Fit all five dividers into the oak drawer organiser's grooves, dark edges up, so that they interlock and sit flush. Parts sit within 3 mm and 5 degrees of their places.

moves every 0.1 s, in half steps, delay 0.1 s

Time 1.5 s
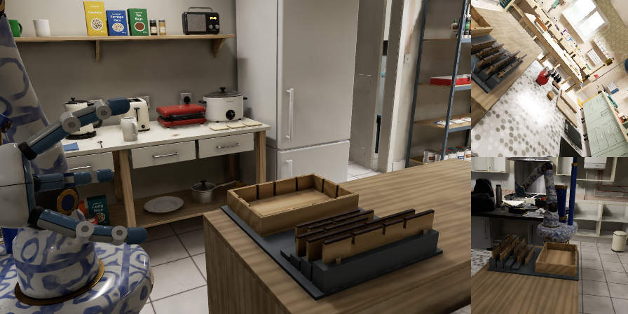C517 R461533353585507552552469420142t500418647i571541647m429541647e405479385

hold
R506498511500500502500t500503500i499499500m501499500
R515494529501502506500t500511504i486492505m514492505
R530490554502502511500t500502500i498499500m502499500
R542488576504502513500t500507502i491495503m509495503
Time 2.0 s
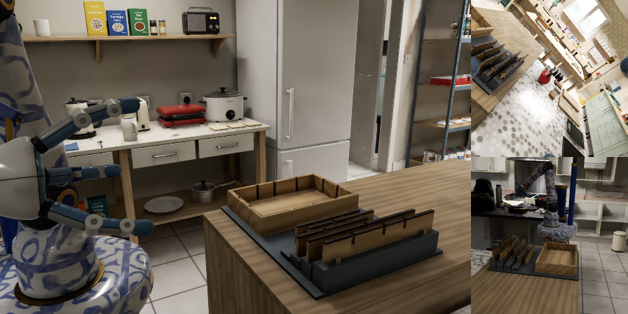C517 R465532359585510552552472419132t500425649i563537649m437537649e409478393

R550484589504504515500t500518502i476486503m524486503
R553482594503504517500t500500499i499500500m501500500
R555484598505504519500t500509501i486492501m514492501
R555484598505504519500t500487497i516509495m484509495e518530635
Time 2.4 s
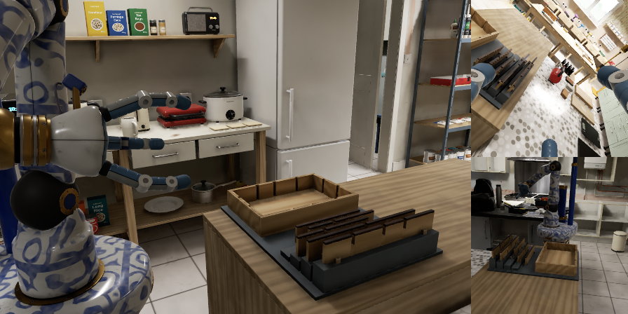C517 R475529376585518549552480417112t500432649i553531651m447531651e416478413

R553482598503504517500e491538628
R553480598504504515500t500490497
R553480598506506515500
R555482598506506515500e486566609
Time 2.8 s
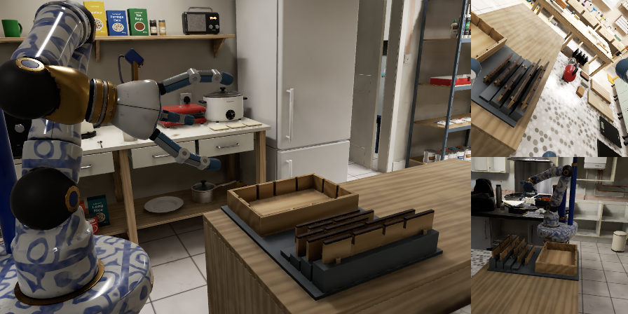C517 R487526397584529547551489415136t500423647i565538647m435538647e417486441

R555482598505506517500e484568597
R555482598505508517500e482570584
R554482600504508515500e480568572
R552482600504508515500e480562558
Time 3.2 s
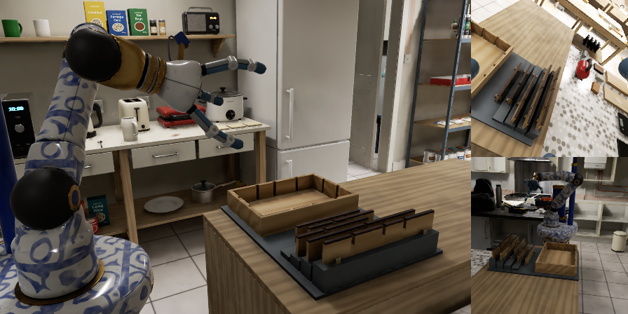C517 R499523418582538543547499412138t500422647i567538647m434538647e413500463

R553482598504508515500e484554546
R555482598504508515500e490548537
R554484600504508515500e497540528
R554484600506510513500e502534523
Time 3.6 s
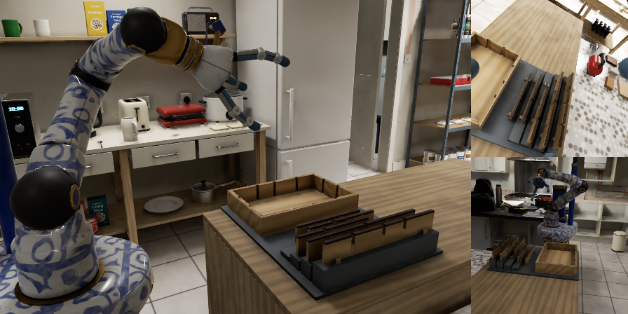C517 R510520438579548539541506409138t500422647i567538647m433538647e411513473

R555482598504510513500e509526518
R555482598504510515500e520520511
R555482598504510515500e527516507
R555482598504510513500e534512504
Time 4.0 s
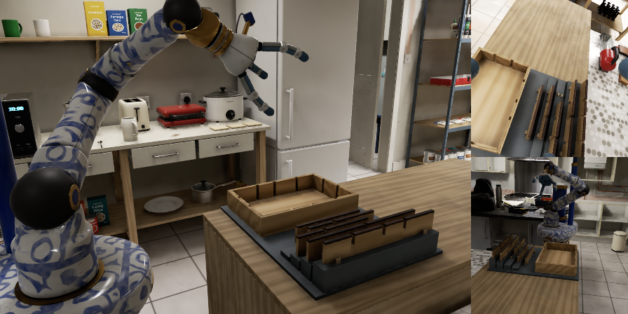C517 R524516462575557533531513406138t500422647i567538647m433538647e415519477

R553484596504510513500e540508501
R552484592504510513500e547502496
R542486576503508509500e544500493
R532488554501506506500
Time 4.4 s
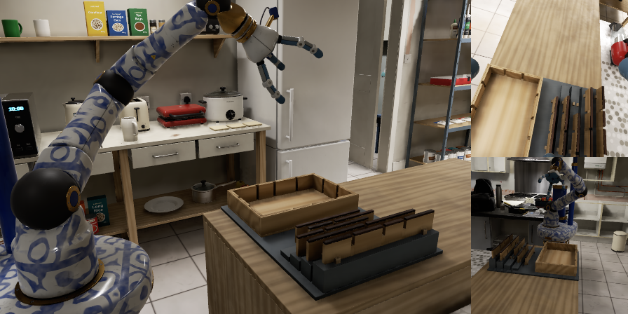C517 R533513479572563529523517404138t500422647i567538647m433538647e422520477

R517492531
R506494513502500500500
R502496502
hold
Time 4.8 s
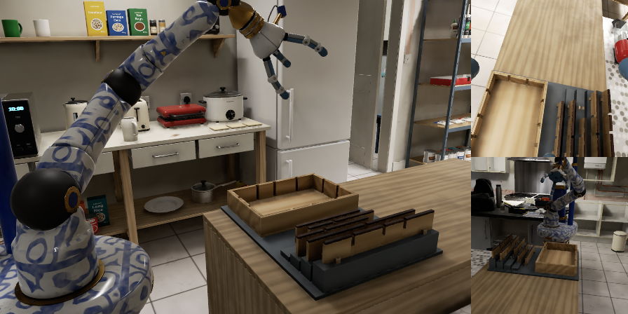C517 R537512485571565527520518404138t500422647i567538647m433538647e427520476

hold
hold
hold
R500498500
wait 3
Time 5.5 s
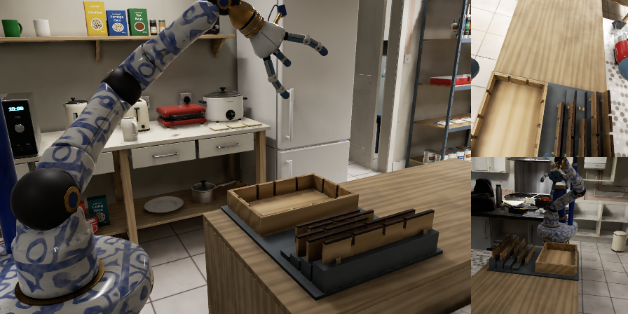C517 R537512485571565528521518404138t500422647i567538647m433538647e427520476

B503502500
B510505500
R502500502 B519510500
B528515500
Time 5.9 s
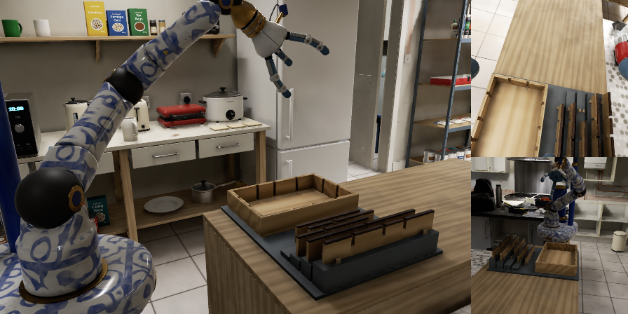C517 R540512488571565528521518404138t500422647i567538647m433538647e431520479

B534519500
B537520500
B537520499
B534518499
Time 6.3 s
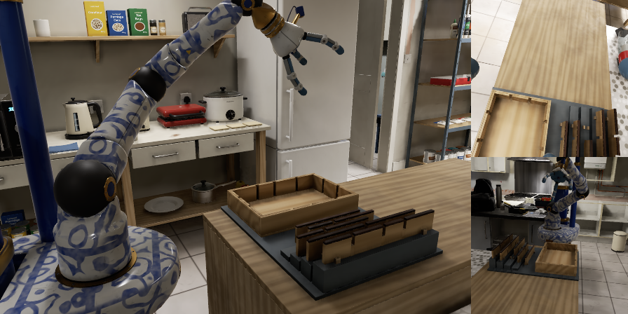C517 R553512499571565528521518404138t500422647i567538647m433538647e444520490

B528515500
B520511500
B510506500
hold
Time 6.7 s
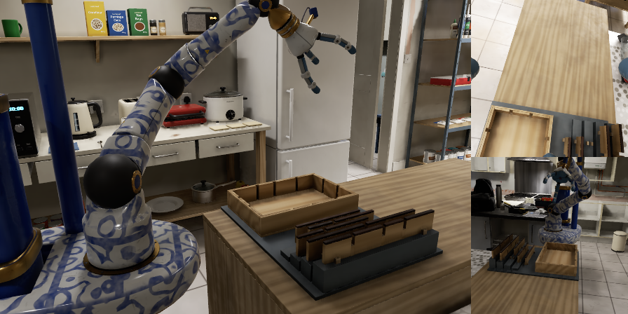C517 R561512506571565527521518404138t500422647i567538647m433538647e451520497

hold
hold
hold
hold
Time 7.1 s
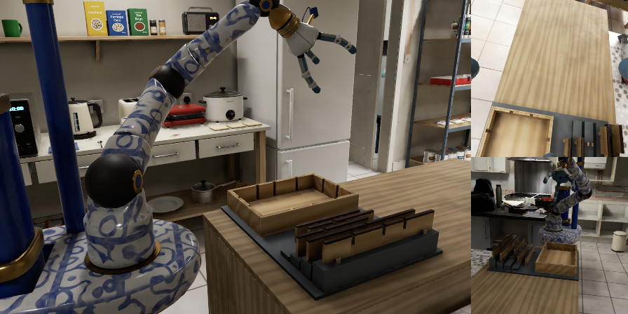C517 R561512506571565528521518404138t500422647i567538647m433538647e451520497

R502508486488490500500t500502500
R506520475474478498500t500508500i495497500m505497500
R511530459460466497500t500513500i490495500m510495500
R512538449450456498500i490495500m510495500
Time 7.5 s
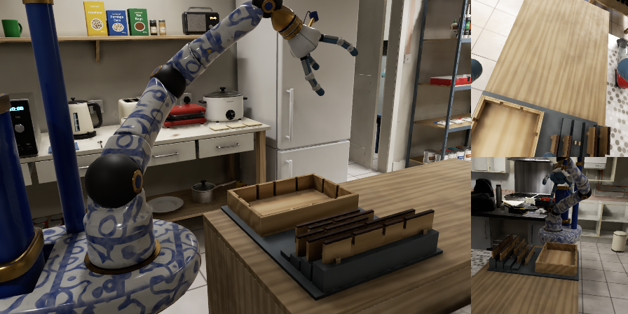C517 R562516501568569526535501406126t500430647i562536647m438536647e453519496

R514542441445450499500t500507500i491495500m509495500e534498489
R514544439445446499500t500504500i491495500m509494500e536500488
R516544440445442501500t500504500i491494500m509494500e537498484
R514544439447442501500t500505500i491494500m509495500e537498484
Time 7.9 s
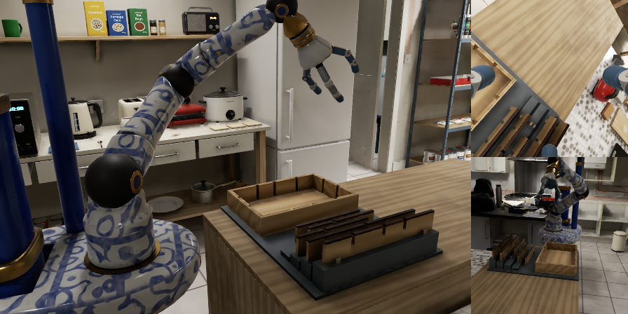C517 R564525490560577522564470429106t500437647i552530647m448530647e458519494

R514544439449440502500t500507500i491494500m510495500e537498484
R514544441451438502500t500508500i490495500m510495500e537498482
R514544441455438505500t500508500i490495500m510494500e540500480
R514546441456436507500t500508500i490494500m510494500e542502479
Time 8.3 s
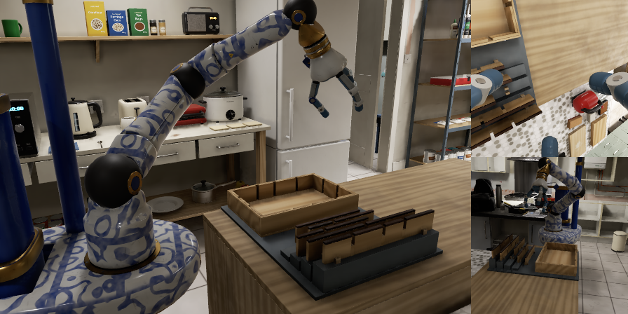C517 R567536475548586516587454486081t500447647i540523647m460523647e468518490

R516546440456434507500t500508500i489494500m511494500e542502477
R516544440458434507500t500510500i489494500m511494500e540504476
R514544441462432508500t500512500i490494500m510494500e541506474
R514544439464430508500t500512500i495497500m505497500e541508474
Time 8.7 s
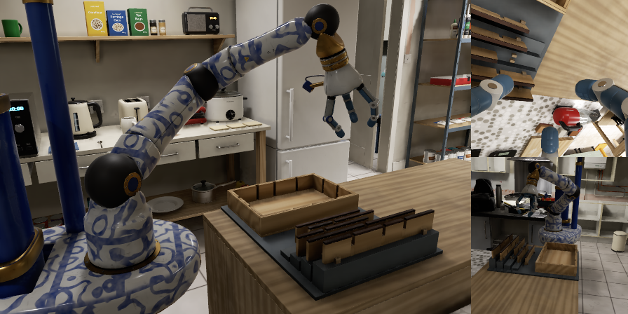C517 R570546463536593510582463543055t500458647i528516647m472516647e477519484

R514544439466430511500t500512500i496498500m503498500e543508471
R514546441470430511500t500503499i494497498m506496498e543510471
R516546442471428514500t500513496i481489492m518489492
R516546442473428514500t500504500i500499500m500500499
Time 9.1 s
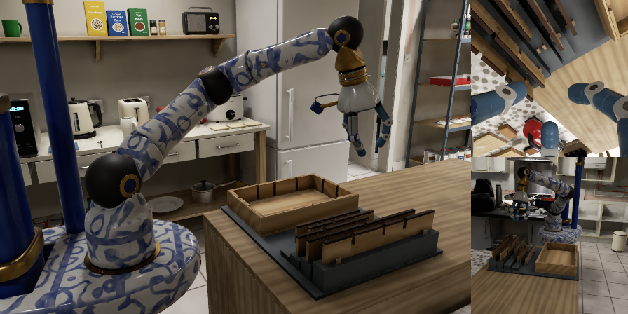C517 R572556450524597505549484586035t500469646i520512645m480511645e487521478

R514546441475428514500t500509498i493496497m507496497
R512544441477426515500t500498502i510506504m490506504
R514544441481426517500i507504502
R514548441483428517500e545526461
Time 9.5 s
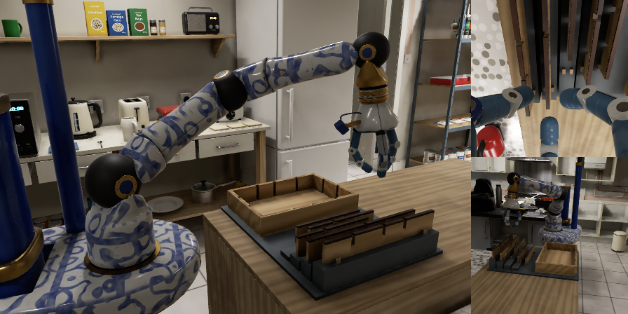C517 R575566437511599498496502600034t500473646i521512646m479512646e495524469

R512562449487436516500m497502501
R510572461490448513500
R506562477495470507500
R501546492498490502500
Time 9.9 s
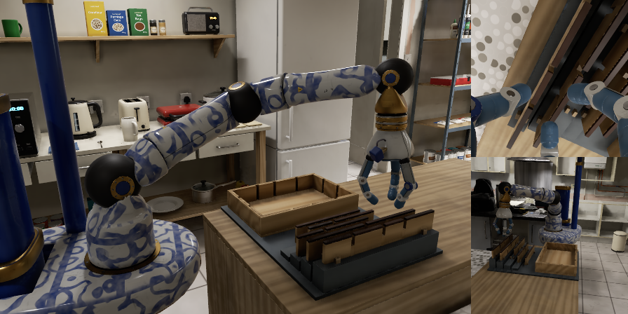C517 R577580428502600494459506591040t500472647i524514646m476514647e502530465

R500524498
hold
R500500500
R500498500500500500500
hold
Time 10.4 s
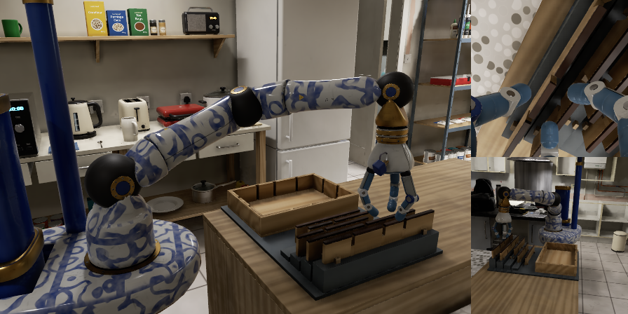C517 R577583428503600494459507591040t500472647i524514646m476514647e502532465

R500500500
hold
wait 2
R500500502
hold
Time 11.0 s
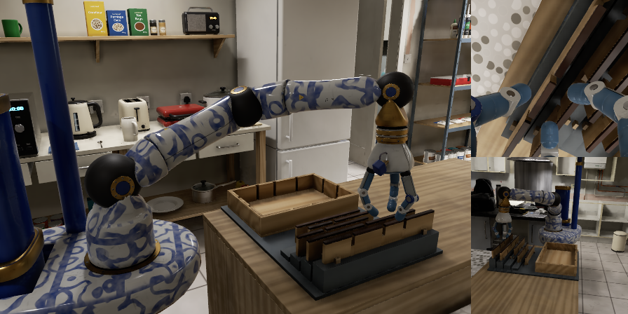C517 R577583428503600494459507591040t500472647i524514646m476514647e502532466

R500500500
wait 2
R502508500t500505500i496498500m504497500
R504516501
R504522501t500505500i496498500m505497500
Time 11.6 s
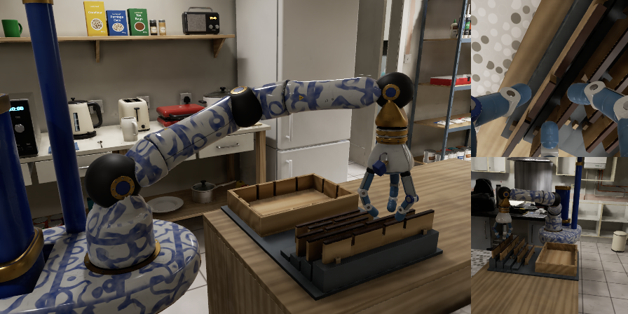C517 R577584428503600494459507591036t500474647i523513647m477513647e502533466

R500524500t500505500i496498500m505497500
R498524500t500505500i496498500m505498500e497500504
R500522500t500505500i496497500m505497500e498496502
R500516500t500505500i496497500m505497500e498498502
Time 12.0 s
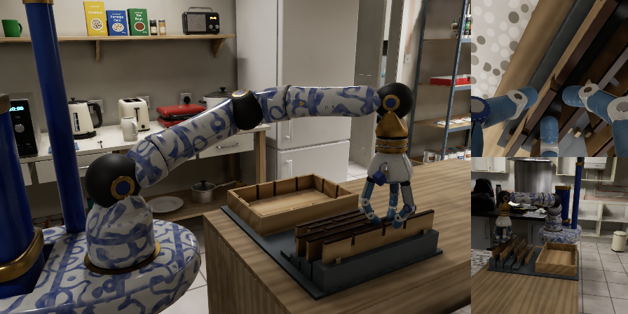C517 R577589428503600494459507591026t500480647i519511647m482510647e502533466

R500512500t500505500i496497500m505497500
Rt500505500i496498500m505497500
Rt500505500i495498500m505497500
Rt500500499i495498500m505497500
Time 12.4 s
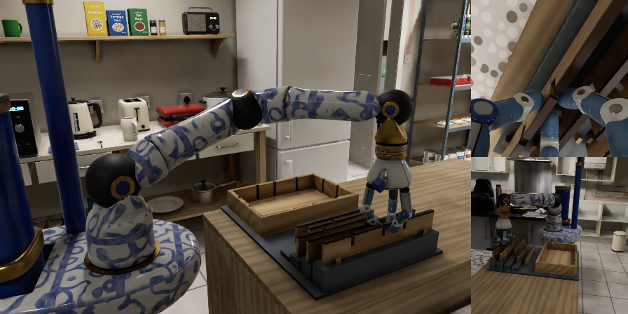C517 R577592428503600494459507591015t500485647i514508647m487507647e502534466

Rt500499499i495497500m506496499
Ri500499500m506495499
Rt500502499i499499499m503497498
Rt500515493i484491489m516490488
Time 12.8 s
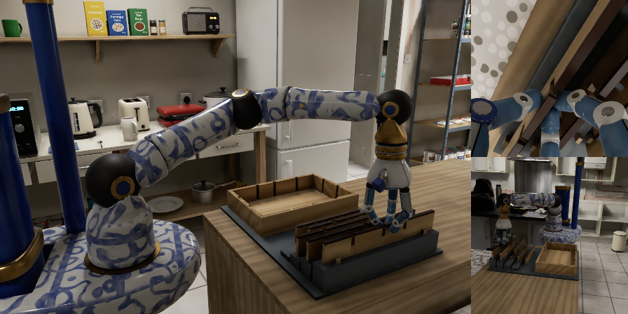C517 R577592428503600494459507591009t500483647i510506647m493505648e502534466

Rt500526485i471483476m529483474
Rt500533477i466480466m534478463
Rt500531478m533479464
Ri468480468
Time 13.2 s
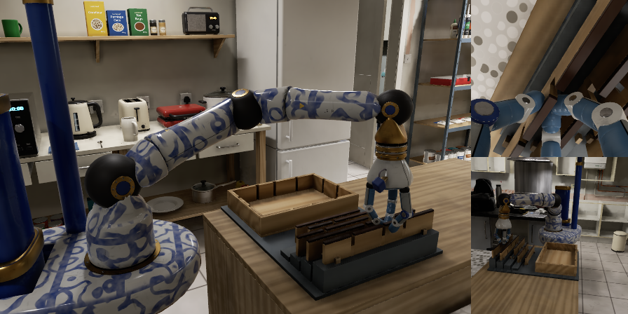C517 R577592428503600494459507591002t500487645i506505644m496505645e502534466

R500498500t500530479
R500492500
R500484500
R500470500
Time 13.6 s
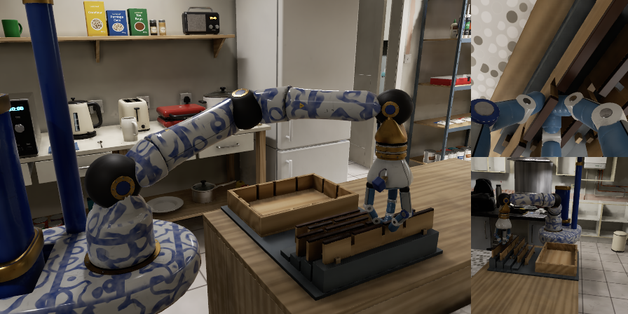C517 R578591428503600494459507591002t500487645i506505644m496505645e502533466

R500458500
R500444500
R498436500
R498456500
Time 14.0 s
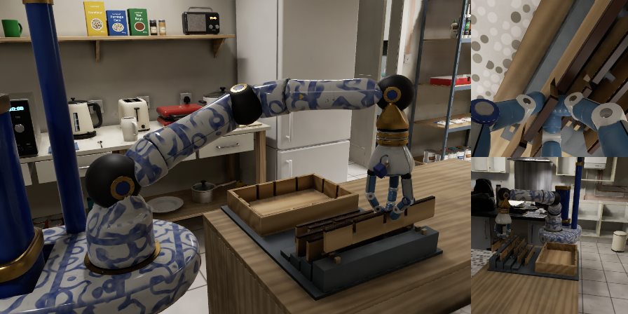C517 R578581428503600494459507591002t500487645i506505644m496505645e501528463

R500484500
hold
hold
R492502513500516498500
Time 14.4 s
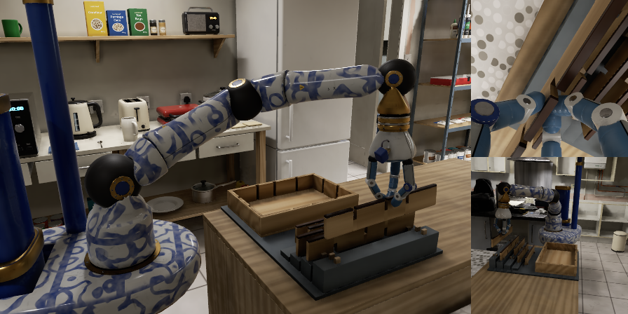C517 R578577428503600494459507591002t500487645i506505644m496505645e501527463

R481504529502534498500
R470504548502554498500
R464506557503568496500e469510556
R461508565505576497500e460514560
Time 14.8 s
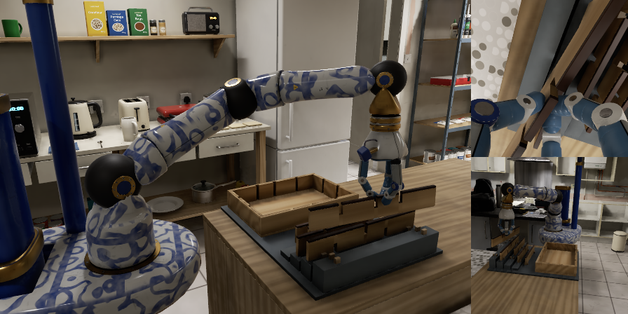C517 R574578434503600494481506598002t500487645i506505644m496505645e498527469

R459508566505578497500e460512556
R457508566504578499500e454496547
R459508566504578499500e453492541
R459508566504578499500
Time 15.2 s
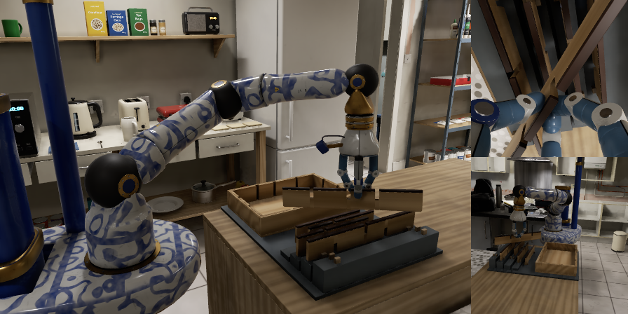C517 R565580448503600496538503592002t500487645i506505644m496505645e488529481

R459508564504578499500
R459508566504578499500e452496535
R459506566504578499500
R459506566504578499500e452500531
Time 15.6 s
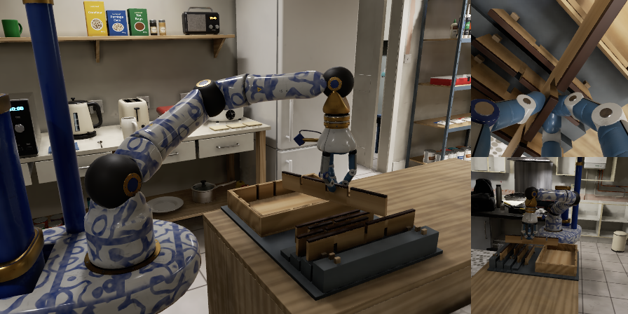C517 R555582464503600497587499550002t500487645i506505644m496505645e475529492

R459508566504578501500e451496524
R459508566504578501500
R459508564504578499500e454502523
R459508566504578499500e452498520
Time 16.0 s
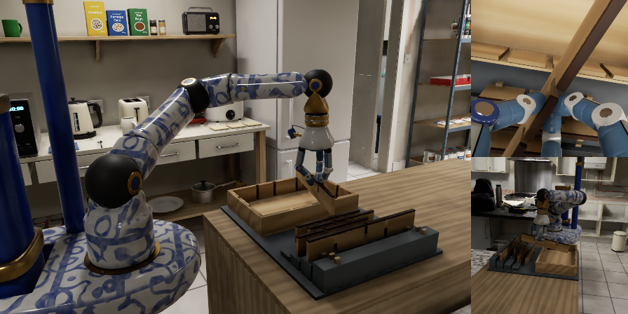C517 R547584479502600498600498493002t500487645i506505644m496505645e464529497

R459508566504578501500
R459508566504578501500e455500515
R459510566504578501500e455498513
R459510564504574501500e457506513
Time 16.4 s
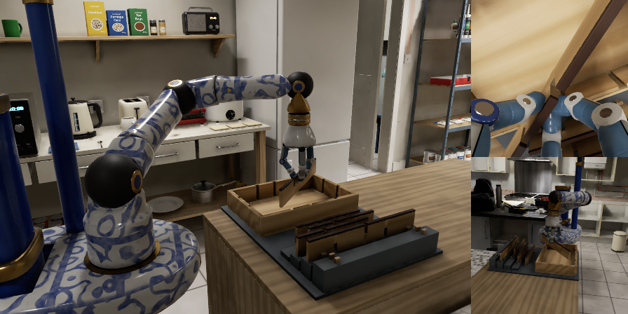C517 R538586493502600499580498439002t500487645i506505644m496505645e454530501

R462514561504566501500e460498508
R467514551504552501500e467496505
R473510538504538501500
R487506520502520500500
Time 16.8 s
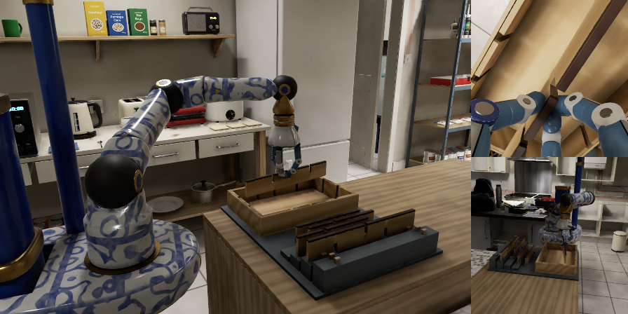C517 R530589506501600501546500411002t500487645i506505644m496505645e447530503

hold
hold
R500498500
R500498500
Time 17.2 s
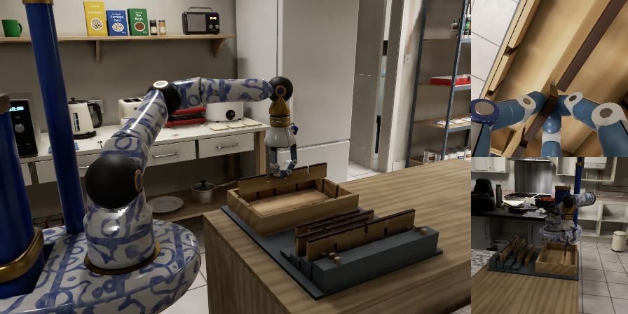C517 R529590507501600501541501409002t500487645i506505644m496505645e447531503

R498500498
R495500495
R493502495
R496506497500502500500
R500508500
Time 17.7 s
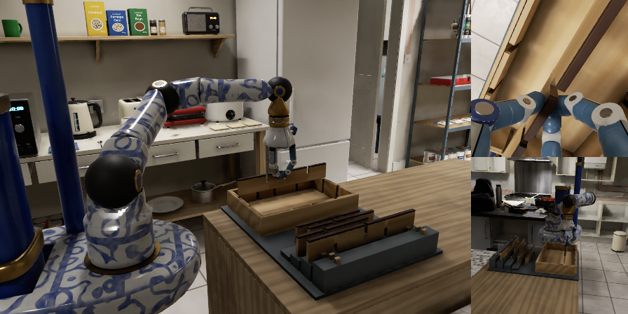C517 R528590507501600501541501409002t500487645i506505644m496505645e446531503

R504508501
R500506498
R492504497
R494504497
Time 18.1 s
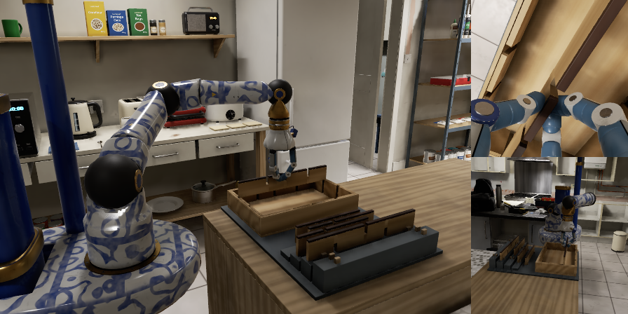C517 R528592506501600501540501408002t500487645i506505644m496505645e445531504

R506504501
R508506503
R494504497
R492504497
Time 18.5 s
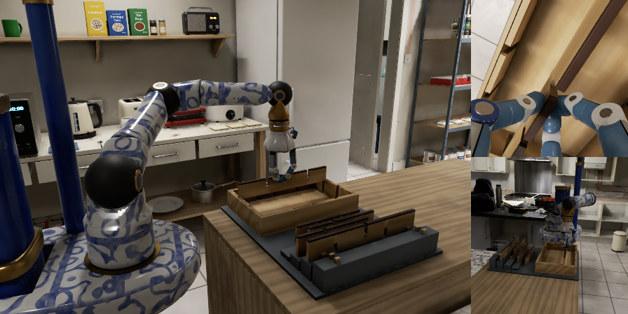C517 R528593507501600501540501408002t500487645i505505644m496505645e446532504

R502504500
R506506503
R498508498
R496508497
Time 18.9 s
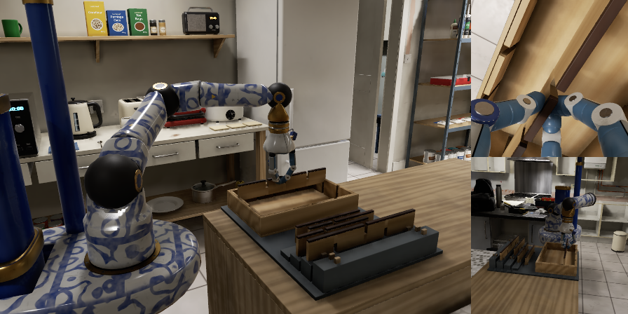C517 R528594507501600501540501408002t500487645i505505644m496505645e446532504

R504510503
R504510503e505492497
R498510498e499482494
R496510497e494490497
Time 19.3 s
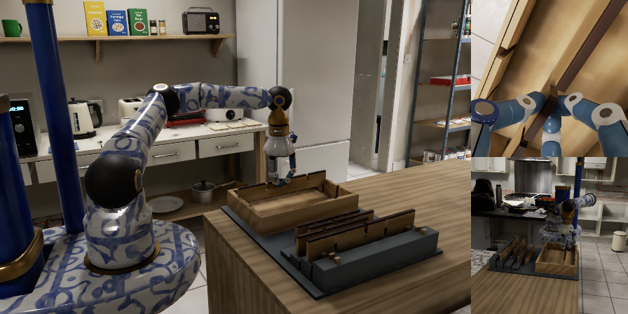C517 R528597507501600501540501408002t500487645i506505644m496505645e446531504

R502512502e502502500
R502514502
R496512497
R496512497
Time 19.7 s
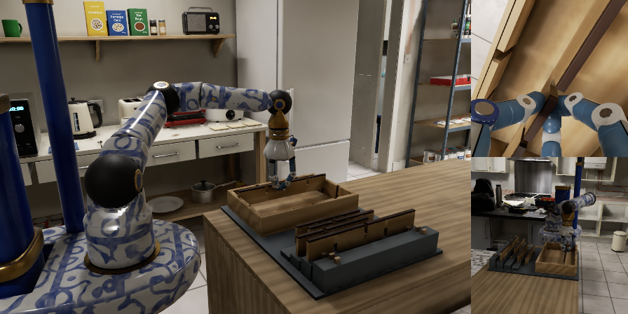C517 R528599507501600501540501408002t500487645i505505644m496505645e446531504

R502514500
R504514501
R500516500
R500512500
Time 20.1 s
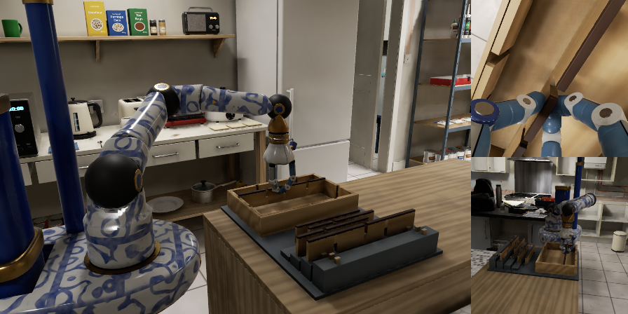C517 R528603507501600501540500408002t500487645i505505644m496505645e446533504

R500506500
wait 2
R500500500t500516491i482489486m519488485
R500498500t500500499i499500500m501500500
Rt500499500i501500500m499500500
Rt500499500i501500500m499500500
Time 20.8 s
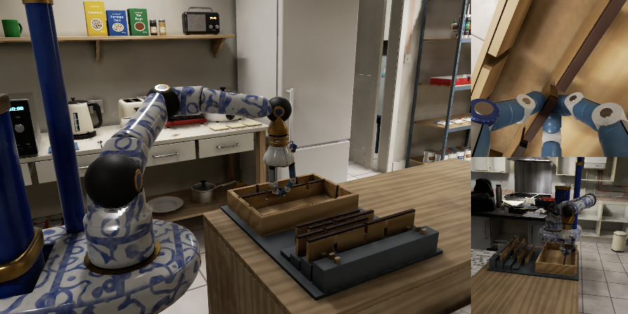C517 R528604507501600501540501408003t500487645i506505644m495505645e446533504

R500498500t500499499i501500499m499500499
R500494498t500498499i502501499m498501499
R501480496t500491500i509504501m487506500
R504464488t500483501i514507502m481509500
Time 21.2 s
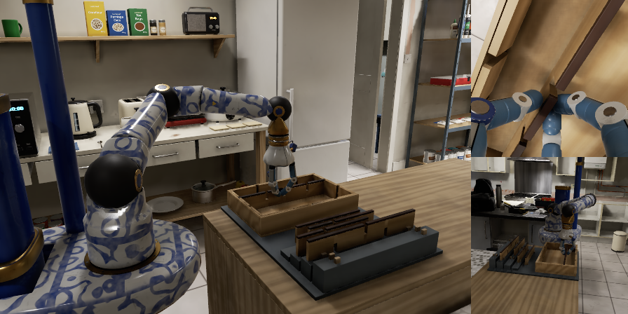C517 R528603506501600501540501408009t500483645i509507644m493507645e446532504

R512460462t500487501i514506502m484507501
R524462429498500500500t500495501m491503501
R534470406496500499500t500502501
R537482397496498499500t500503500i502501500
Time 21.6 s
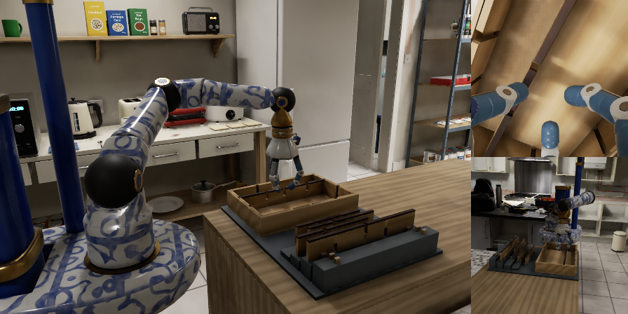C517 R532595496502600501540500408040t500470646i523513646m476514646e451526501

R538486393496498499500e547492483
R538486393496500499500
R538486395494500499500
R536486392494500499500
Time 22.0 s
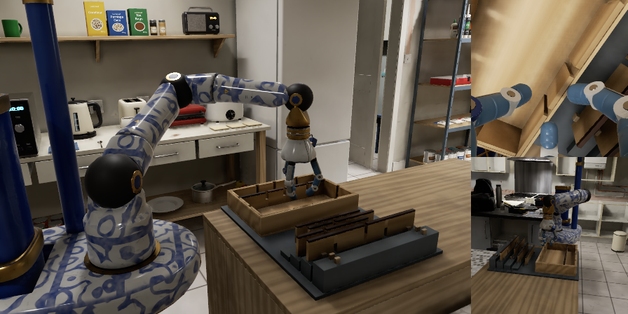C517 R540592473502600499541498409039t500472646i524514646m476514647e462524496

R536486392
R538488395496500499500
R537498399494500499500
R531508408e556510469
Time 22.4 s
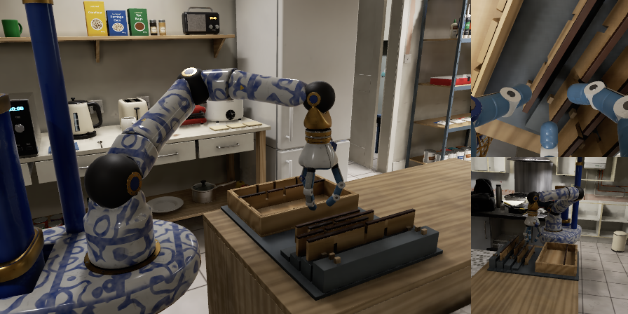C517 R547589450502600496541495409040t500472646i524514646m476514647e475522488

R524510431
R515510456
R506506479498500498500
hold
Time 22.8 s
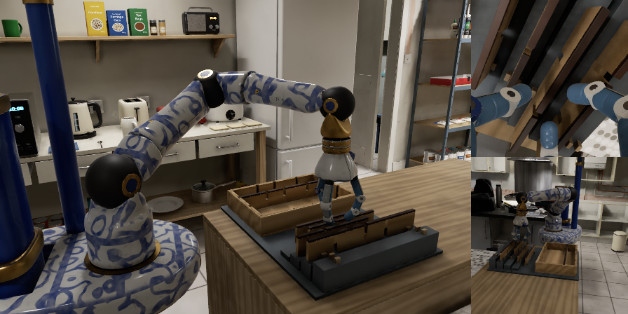C517 R552591436502600495541494409040t500472646i524514646m476514647e482523484

R500498500498500500500
hold
hold
R496510497t500502500i498499500m502499500
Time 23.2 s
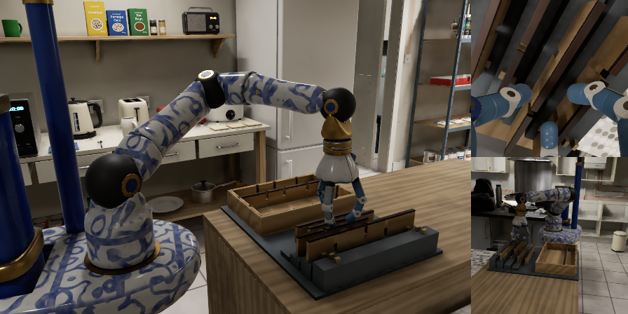C517 R552591436503600494541493409040t500472646i524514646m476514647e481523484

R494520497t500504500i496498500m504498500
R496524497m504498500
R498522500t500504500i496498500m504498500
R500518500t500504500i496498500m504498500
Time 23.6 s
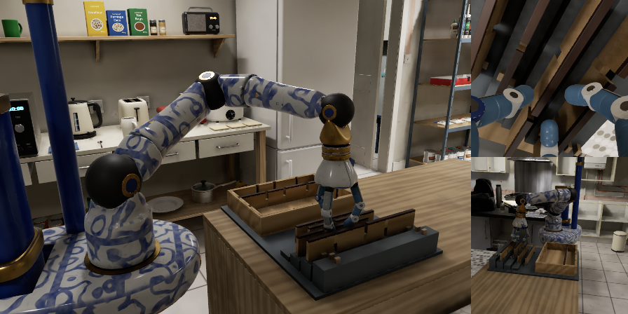C517 R551595436503600494541493409032t500476646i521512646m479512647e482525484

R500514500t500504500i496498500m504498500
R500510500t500504500i496498500m504498500
R500506500t500504500i496498500m504497500
Rt500504500i496498500m504497500
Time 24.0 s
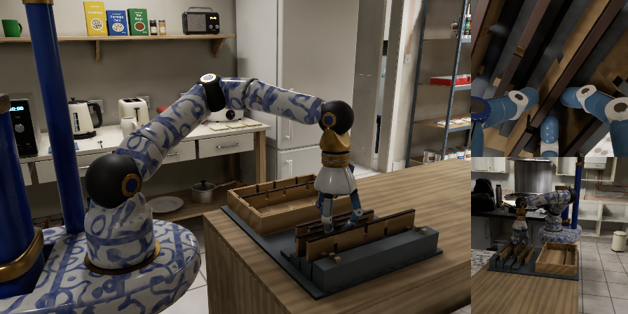C517 R551598436503600493541493409023t500481646i516510646m483510647e482526485

Rt500504500i496497500m504497500
Rt500504500i496497500m505498500
Rt500504500i496497500m505498500
Rt500499500i496497500m505497500
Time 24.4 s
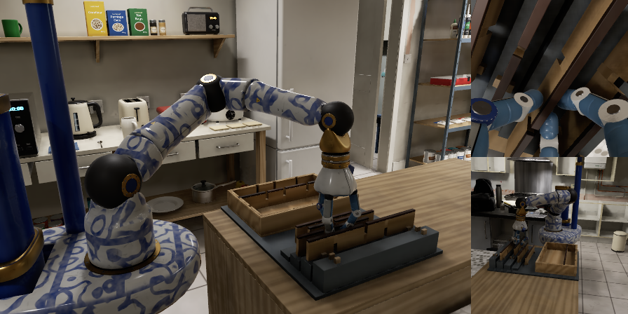C517 R551598436503600493541493409014t500485646i513507647m487507647e482526485

Ri500500499m505496500
Ri501500499m505496499
Rm506496499
Rt500507497i491495496m509494494
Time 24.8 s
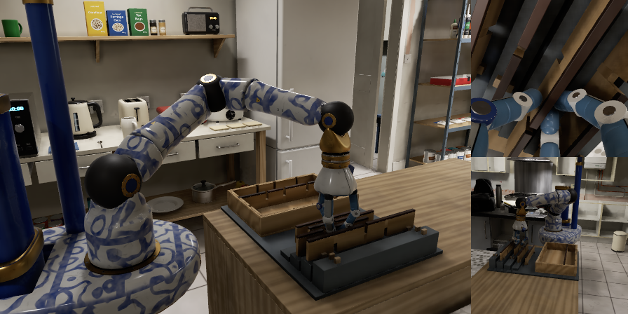C517 R551598436503600494541493409010t500483647i511506646m492505648e482526485

Rt500520489i476486484m523486481
Rt500530481i466480470m532480467
Rt500531478i466481467m533480464
R500492498t500531479
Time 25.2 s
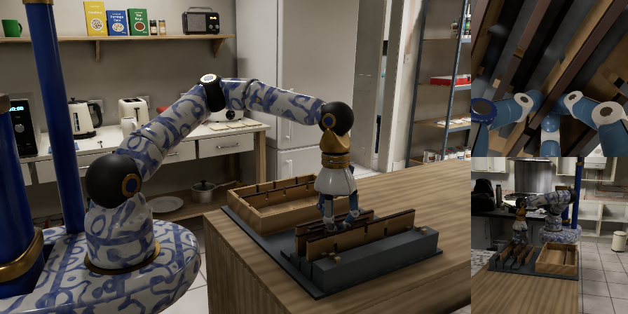C517 R551598436503600494541493409002t500486646i506504644m496503645e482526485

R500484498t500530480
R498472500i468481468
R498460500
R500454500
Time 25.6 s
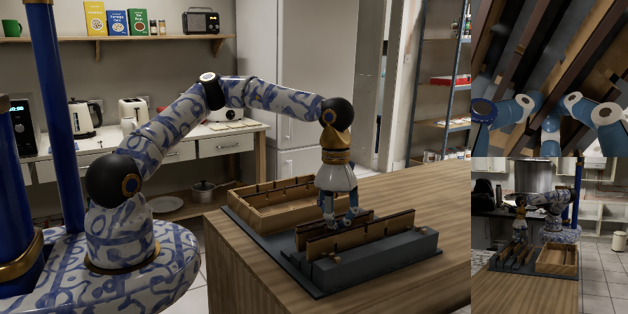C517 R551595436503600494541493409001t500486645i506504644m496504645e481524484

R500456500
R500472500
hold
hold
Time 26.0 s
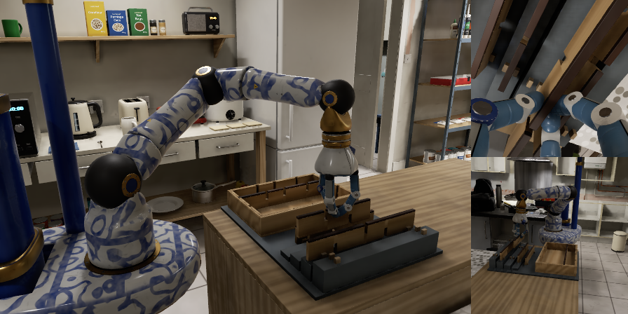C517 R551587436503600494541493409001t500486645i506504644m496504645e480521483

hold
R491500517500484500500
R482500538500468502500
R467498564501450504500e451486524
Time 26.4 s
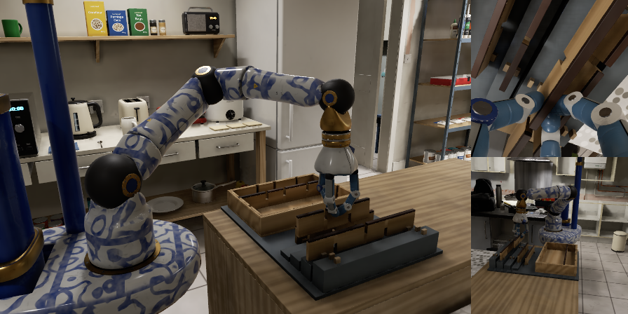C517 R550587438503600494548493413001t500486645i506504644m496504645e477519484

R460498583501436504500
R454498592501428504500
R454498596501424504500
R454498596501424504500
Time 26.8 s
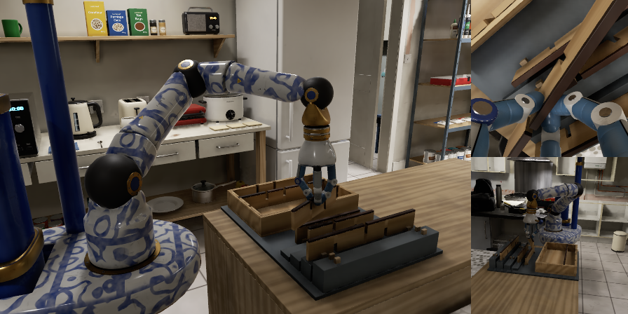C517 R542587453503600496579495439001t500486645i506504644m496504645e466516489

R454498596501424504500
R454498596501424504500
R454500594502426502500
R457504590502432502500e453488502
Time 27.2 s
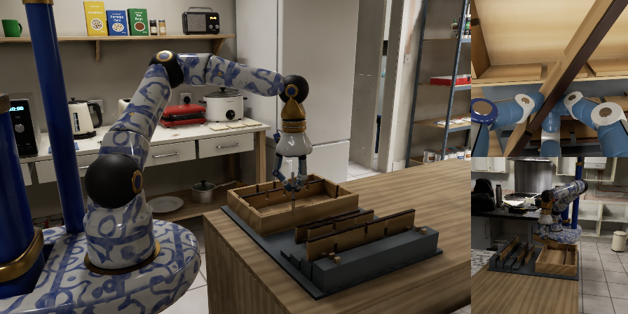C517 R531587477502600498600498500001t500486645i506504644m496504645e449509490

R460510581502440502500e463494504
R470512562502454502500
R479512541502470500500
R491508521502486500500
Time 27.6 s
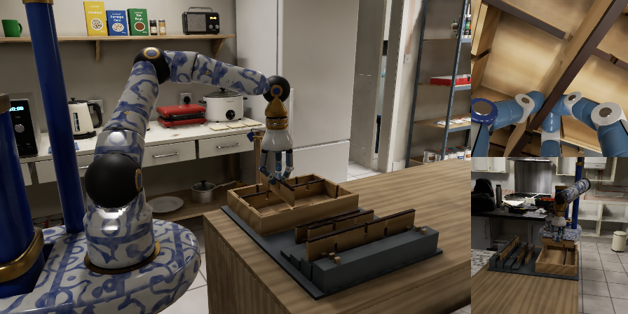C517 R525588492502600499593498537001t500486645i506504644m496504645e444508491

R497502508
hold
hold
hold
hold
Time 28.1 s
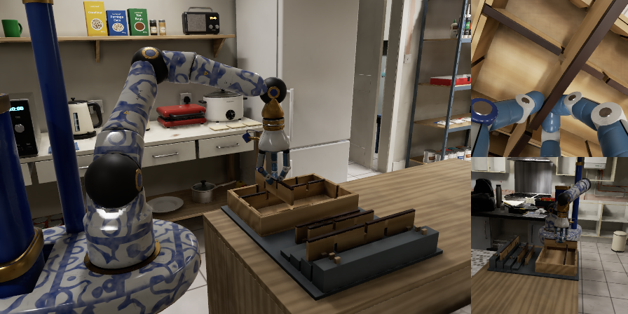C517 R523589494502600500591498542001t500486645i506504644m496504645e443508491

hold
R500500498
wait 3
R502504500
R502510500500500502500
R502512498
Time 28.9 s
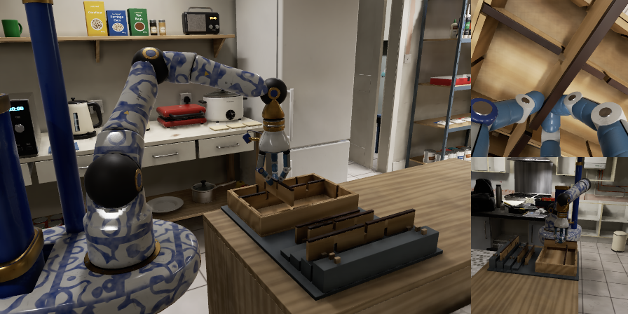C517 R524590494502600500591498542001t500486645i506504644m496504645e443508491

R500510498
R498506502
R497504506
R500504500
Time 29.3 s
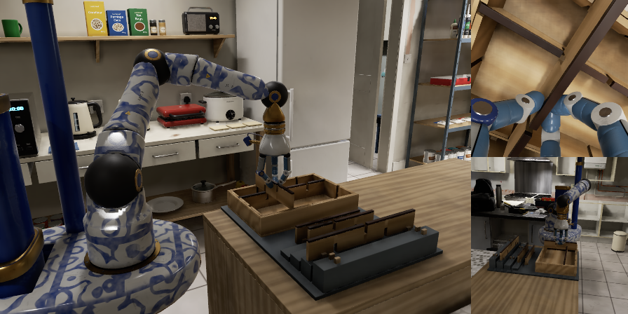C517 R523592494501600500591499542001t500486645i506504644m496504645e444509491

R503504492
R500504498
R497504506
R500504502
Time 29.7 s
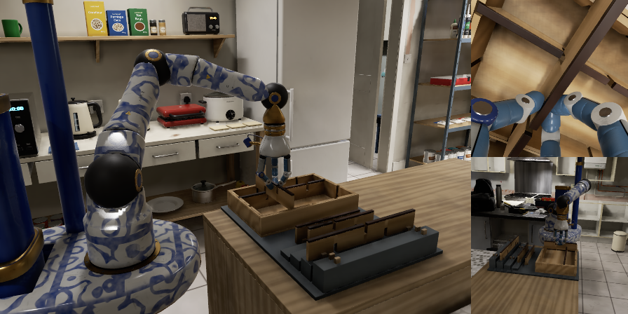C517 R523593494501600500591499542001t500486645i506504644m496504645e444509491

R503506496
R500508498
R498508502
R500510500
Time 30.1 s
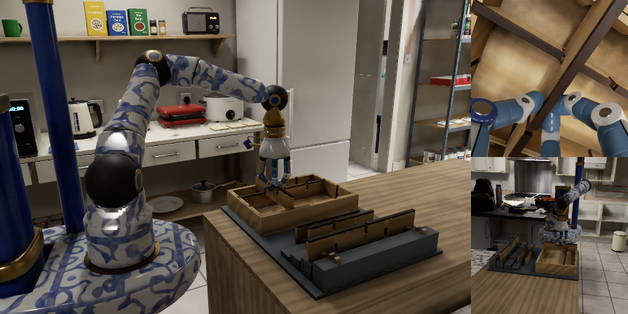C517 R523595494501600500591499542001t500486645i506504644m496504645e444510492

R503510496
R500510498
R497510504
R500512500
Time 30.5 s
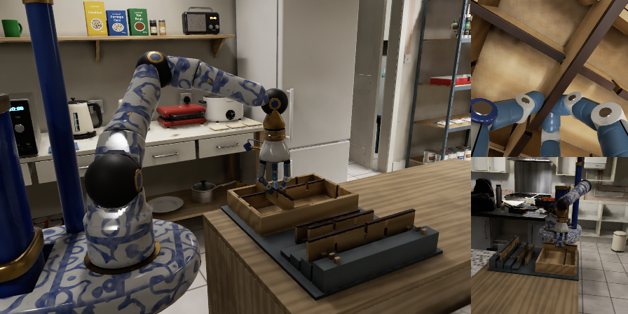C517 R523597494501600500591499542001t500486645i506504644m496504645e445511492

R503514496
R500514498
R498512502
R500512500
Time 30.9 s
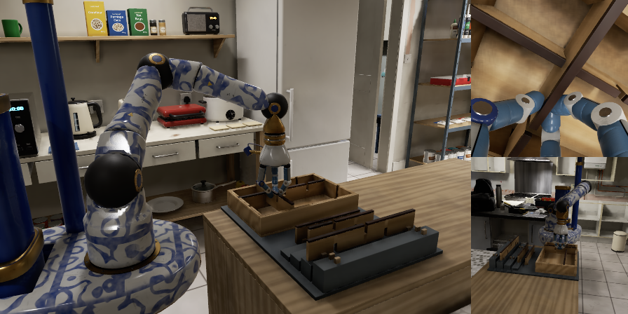C517 R523600494501600500591499542001t500486645i506504644m496504645e445512493

R502514498
R500514498
R500514500
R500510500
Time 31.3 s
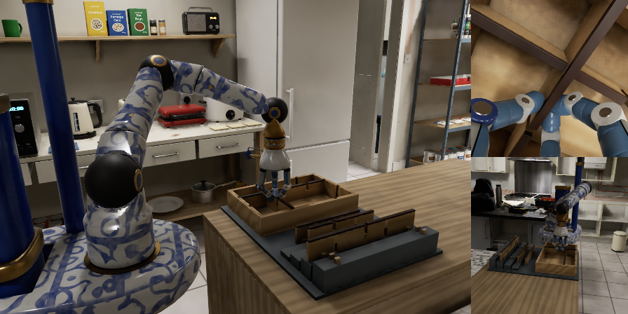C517 R524603494501600500591499542001t500486645i506504644m496504645e446513494

hold
hold
R500500500t500516492i482489487m519488485
R500498500t500499500i499500500m501500500
Ri501500500m499500500
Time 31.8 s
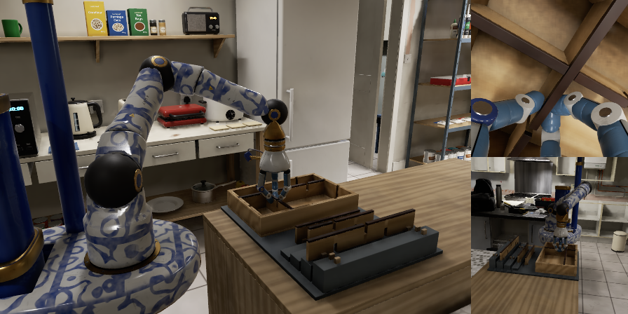C517 R524604494501600500591499542002t500486645i506504644m496504645e446513494

R500498500t500499500i501501500m499501500
Rt500499499i501500499m499500499
R500494500t500498499i501501499m499501499
R503480496500502500500t500491500i509505501m489506500
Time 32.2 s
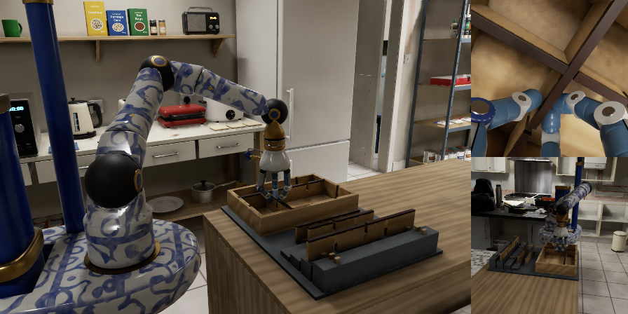C517 R524604494501600500591499542008t500483646i508506645m494505646e446513494

R508466491500510500500t500485501i514508502m483509501
R525460470500532500500t500488501i514507502
R545464447502554500500t500495500
R560476431502570500500t500502500m495502500
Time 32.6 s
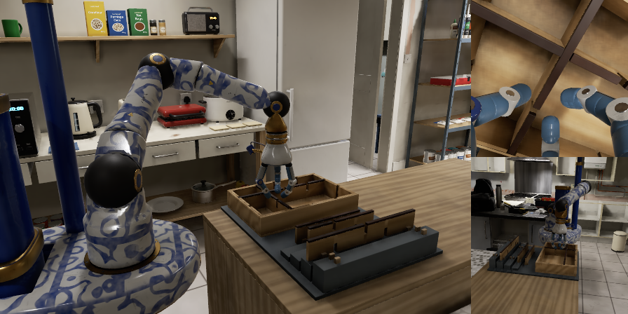C517 R526597491501600500595499532034t500470646i519512646m481512646e447512493

R565488424500578502500
R567492424500582502500i501501500
R570492422500582500500
R568490422500582498500
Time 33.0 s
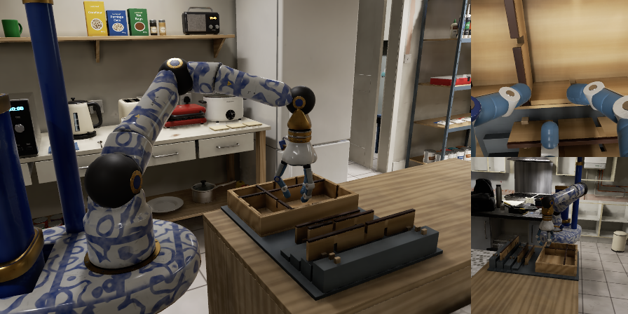C517 R541593474500600500595500468040t500472646i524514646m476514646e465518491

R565492424500580498500
R563500425500576500500
R560508433500572500500
R545512449500556498500
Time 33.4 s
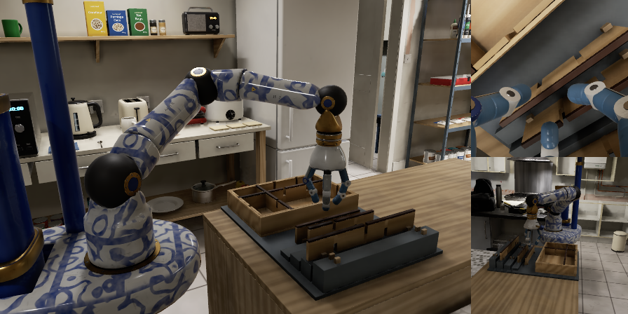C517 R555593457499600500561500421040t500472646i524514646m476514646e481524485

R528512466500536498500
R513506484500516498500
R505502495500504498500
hold
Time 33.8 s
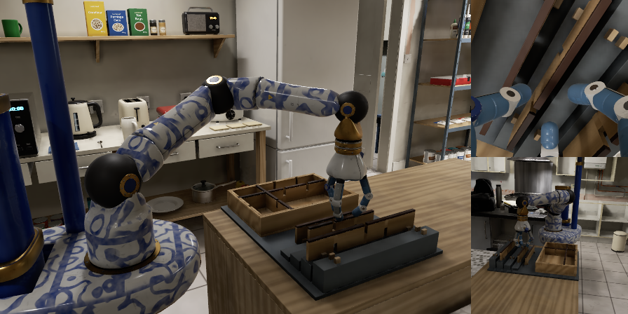C517 R561595451500600500541500409040t500472646i524514646m476514646e486527482

R500500500500500500500
hold
hold
R500508500t500502500i498499500m502499500e501510504
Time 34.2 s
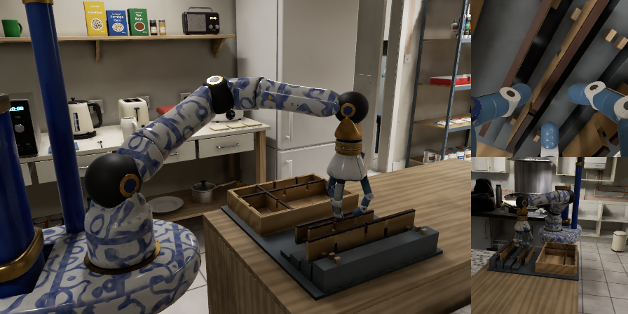C517 R561595451500600500541500409040t500472646i524514646m476514646e486527482

R500518500t500504500i496498500m504498500
R500522500t500504500
R500522500t500504500i496498500m504498500
R498518500t500504500i496497500m504497500
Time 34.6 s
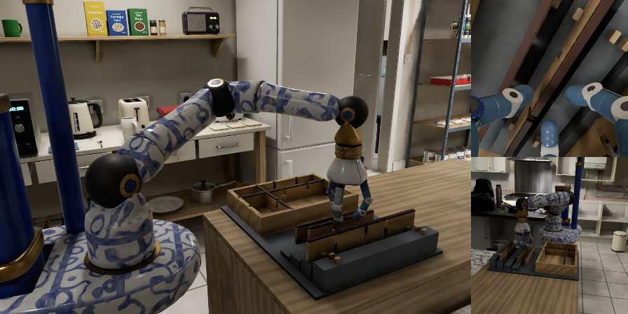C517 R561598451500600500541500409034t500475646i521513646m479513646e486529483

R498514500t500504500
R500510500t500504500i496497500m504497500
Rt500504500i496498500m504498500
R500502498t500504500i496498500m504498500
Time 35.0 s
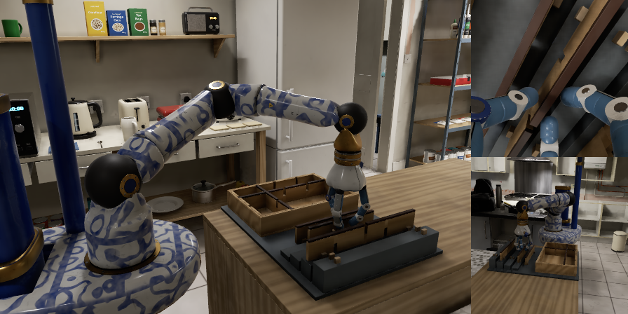C517 R561601451500600500541500409024t500480646i517510646m482510646e486530484

Rt500504500i496498500m504498500
R500500500t500504500i496498500m504498500
Rt500504500i496498500m504498500
Rt500504500i496497500m504497500
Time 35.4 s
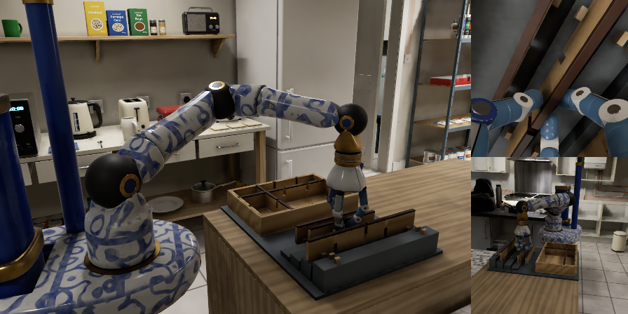C517 R561601451500600500541500409014t500485646i512508647m487508647e487530484

Rt500499500i500499500m504497500
Rm505496500
Rm505496499
Rm506496499
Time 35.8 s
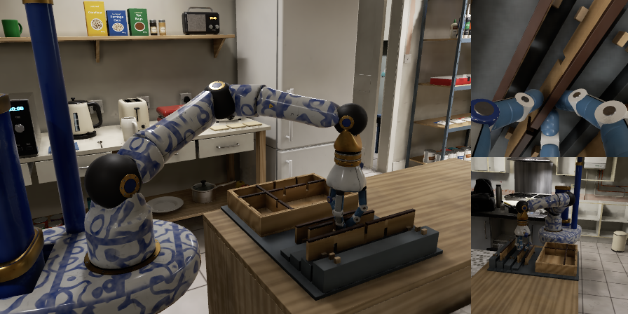C517 R561601451500600500541500409011t500484647i512507647m491506648e487530484

Rt500507497i492495496m508494495
Rt500520489i477487484m522486482
Rt500530481i466481470m532480467
R500492500t500532478i467481467m533479464
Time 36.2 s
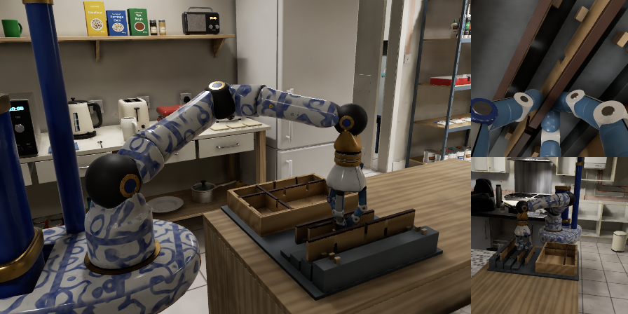C517 R561602451500600500541500409003t500485646i507504644m496504645e487530484

R500484500i468481468
R498472500
R498460498
R500454500
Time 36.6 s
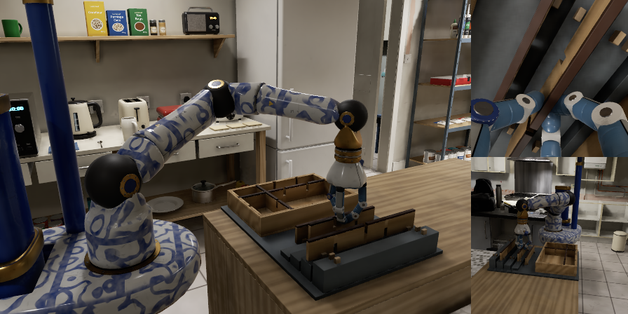C517 R561598451500600500541500409002t500487645i506504644m496504645e486529483

R500456500
R500472500
hold
hold
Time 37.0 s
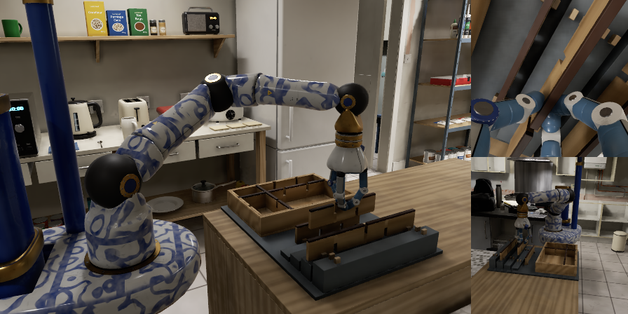C517 R561590451500600500541500409002t500487645i506504644m496504645e485525482

hold
hold
R499498518500486500500
R497496540500468500500
R496494564500450500500
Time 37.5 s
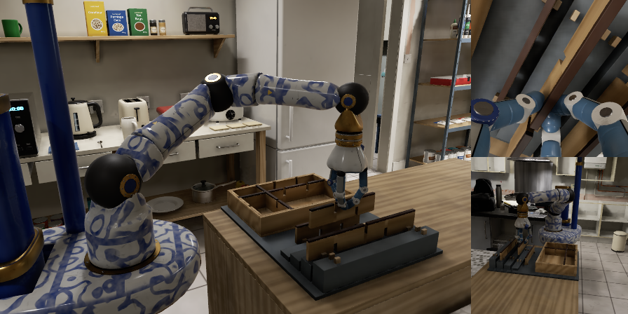C517 R561590454500600500548500412002t500487645i506504644m496504645e484525483

R493494580500436500500
R493494590500430500500
R493492592500428500500
R493492594500426500500
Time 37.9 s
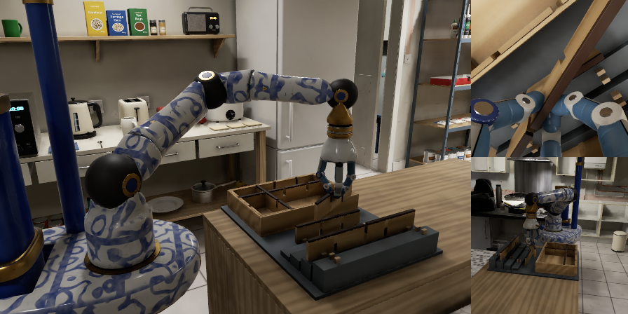C517 R560589471500600499583500444002t500487645i506504644m496504645e479523486

R491494594500426500500
R491494594500428500500
R493494592502428500500
R494500588502432500500
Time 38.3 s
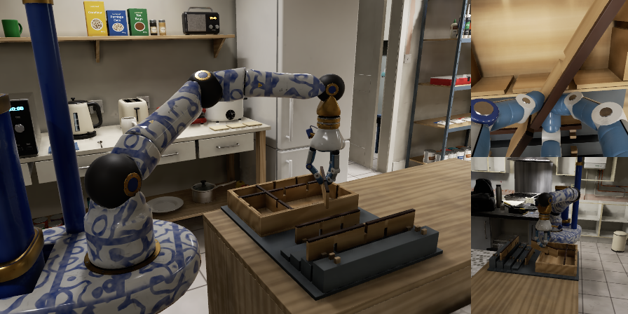C517 R558587489500600499599500489002t500487645i506504644m496504645e477523488

R494506584500438500500
R495510566500454500500
R497512544502470500500
R499508520502486500500
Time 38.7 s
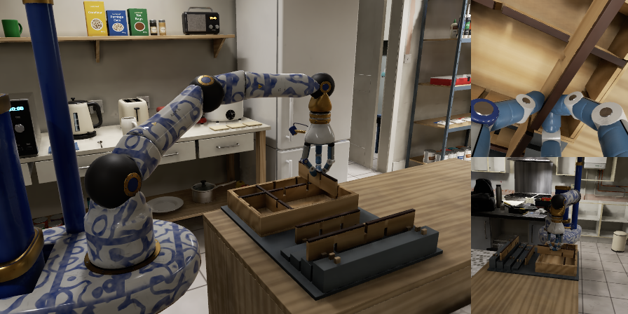C517 R557589508500600499593500536002t500487645i506504644m496504645e478527489

hold
hold
hold
R500500502
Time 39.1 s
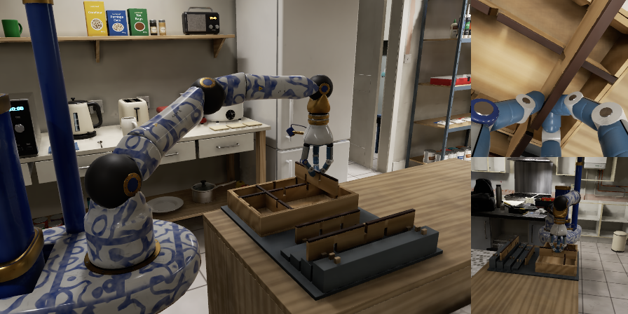C517 R557590509500600499592500540002t500487645i506504644m496504645e478528489

R501504504
R502506502
R502506500
R500506498
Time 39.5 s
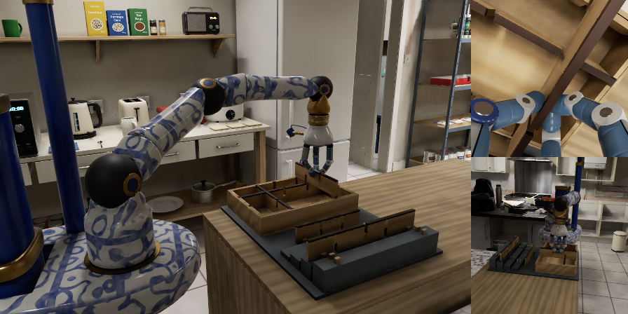C517 R557591510500600499592500539002t500487645i506504644m496504645e478528489

R501508496
R500508502
R497506506
R500504500
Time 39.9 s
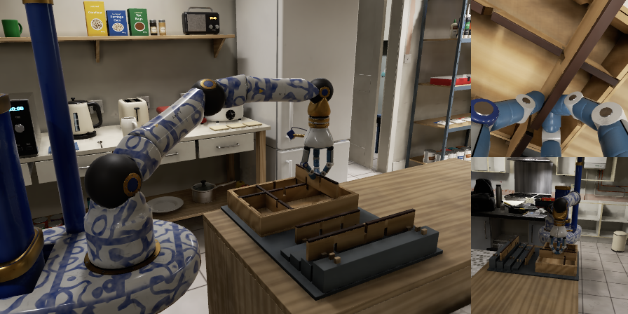C517 R557592510500600499592500539002t500487645i506504644m496504645e478529490

R501504494i469481469
R500504498
R497504506
R500504502
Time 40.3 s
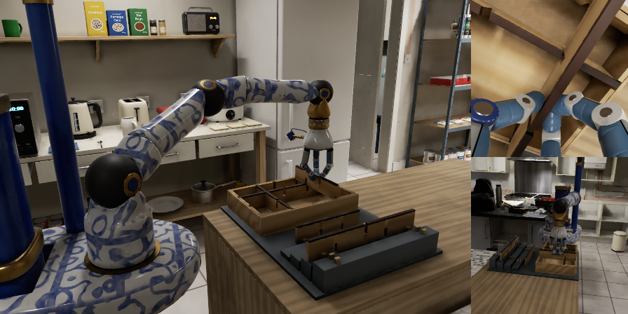C517 R557593510500600499592500539002t500487645i506504644m496504645e478529490

R503506494
R500506498
R497508504
R500510500
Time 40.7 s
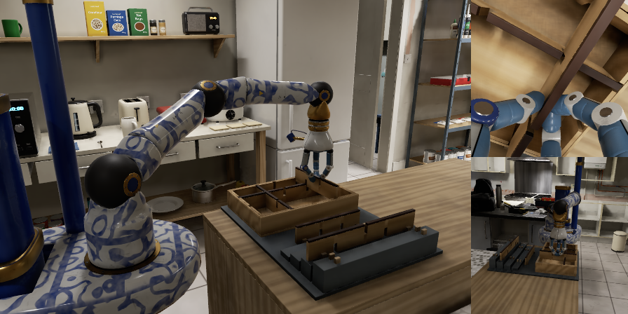C517 R557595510500600499592500539002t500487645i506504644m496504645e478530490

R501510496
R500510498
R497510504
R500512502
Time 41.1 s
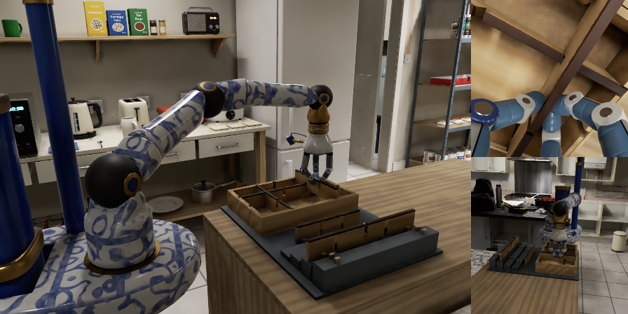C517 R557597510500600499592500539002t500487645i506504644m496504645e478531491

R503512496
R500514498
R497514504
R500514502
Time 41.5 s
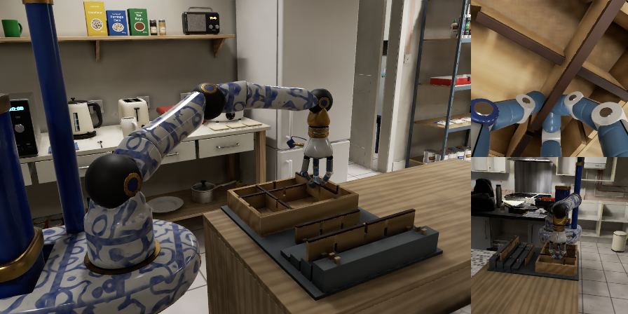C517 R557600510500600499592500539002t500487645i506504644m496504645e478532491

R500512498
R500514498
R500514500
R500510500
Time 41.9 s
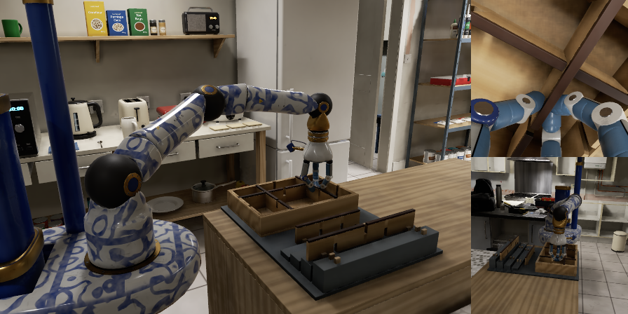C517 R557603510500600499592500539002t500487645i506504644m496504645e478533492

R500502500
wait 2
Rt500516491i482489487m519488485
R500500500t500499500i499500500m501500500
Ri501500500m499500500
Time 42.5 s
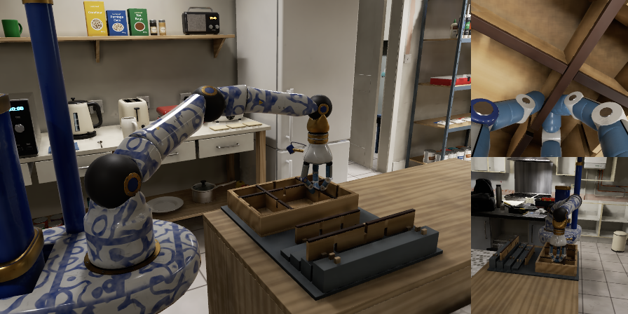C517 R557604510500600499592500539002t500486645i506504644m496504645e478533492

R500500500t500499500i501501500m499501500
R500498500t500499499i501501499m499500499
R500494500t500498499i501501499m498501499
R501478496500498500500t500491500i509504501m489505500
R500462486500492500500t500484501i514507502m482509501
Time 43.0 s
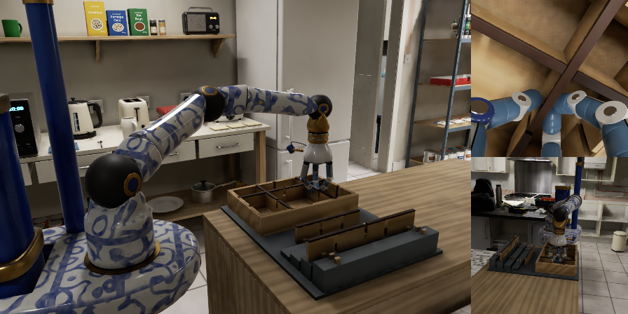C517 R557603510500600499592500539009t500483645i509506644m493506645e478532491

R504456454500474500500t500488501i513507502m483508501
R505460420498454500500t500496501i509505501m490505501
R507468396496440499500t500502500m496501500
R509474386496434499500
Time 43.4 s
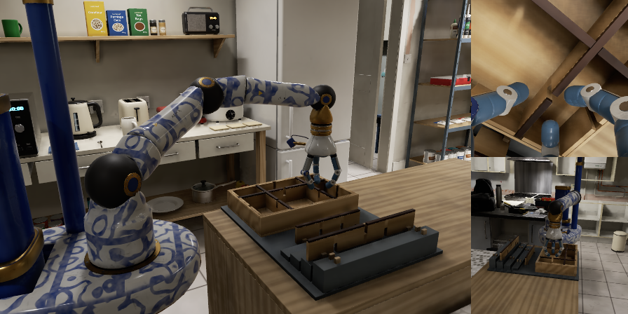C517 R558594497501600499579500561040t500470647i522513646m477514646e477523488

R509478382496430501500i501500500
R508480380494430501500
R508482380494430501500
R508480380494430501500
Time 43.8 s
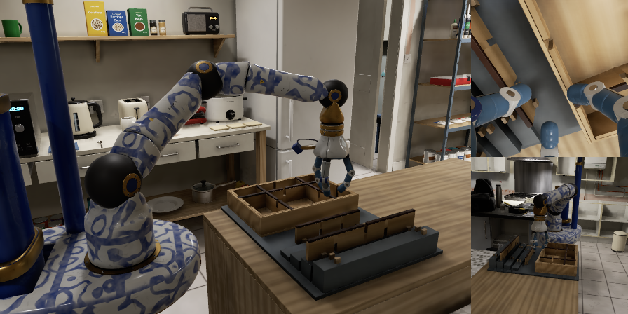C517 R559590472502600498539501592039t500472646i524514646m476514646e478514479

R510480380494432501500
R509484382493432503500
R509494386493434503500
R507504396494440501500
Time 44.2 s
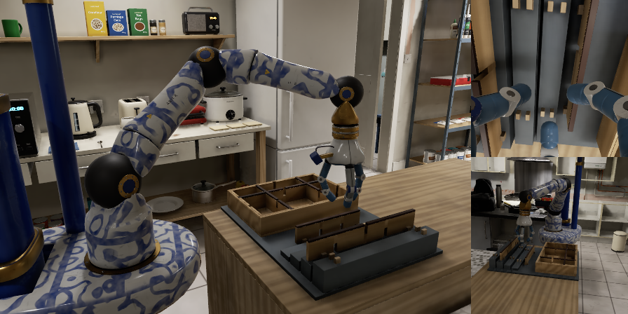C517 R561586447502600496488505599039t500472646i524514646m476514646e483507467

R503508421496454501500e517496472
R502508450498470502500e513506492
R502506476498484500500e508508501
Re502504502
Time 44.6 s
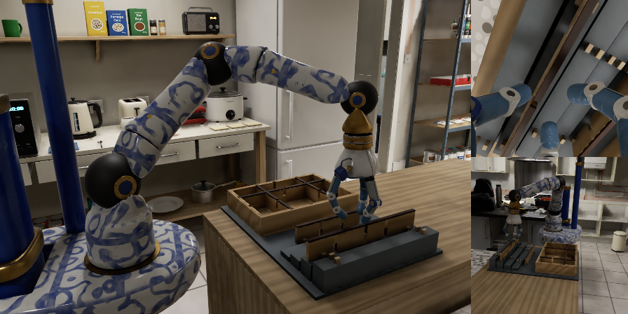C517 R562588433503600495460506592039t500472646i524514646m476514646e486507463

R500500498498500500500
hold
Rt500502500i498499500m502499500
R501508504t500504500i496498500m504498500
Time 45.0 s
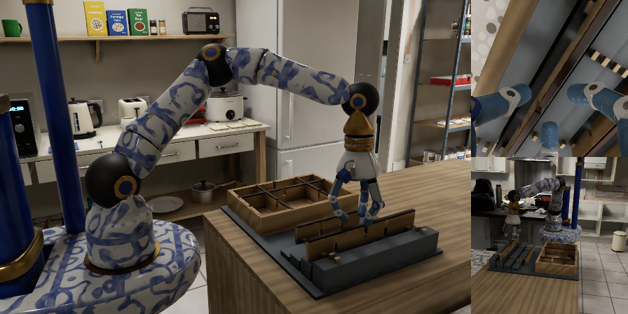C517 R562588431503600494458507591039t500472646i524514646m476514646e486507464

R501518506t500504500
R501524504t500504500i496498500m504498500
R500522500t500504500i496498500m504498500
R500518498t500504500i496498500m504498500
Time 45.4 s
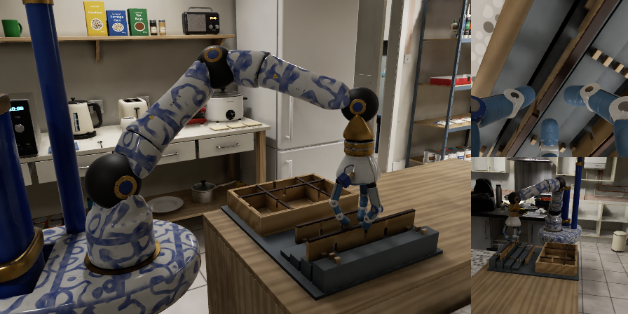C517 R562592432503600494458507591030t500477646i520511646m480512646e487509465

R500514500t500504500i496498500m504498500
R500510500t500504500i496498500m504498500
R500506500t500504500i496498500m504498500
Rt500504500i496498500m504497500
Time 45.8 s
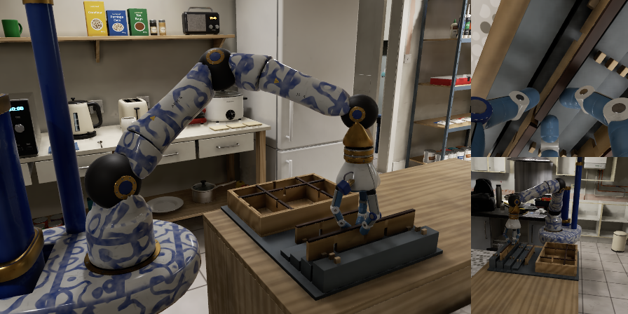C517 R562595432503600494458507591020t500482646i515509646m485509646e488510465

Rt500504500i496497500m504497500
Rt500504500i496497500m504497500
Rt500500501i496497500m504497500
R500500500t500499500i500499500m505497500
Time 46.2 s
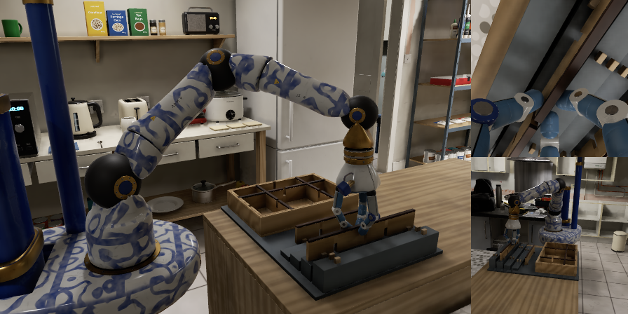C517 R562595432503600494458507591012t500485647i512507647m488507647e488510465

Ri501500500m505497500
Rm505497499
Rt500502499i499499499m502498499
Rt500515493i483490490m516490489
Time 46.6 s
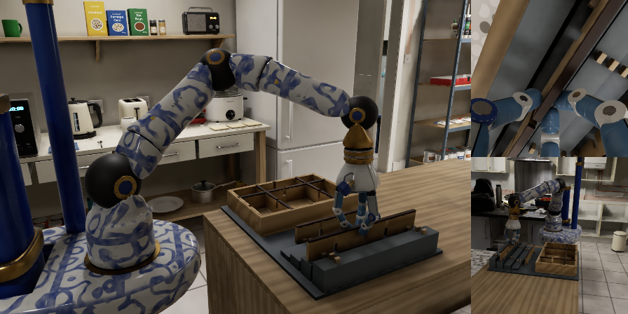C517 R562595432503600494458507591010t500483647i511507647m492505648e488510465

Rt500526485i470483477m528483475
Rt500533477i465479465m535478462
R500498500t500531478i467480467m533479464
R500492500
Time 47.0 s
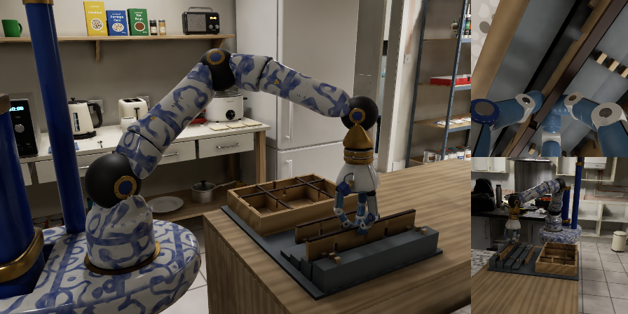C517 R562595432503600494458507591002t500487646i506505644m496505645e488510465

R500484500m533478464
R500470498
R500460498
R500454500
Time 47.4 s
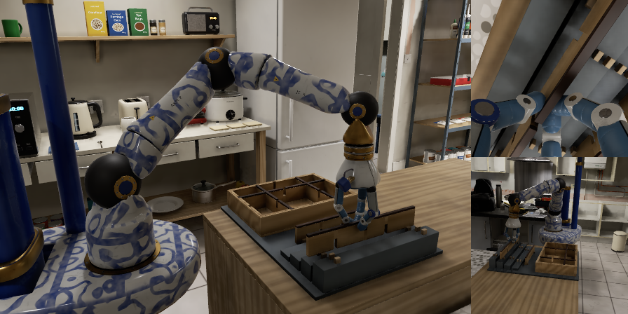C517 R562591432503600494458507591002t500487645i505505644m496505645e486508464

R500456500
R500472500
hold
hold
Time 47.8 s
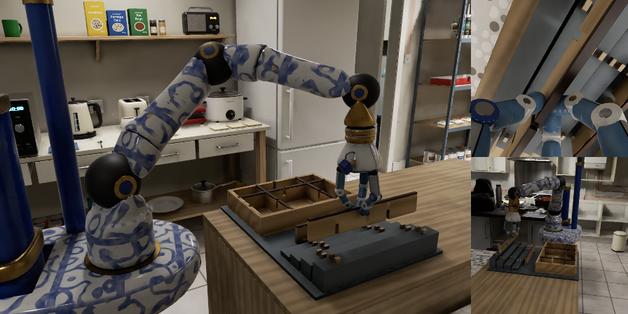C517 R562584432503600494458507591002t500487645i505505644m496505645e485506463

hold
R496500512502514500500
R492500523502532498500
R490500537503552496500
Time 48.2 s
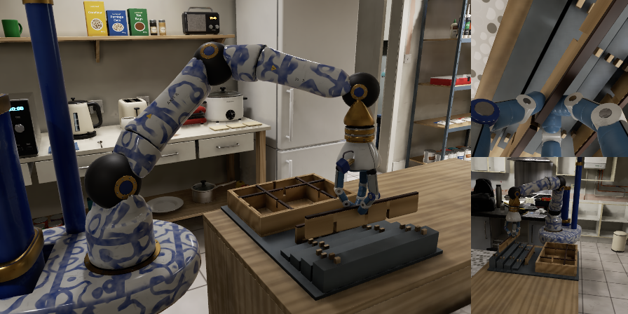C517 R562584434503600494469506595002t500487645i505505644m496505645e484507465

R486502546503568496500
R486502550502576498500
R485502552504576499500
R485502552505576497500
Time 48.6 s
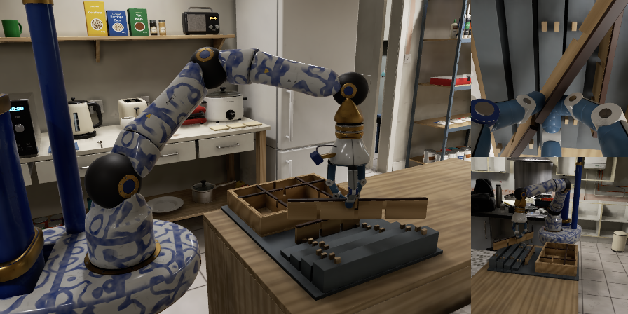C517 R559584444502600494515505599002t500487645i505505644m496505645e482509471

R483502552503578496500
R484502550502578498500
R484502550504578499500
R486502550504576499500
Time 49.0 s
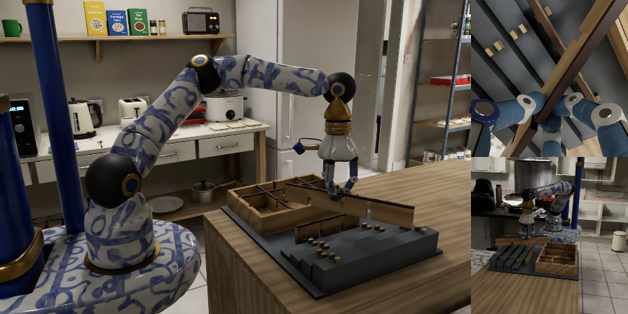C517 R555585456501600496572502569002t500487645i505505644m496505645e476514481

R485502552502576498500
R485502552502578498500
R483504552502578498500
R483502552502578498500
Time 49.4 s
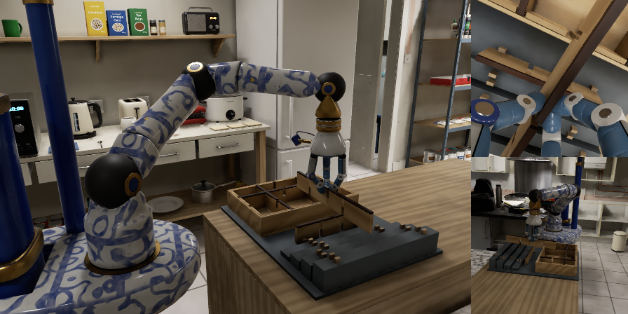C517 R552585468501600497598500518002t500487645i505505644m496505645e472519488

R485502552504576499500
R483502552504576501500
R484502550502578500500
R484502550502578500500
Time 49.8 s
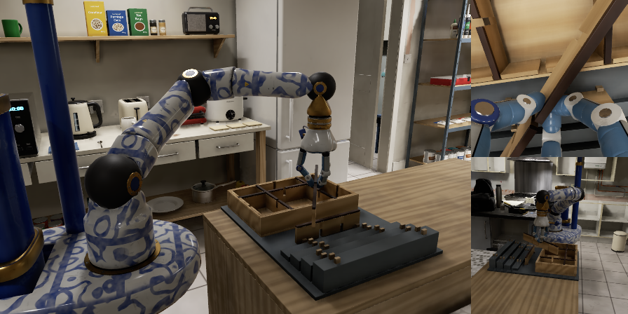C517 R549586479500600498592500461002t500487645i505505644m496505645e468524493

R485502552502578500500e484530524
R485508554502576500500
R483514554502572500500
R485514542500558500500
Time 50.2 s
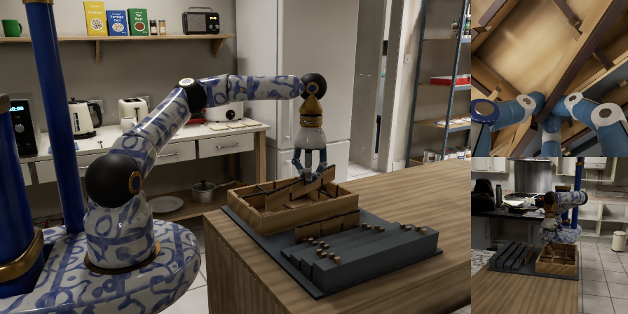C517 R546588491499600500557500418002t500487645i505505644m496505645e465530498

R491510531500540500500
R495506515502520500500
hold
R500498500
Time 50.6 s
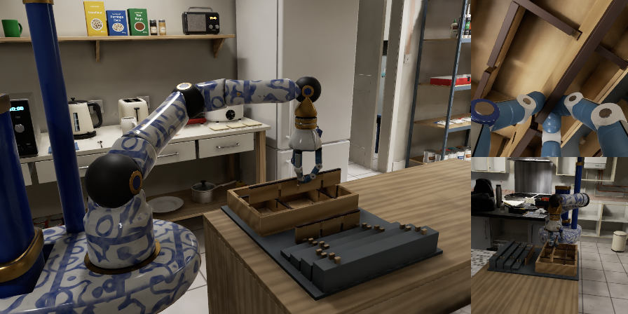C517 R544589495499600500541500409002t500487645i505505644m496505645e464532499

hold
R500500500
R498506500500500502500
R498510502498500502500e500496498
R500512502e498494498
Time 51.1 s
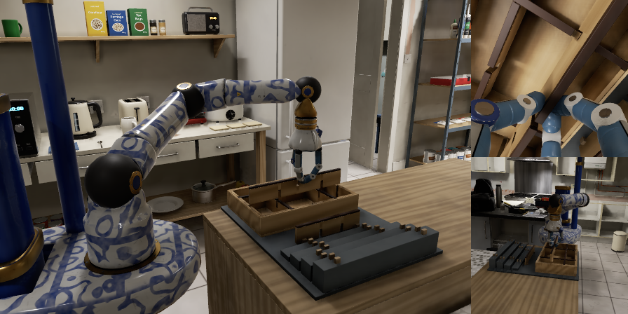C517 R544590495498600500541501409002t500488645i505505644m496505645e464532499

R500508502e499490496
R496506497
R493504495
R500502500
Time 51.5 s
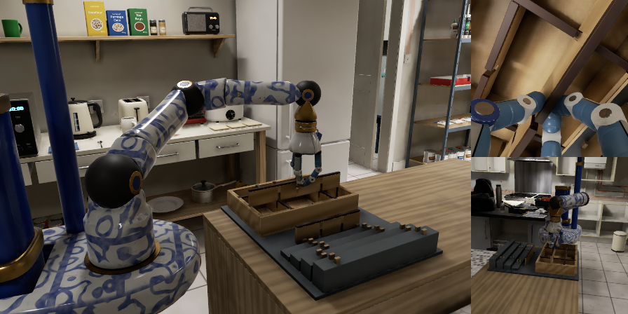C517 R544592495498600499541500409002t500488645i505505644m496505645e463530498

R508504503
R502504500
R492504497
R498504500
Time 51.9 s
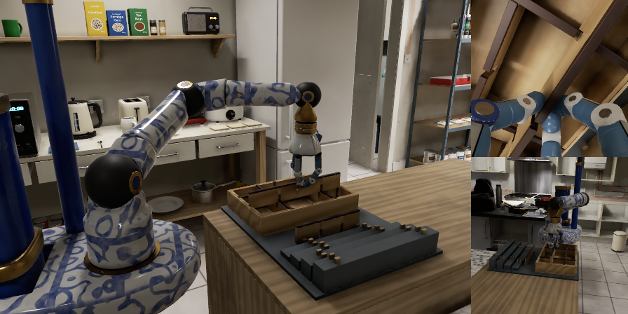C517 R544593495498600499541500409002t500487645i505505644m496505645e464531498

R506506503
R502508500
R494510497
R498510500
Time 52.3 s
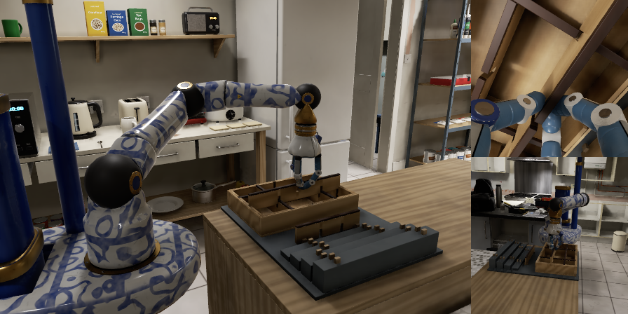C517 R544594495498600499541500409002t500487645i505505644m496505645e464531499

R504510501
R502510500
R496512497
R500512500
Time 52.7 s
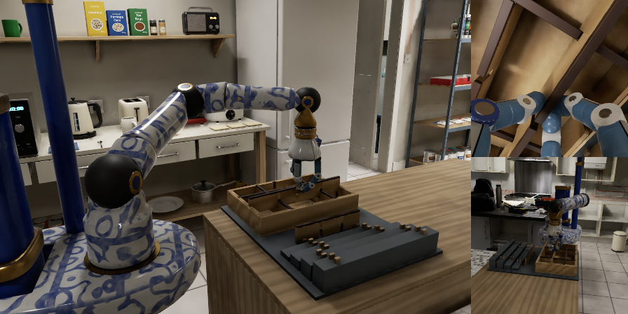C517 R544597495498600499541500409002t500487645i505505644m496505645e463533499

R504512503
R500512500
R496512497
R498514500
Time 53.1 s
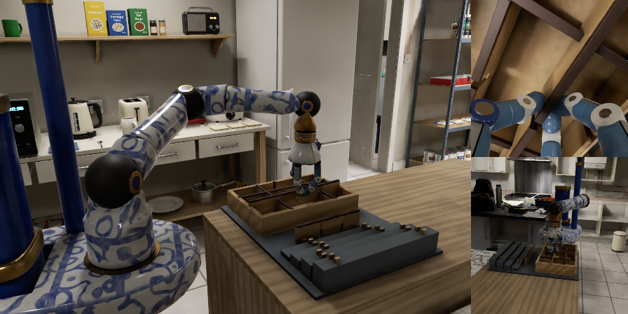C517 R544600495498600499541500409002t500487645i505505644m496505645e463534500

R502514500
R502514500
R500514500e500496498
R500510500
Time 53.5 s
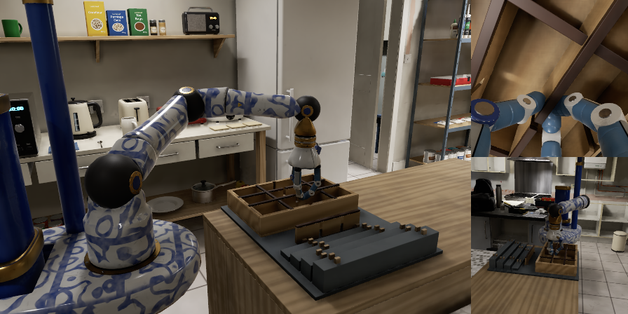C517 R544603495498600499541500409002t500487645i505505644m496505645e464535500

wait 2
Rt500516491i482488486m519487485
R500500500t500500499i499500500m501500500
Rt500499500i501500500m499500500
R500500500t500499500i501501500m499501500
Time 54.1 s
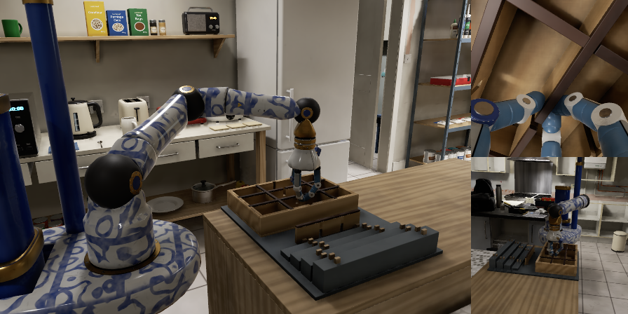C517 R544603495498600499541500409005t500486646i506506645m495506646e464534500

Rt500499500i501500499m499500499
R500494498t500498499i502501499m499500499
R501480496t500490500i509504501m489505500
R504466488t500483500i515507501m482508500
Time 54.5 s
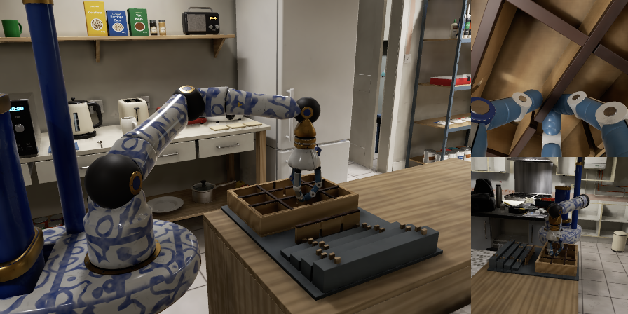C517 R544602495498600499541500409012t500482645i510508645m492507646e464533499

R515462460t500487501i514506502
R526468429500500498500t500495501m490504501
R535480409t500502501
R539492399i502501500
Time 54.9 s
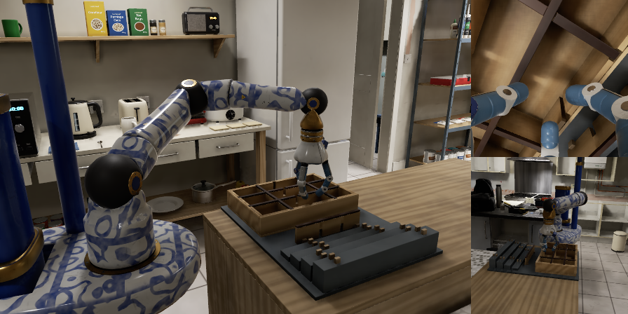C517 R549595482499600500541500409040t500470647i523513646m476514647e469529495

R539502401500500498500
R533506410
R523510433
R515512458
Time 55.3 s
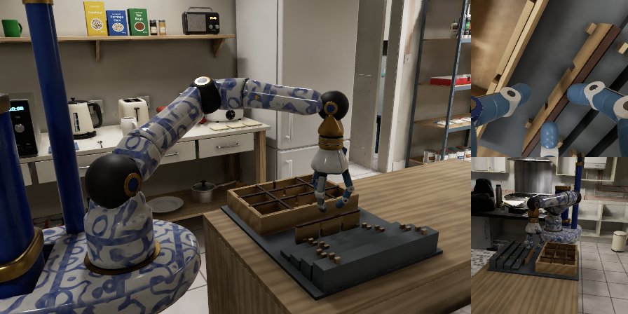C517 R556596463500600500541500409040t500472647i524514646m476514647e479528489

R507508481
hold
R500500500
R500500500
R500502500t500503500i498499500m503498500
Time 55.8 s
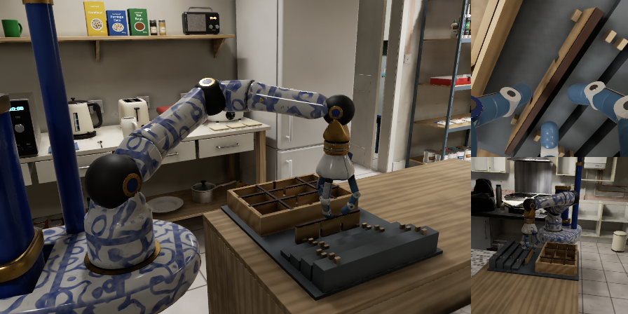C517 R557598461500600500541500409040t500472647i524514646m476514647e480528488

R498508498t500505500i496498500m505497500
R497516495t500505500
R496522497t500505500i496498501m505497500
R498522498t500505500i496498500m505497500
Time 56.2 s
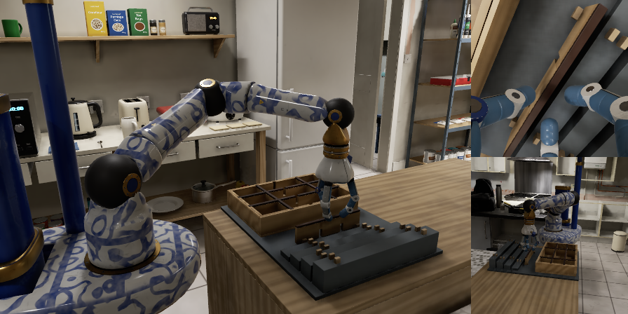C517 R556601460500600500541500409030t500478647i520512646m481511647e480529488

R500518500t500505500i496497500m505497500
R500514500t500505500i495497500m505497500
R500510500t500505500i496497500m505497500
R500506500t500505500i496497500m505497500
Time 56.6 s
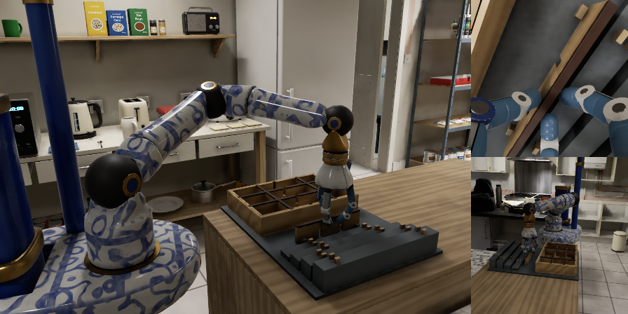C517 R556604460500600500541500409018t500484647i515509647m486508647e481531489

Rt500505500i495497500m505497500
Rt500501500i495497500m505497500
Rt500500499i495497499m506496499
Ri500500499m506495499
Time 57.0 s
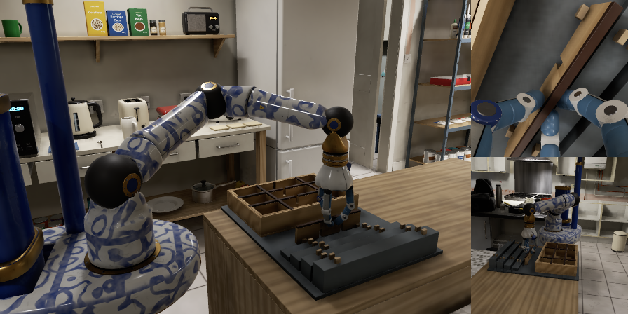C517 R556604460500600500541500409010t500485647i511507647m491506648e481531489

Rt500503499i498499499m503498498
Rt500516493i484490490m516490488
Rt500527484i470483476m529482473
Rt500534476i465479465m534478463
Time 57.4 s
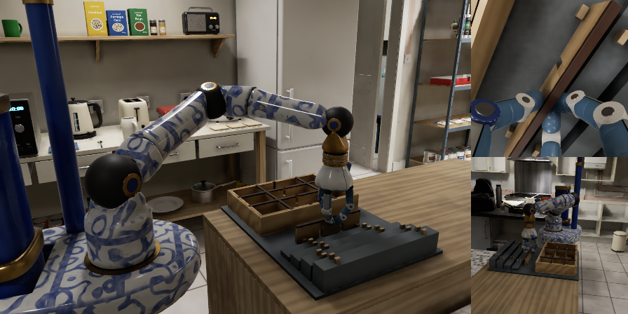C517 R556605460500600500541500409003t500487647i506505645m495505645e481531489

Rm533478465
Rt500532477i468480467
hold
R500498498t500531478
R500492498
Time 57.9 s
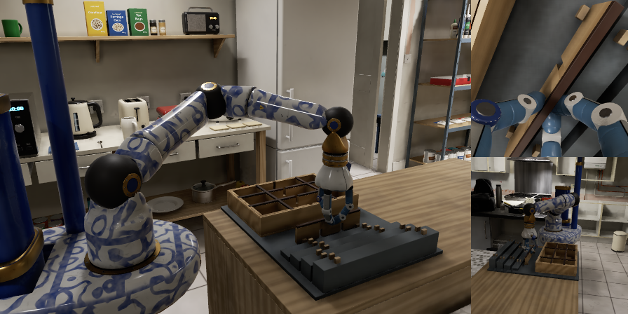C517 R556605460500600500541500409002t500487646i506505644m496505645e481531489

R500484498
R500472498
R500458500
R500442500e495482495
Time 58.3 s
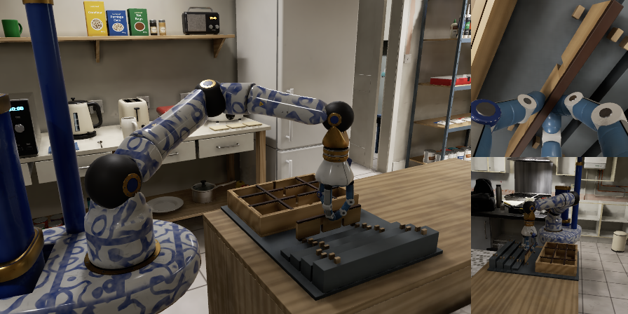C517 R556599460500600500541500409002t500487646i506505644m496505645e480528488

R500436500
R500458500
hold
R500498500
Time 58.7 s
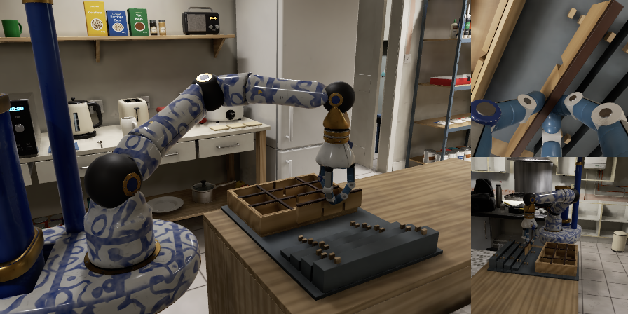C517 R556590460500600500541500409002t500487646i506505644m496505645e479525487

hold
hold
hold
R494498513500486500500
R485494528500468500500
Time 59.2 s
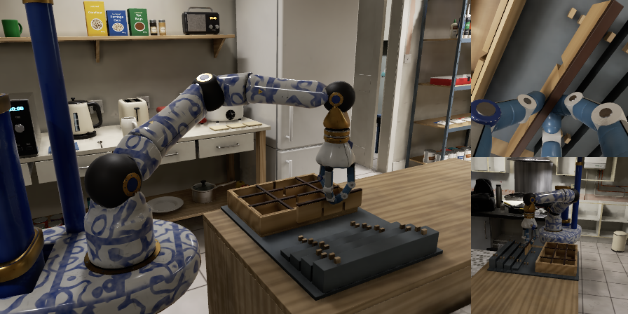C517 R556590460500600500542500409002t500488646i506505644m496505645e479525487

R476490547500450500500
R472488558500436500500
R469486564500430500500
R469486566498428500500
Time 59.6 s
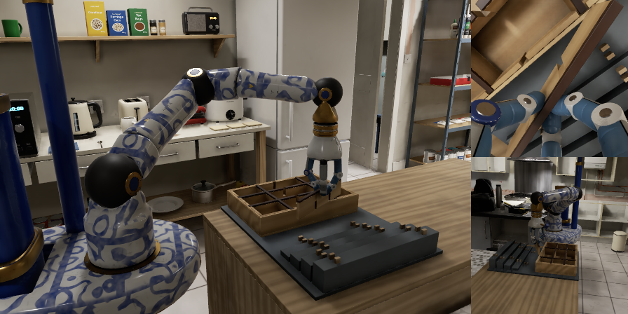C517 R551588471500600500574500433002t500487646i506505644m496505645e473522489

R469484568498428500500
R467486567500426502500
R467486567500426502500
R469488566500428500500
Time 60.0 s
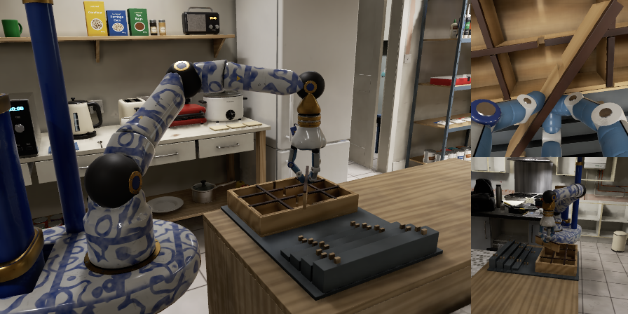C517 R543585487501600499599499489002t500487646i506505644m496505645e462516491

R469500566498432500500
R470512562498436502500
R476522549500452502500
R485524530502472500500
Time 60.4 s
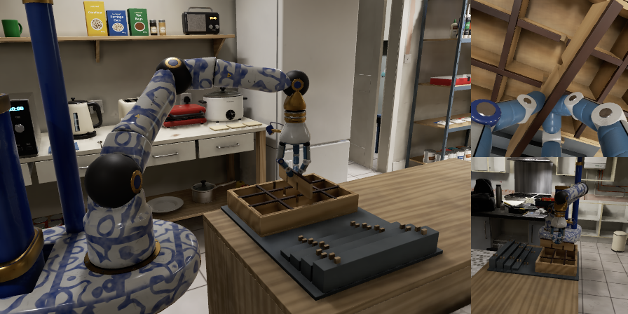C517 R537587500501600498594500534002t500487646i506505644m496505645e456515493

R494516513502486500500
R497506504500496500500
hold
hold
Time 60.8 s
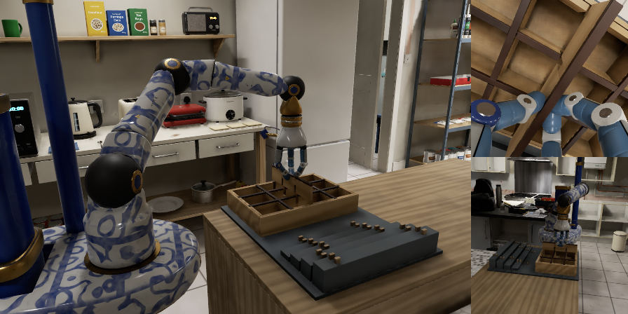C517 R536589502501600499592500540002t500487646i506505644m496505645e455515493

R502504500
R504510499502500500500
R504512499
R502508498
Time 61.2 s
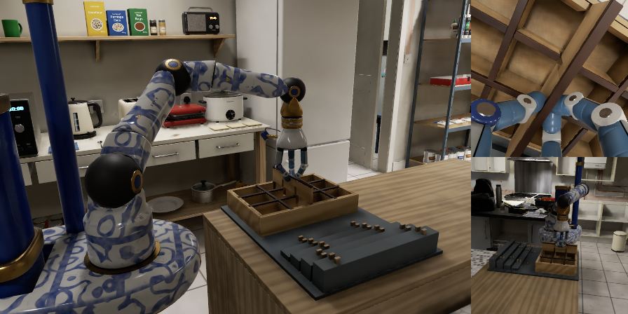C517 R537591502501600499592499540002t500487646i506505644m496505645e456516493

R498506502
R497506506
R500504500
R503504492
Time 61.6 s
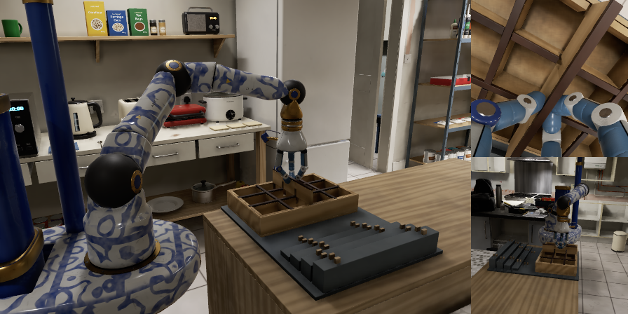C517 R537592502501600499592499540002t500488646i506505644m496505645e456516494

R500504498
R497504506
R500506502
R501506496
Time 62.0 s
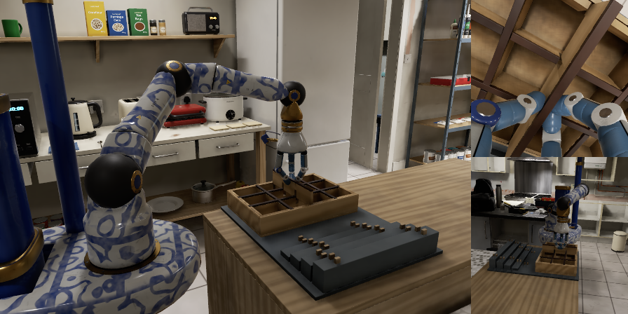C517 R537593502501600499592499540002t500487646i506505644m496505645e456517494

R500508498
R497508504
R500510500
R503510496
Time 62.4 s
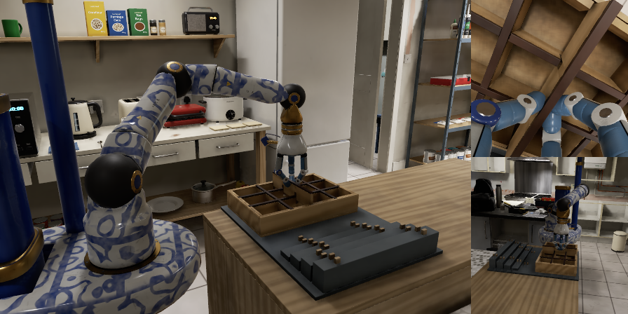C517 R537595502501600499592499540002t500487646i506505644m496505645e457518494

R500510500
R497510504
R500512500
R503512496
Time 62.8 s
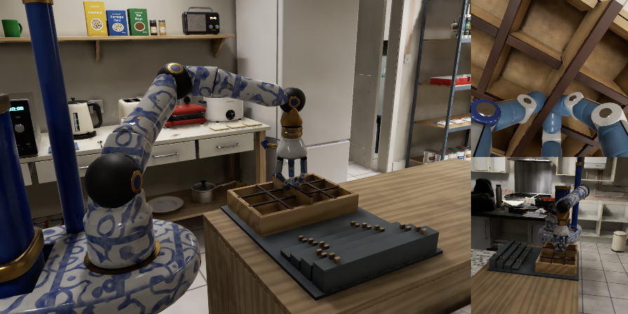C517 R537597502501600499592499540002t500487646i506505644m496505645e457518495

R500514498
R497514504
R500514502
R500512498
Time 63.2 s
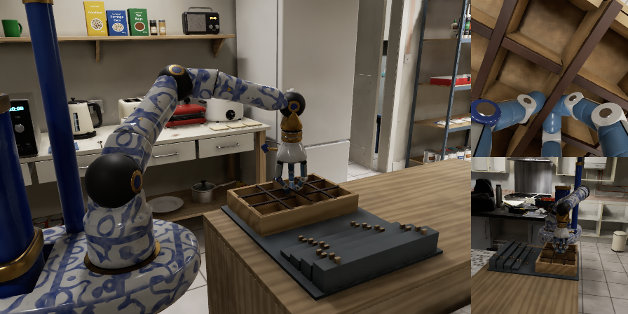C517 R537601502501600499592500540002t500487646i506505644m496505645e457520495

R500514498
R500514500e501512506
R500510500
hold
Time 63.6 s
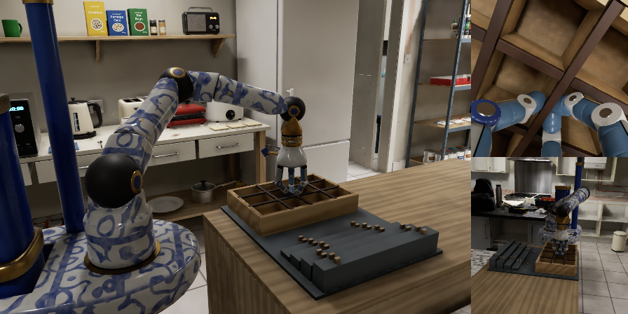C517 R537603502501600499592499540002t500488646i506505644m496505645e457522496

hold
R500500500t500517490i482488486m519488485
R500498500t500499500i499500500m501500500
Ri501500500m499500500
Rt500499500i501501500m499501500
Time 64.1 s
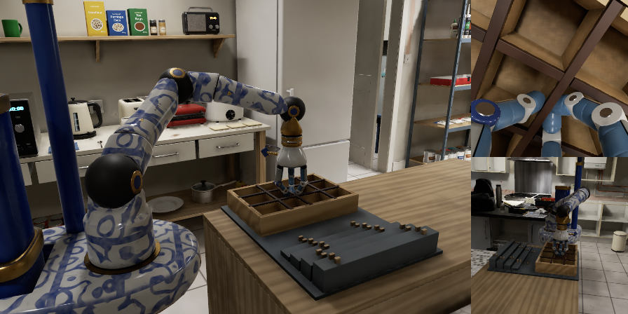C517 R537603502501600499592499540005t500486647i507506645m495506646e457521496

Rt500499499i501501499m499500499
R500494500t500498499i501501499m498501499
R500476500t500492499i508504500m489505500
R500456498502504500500t500485500i514507502m483508501
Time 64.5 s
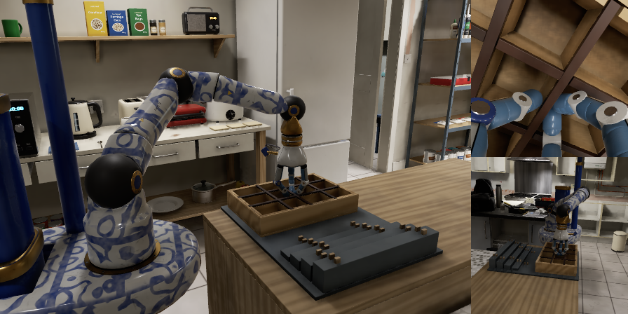C517 R537601502501600499592499540012t500482646i510507644m492508645e457521496

R497434491509516497500t500482501i519509502m480509502
R496422485517530493500t500482501i519510502m480509501
R495432479528544492500t500483500i519510500m482509500
R496452473534554493500t500482500i518510500m482510500
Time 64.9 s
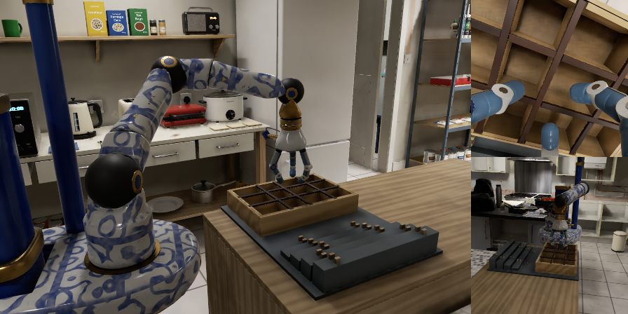C517 R536588500505600508597493524053t500463647i528517647m471517647e454514493

R497462471537556498500t500482500i518510500m483510500
R494464473538556500500t500482500i517510500m483510500
R494464473542554503500t500482500i517509500m483510500
R494464473542554505500t500485500i517509500m483510500e482460463
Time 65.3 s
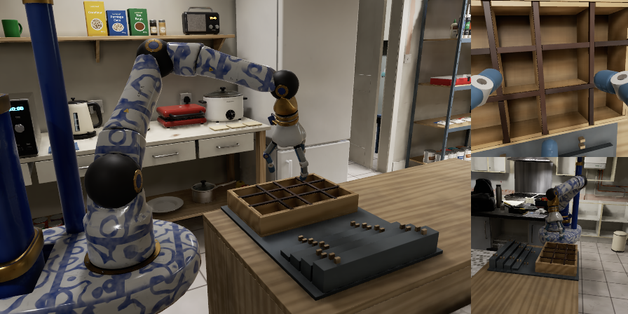C517 R535579495517592535596492475105t500438647i551530647m449530647e447501483

R495464471543552509500t500482500i516509500m484509500e486464461
R494466473544548513500i514509499m486508499
R496466473546546516500t500492500
R496466473548546518500t500495500
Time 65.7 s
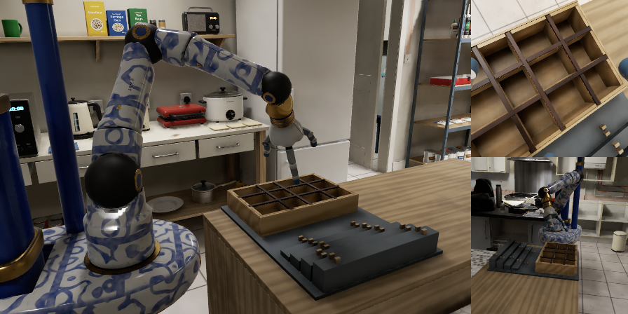C517 R535571489527579556580514442142t500420647i569540646m431540646e444493473

R494466473549542520500t500498500
R494466473549538522500
R498474477539530519500
R498482486528520515500e506488475
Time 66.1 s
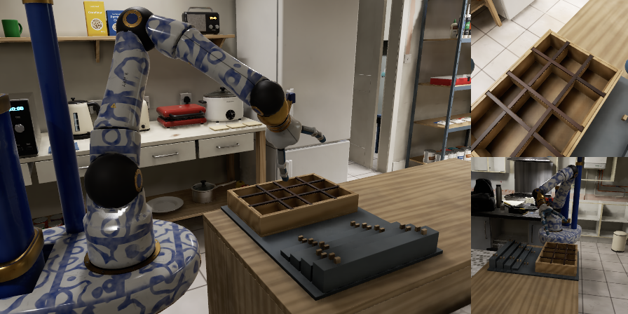C517 R534564485534563570559544432142t500418647i571541646m429541646e444487464

R497490493517510509500e504496488
hold
hold
hold
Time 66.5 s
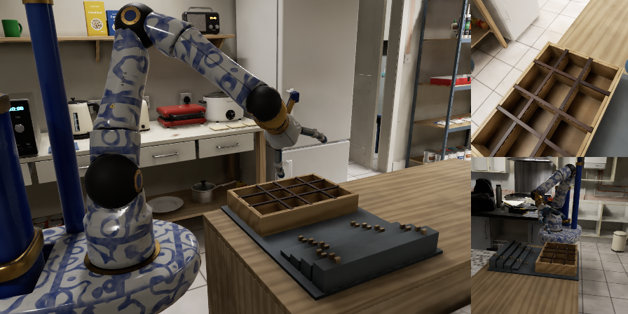C517 R533562484536557574552554434142t500418647i571541646m429541646e445486461

hold
hold
hold
hold
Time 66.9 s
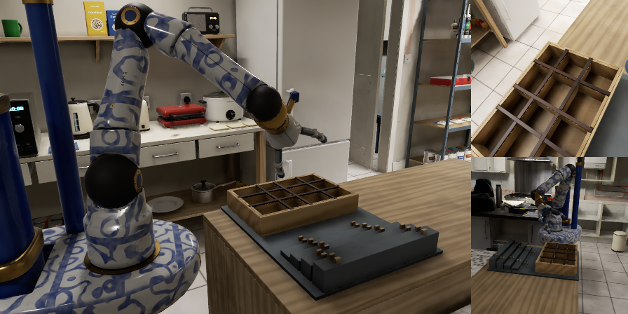C517 R533562484536557574552554434142t500418647i571541646m429541646e445486461

hold
hold
hold
hold
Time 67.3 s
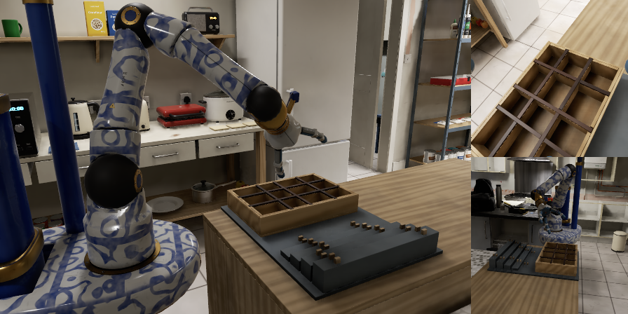C517 R533562484535557574552554434142t500418647i571541646m429541646e445486461

done
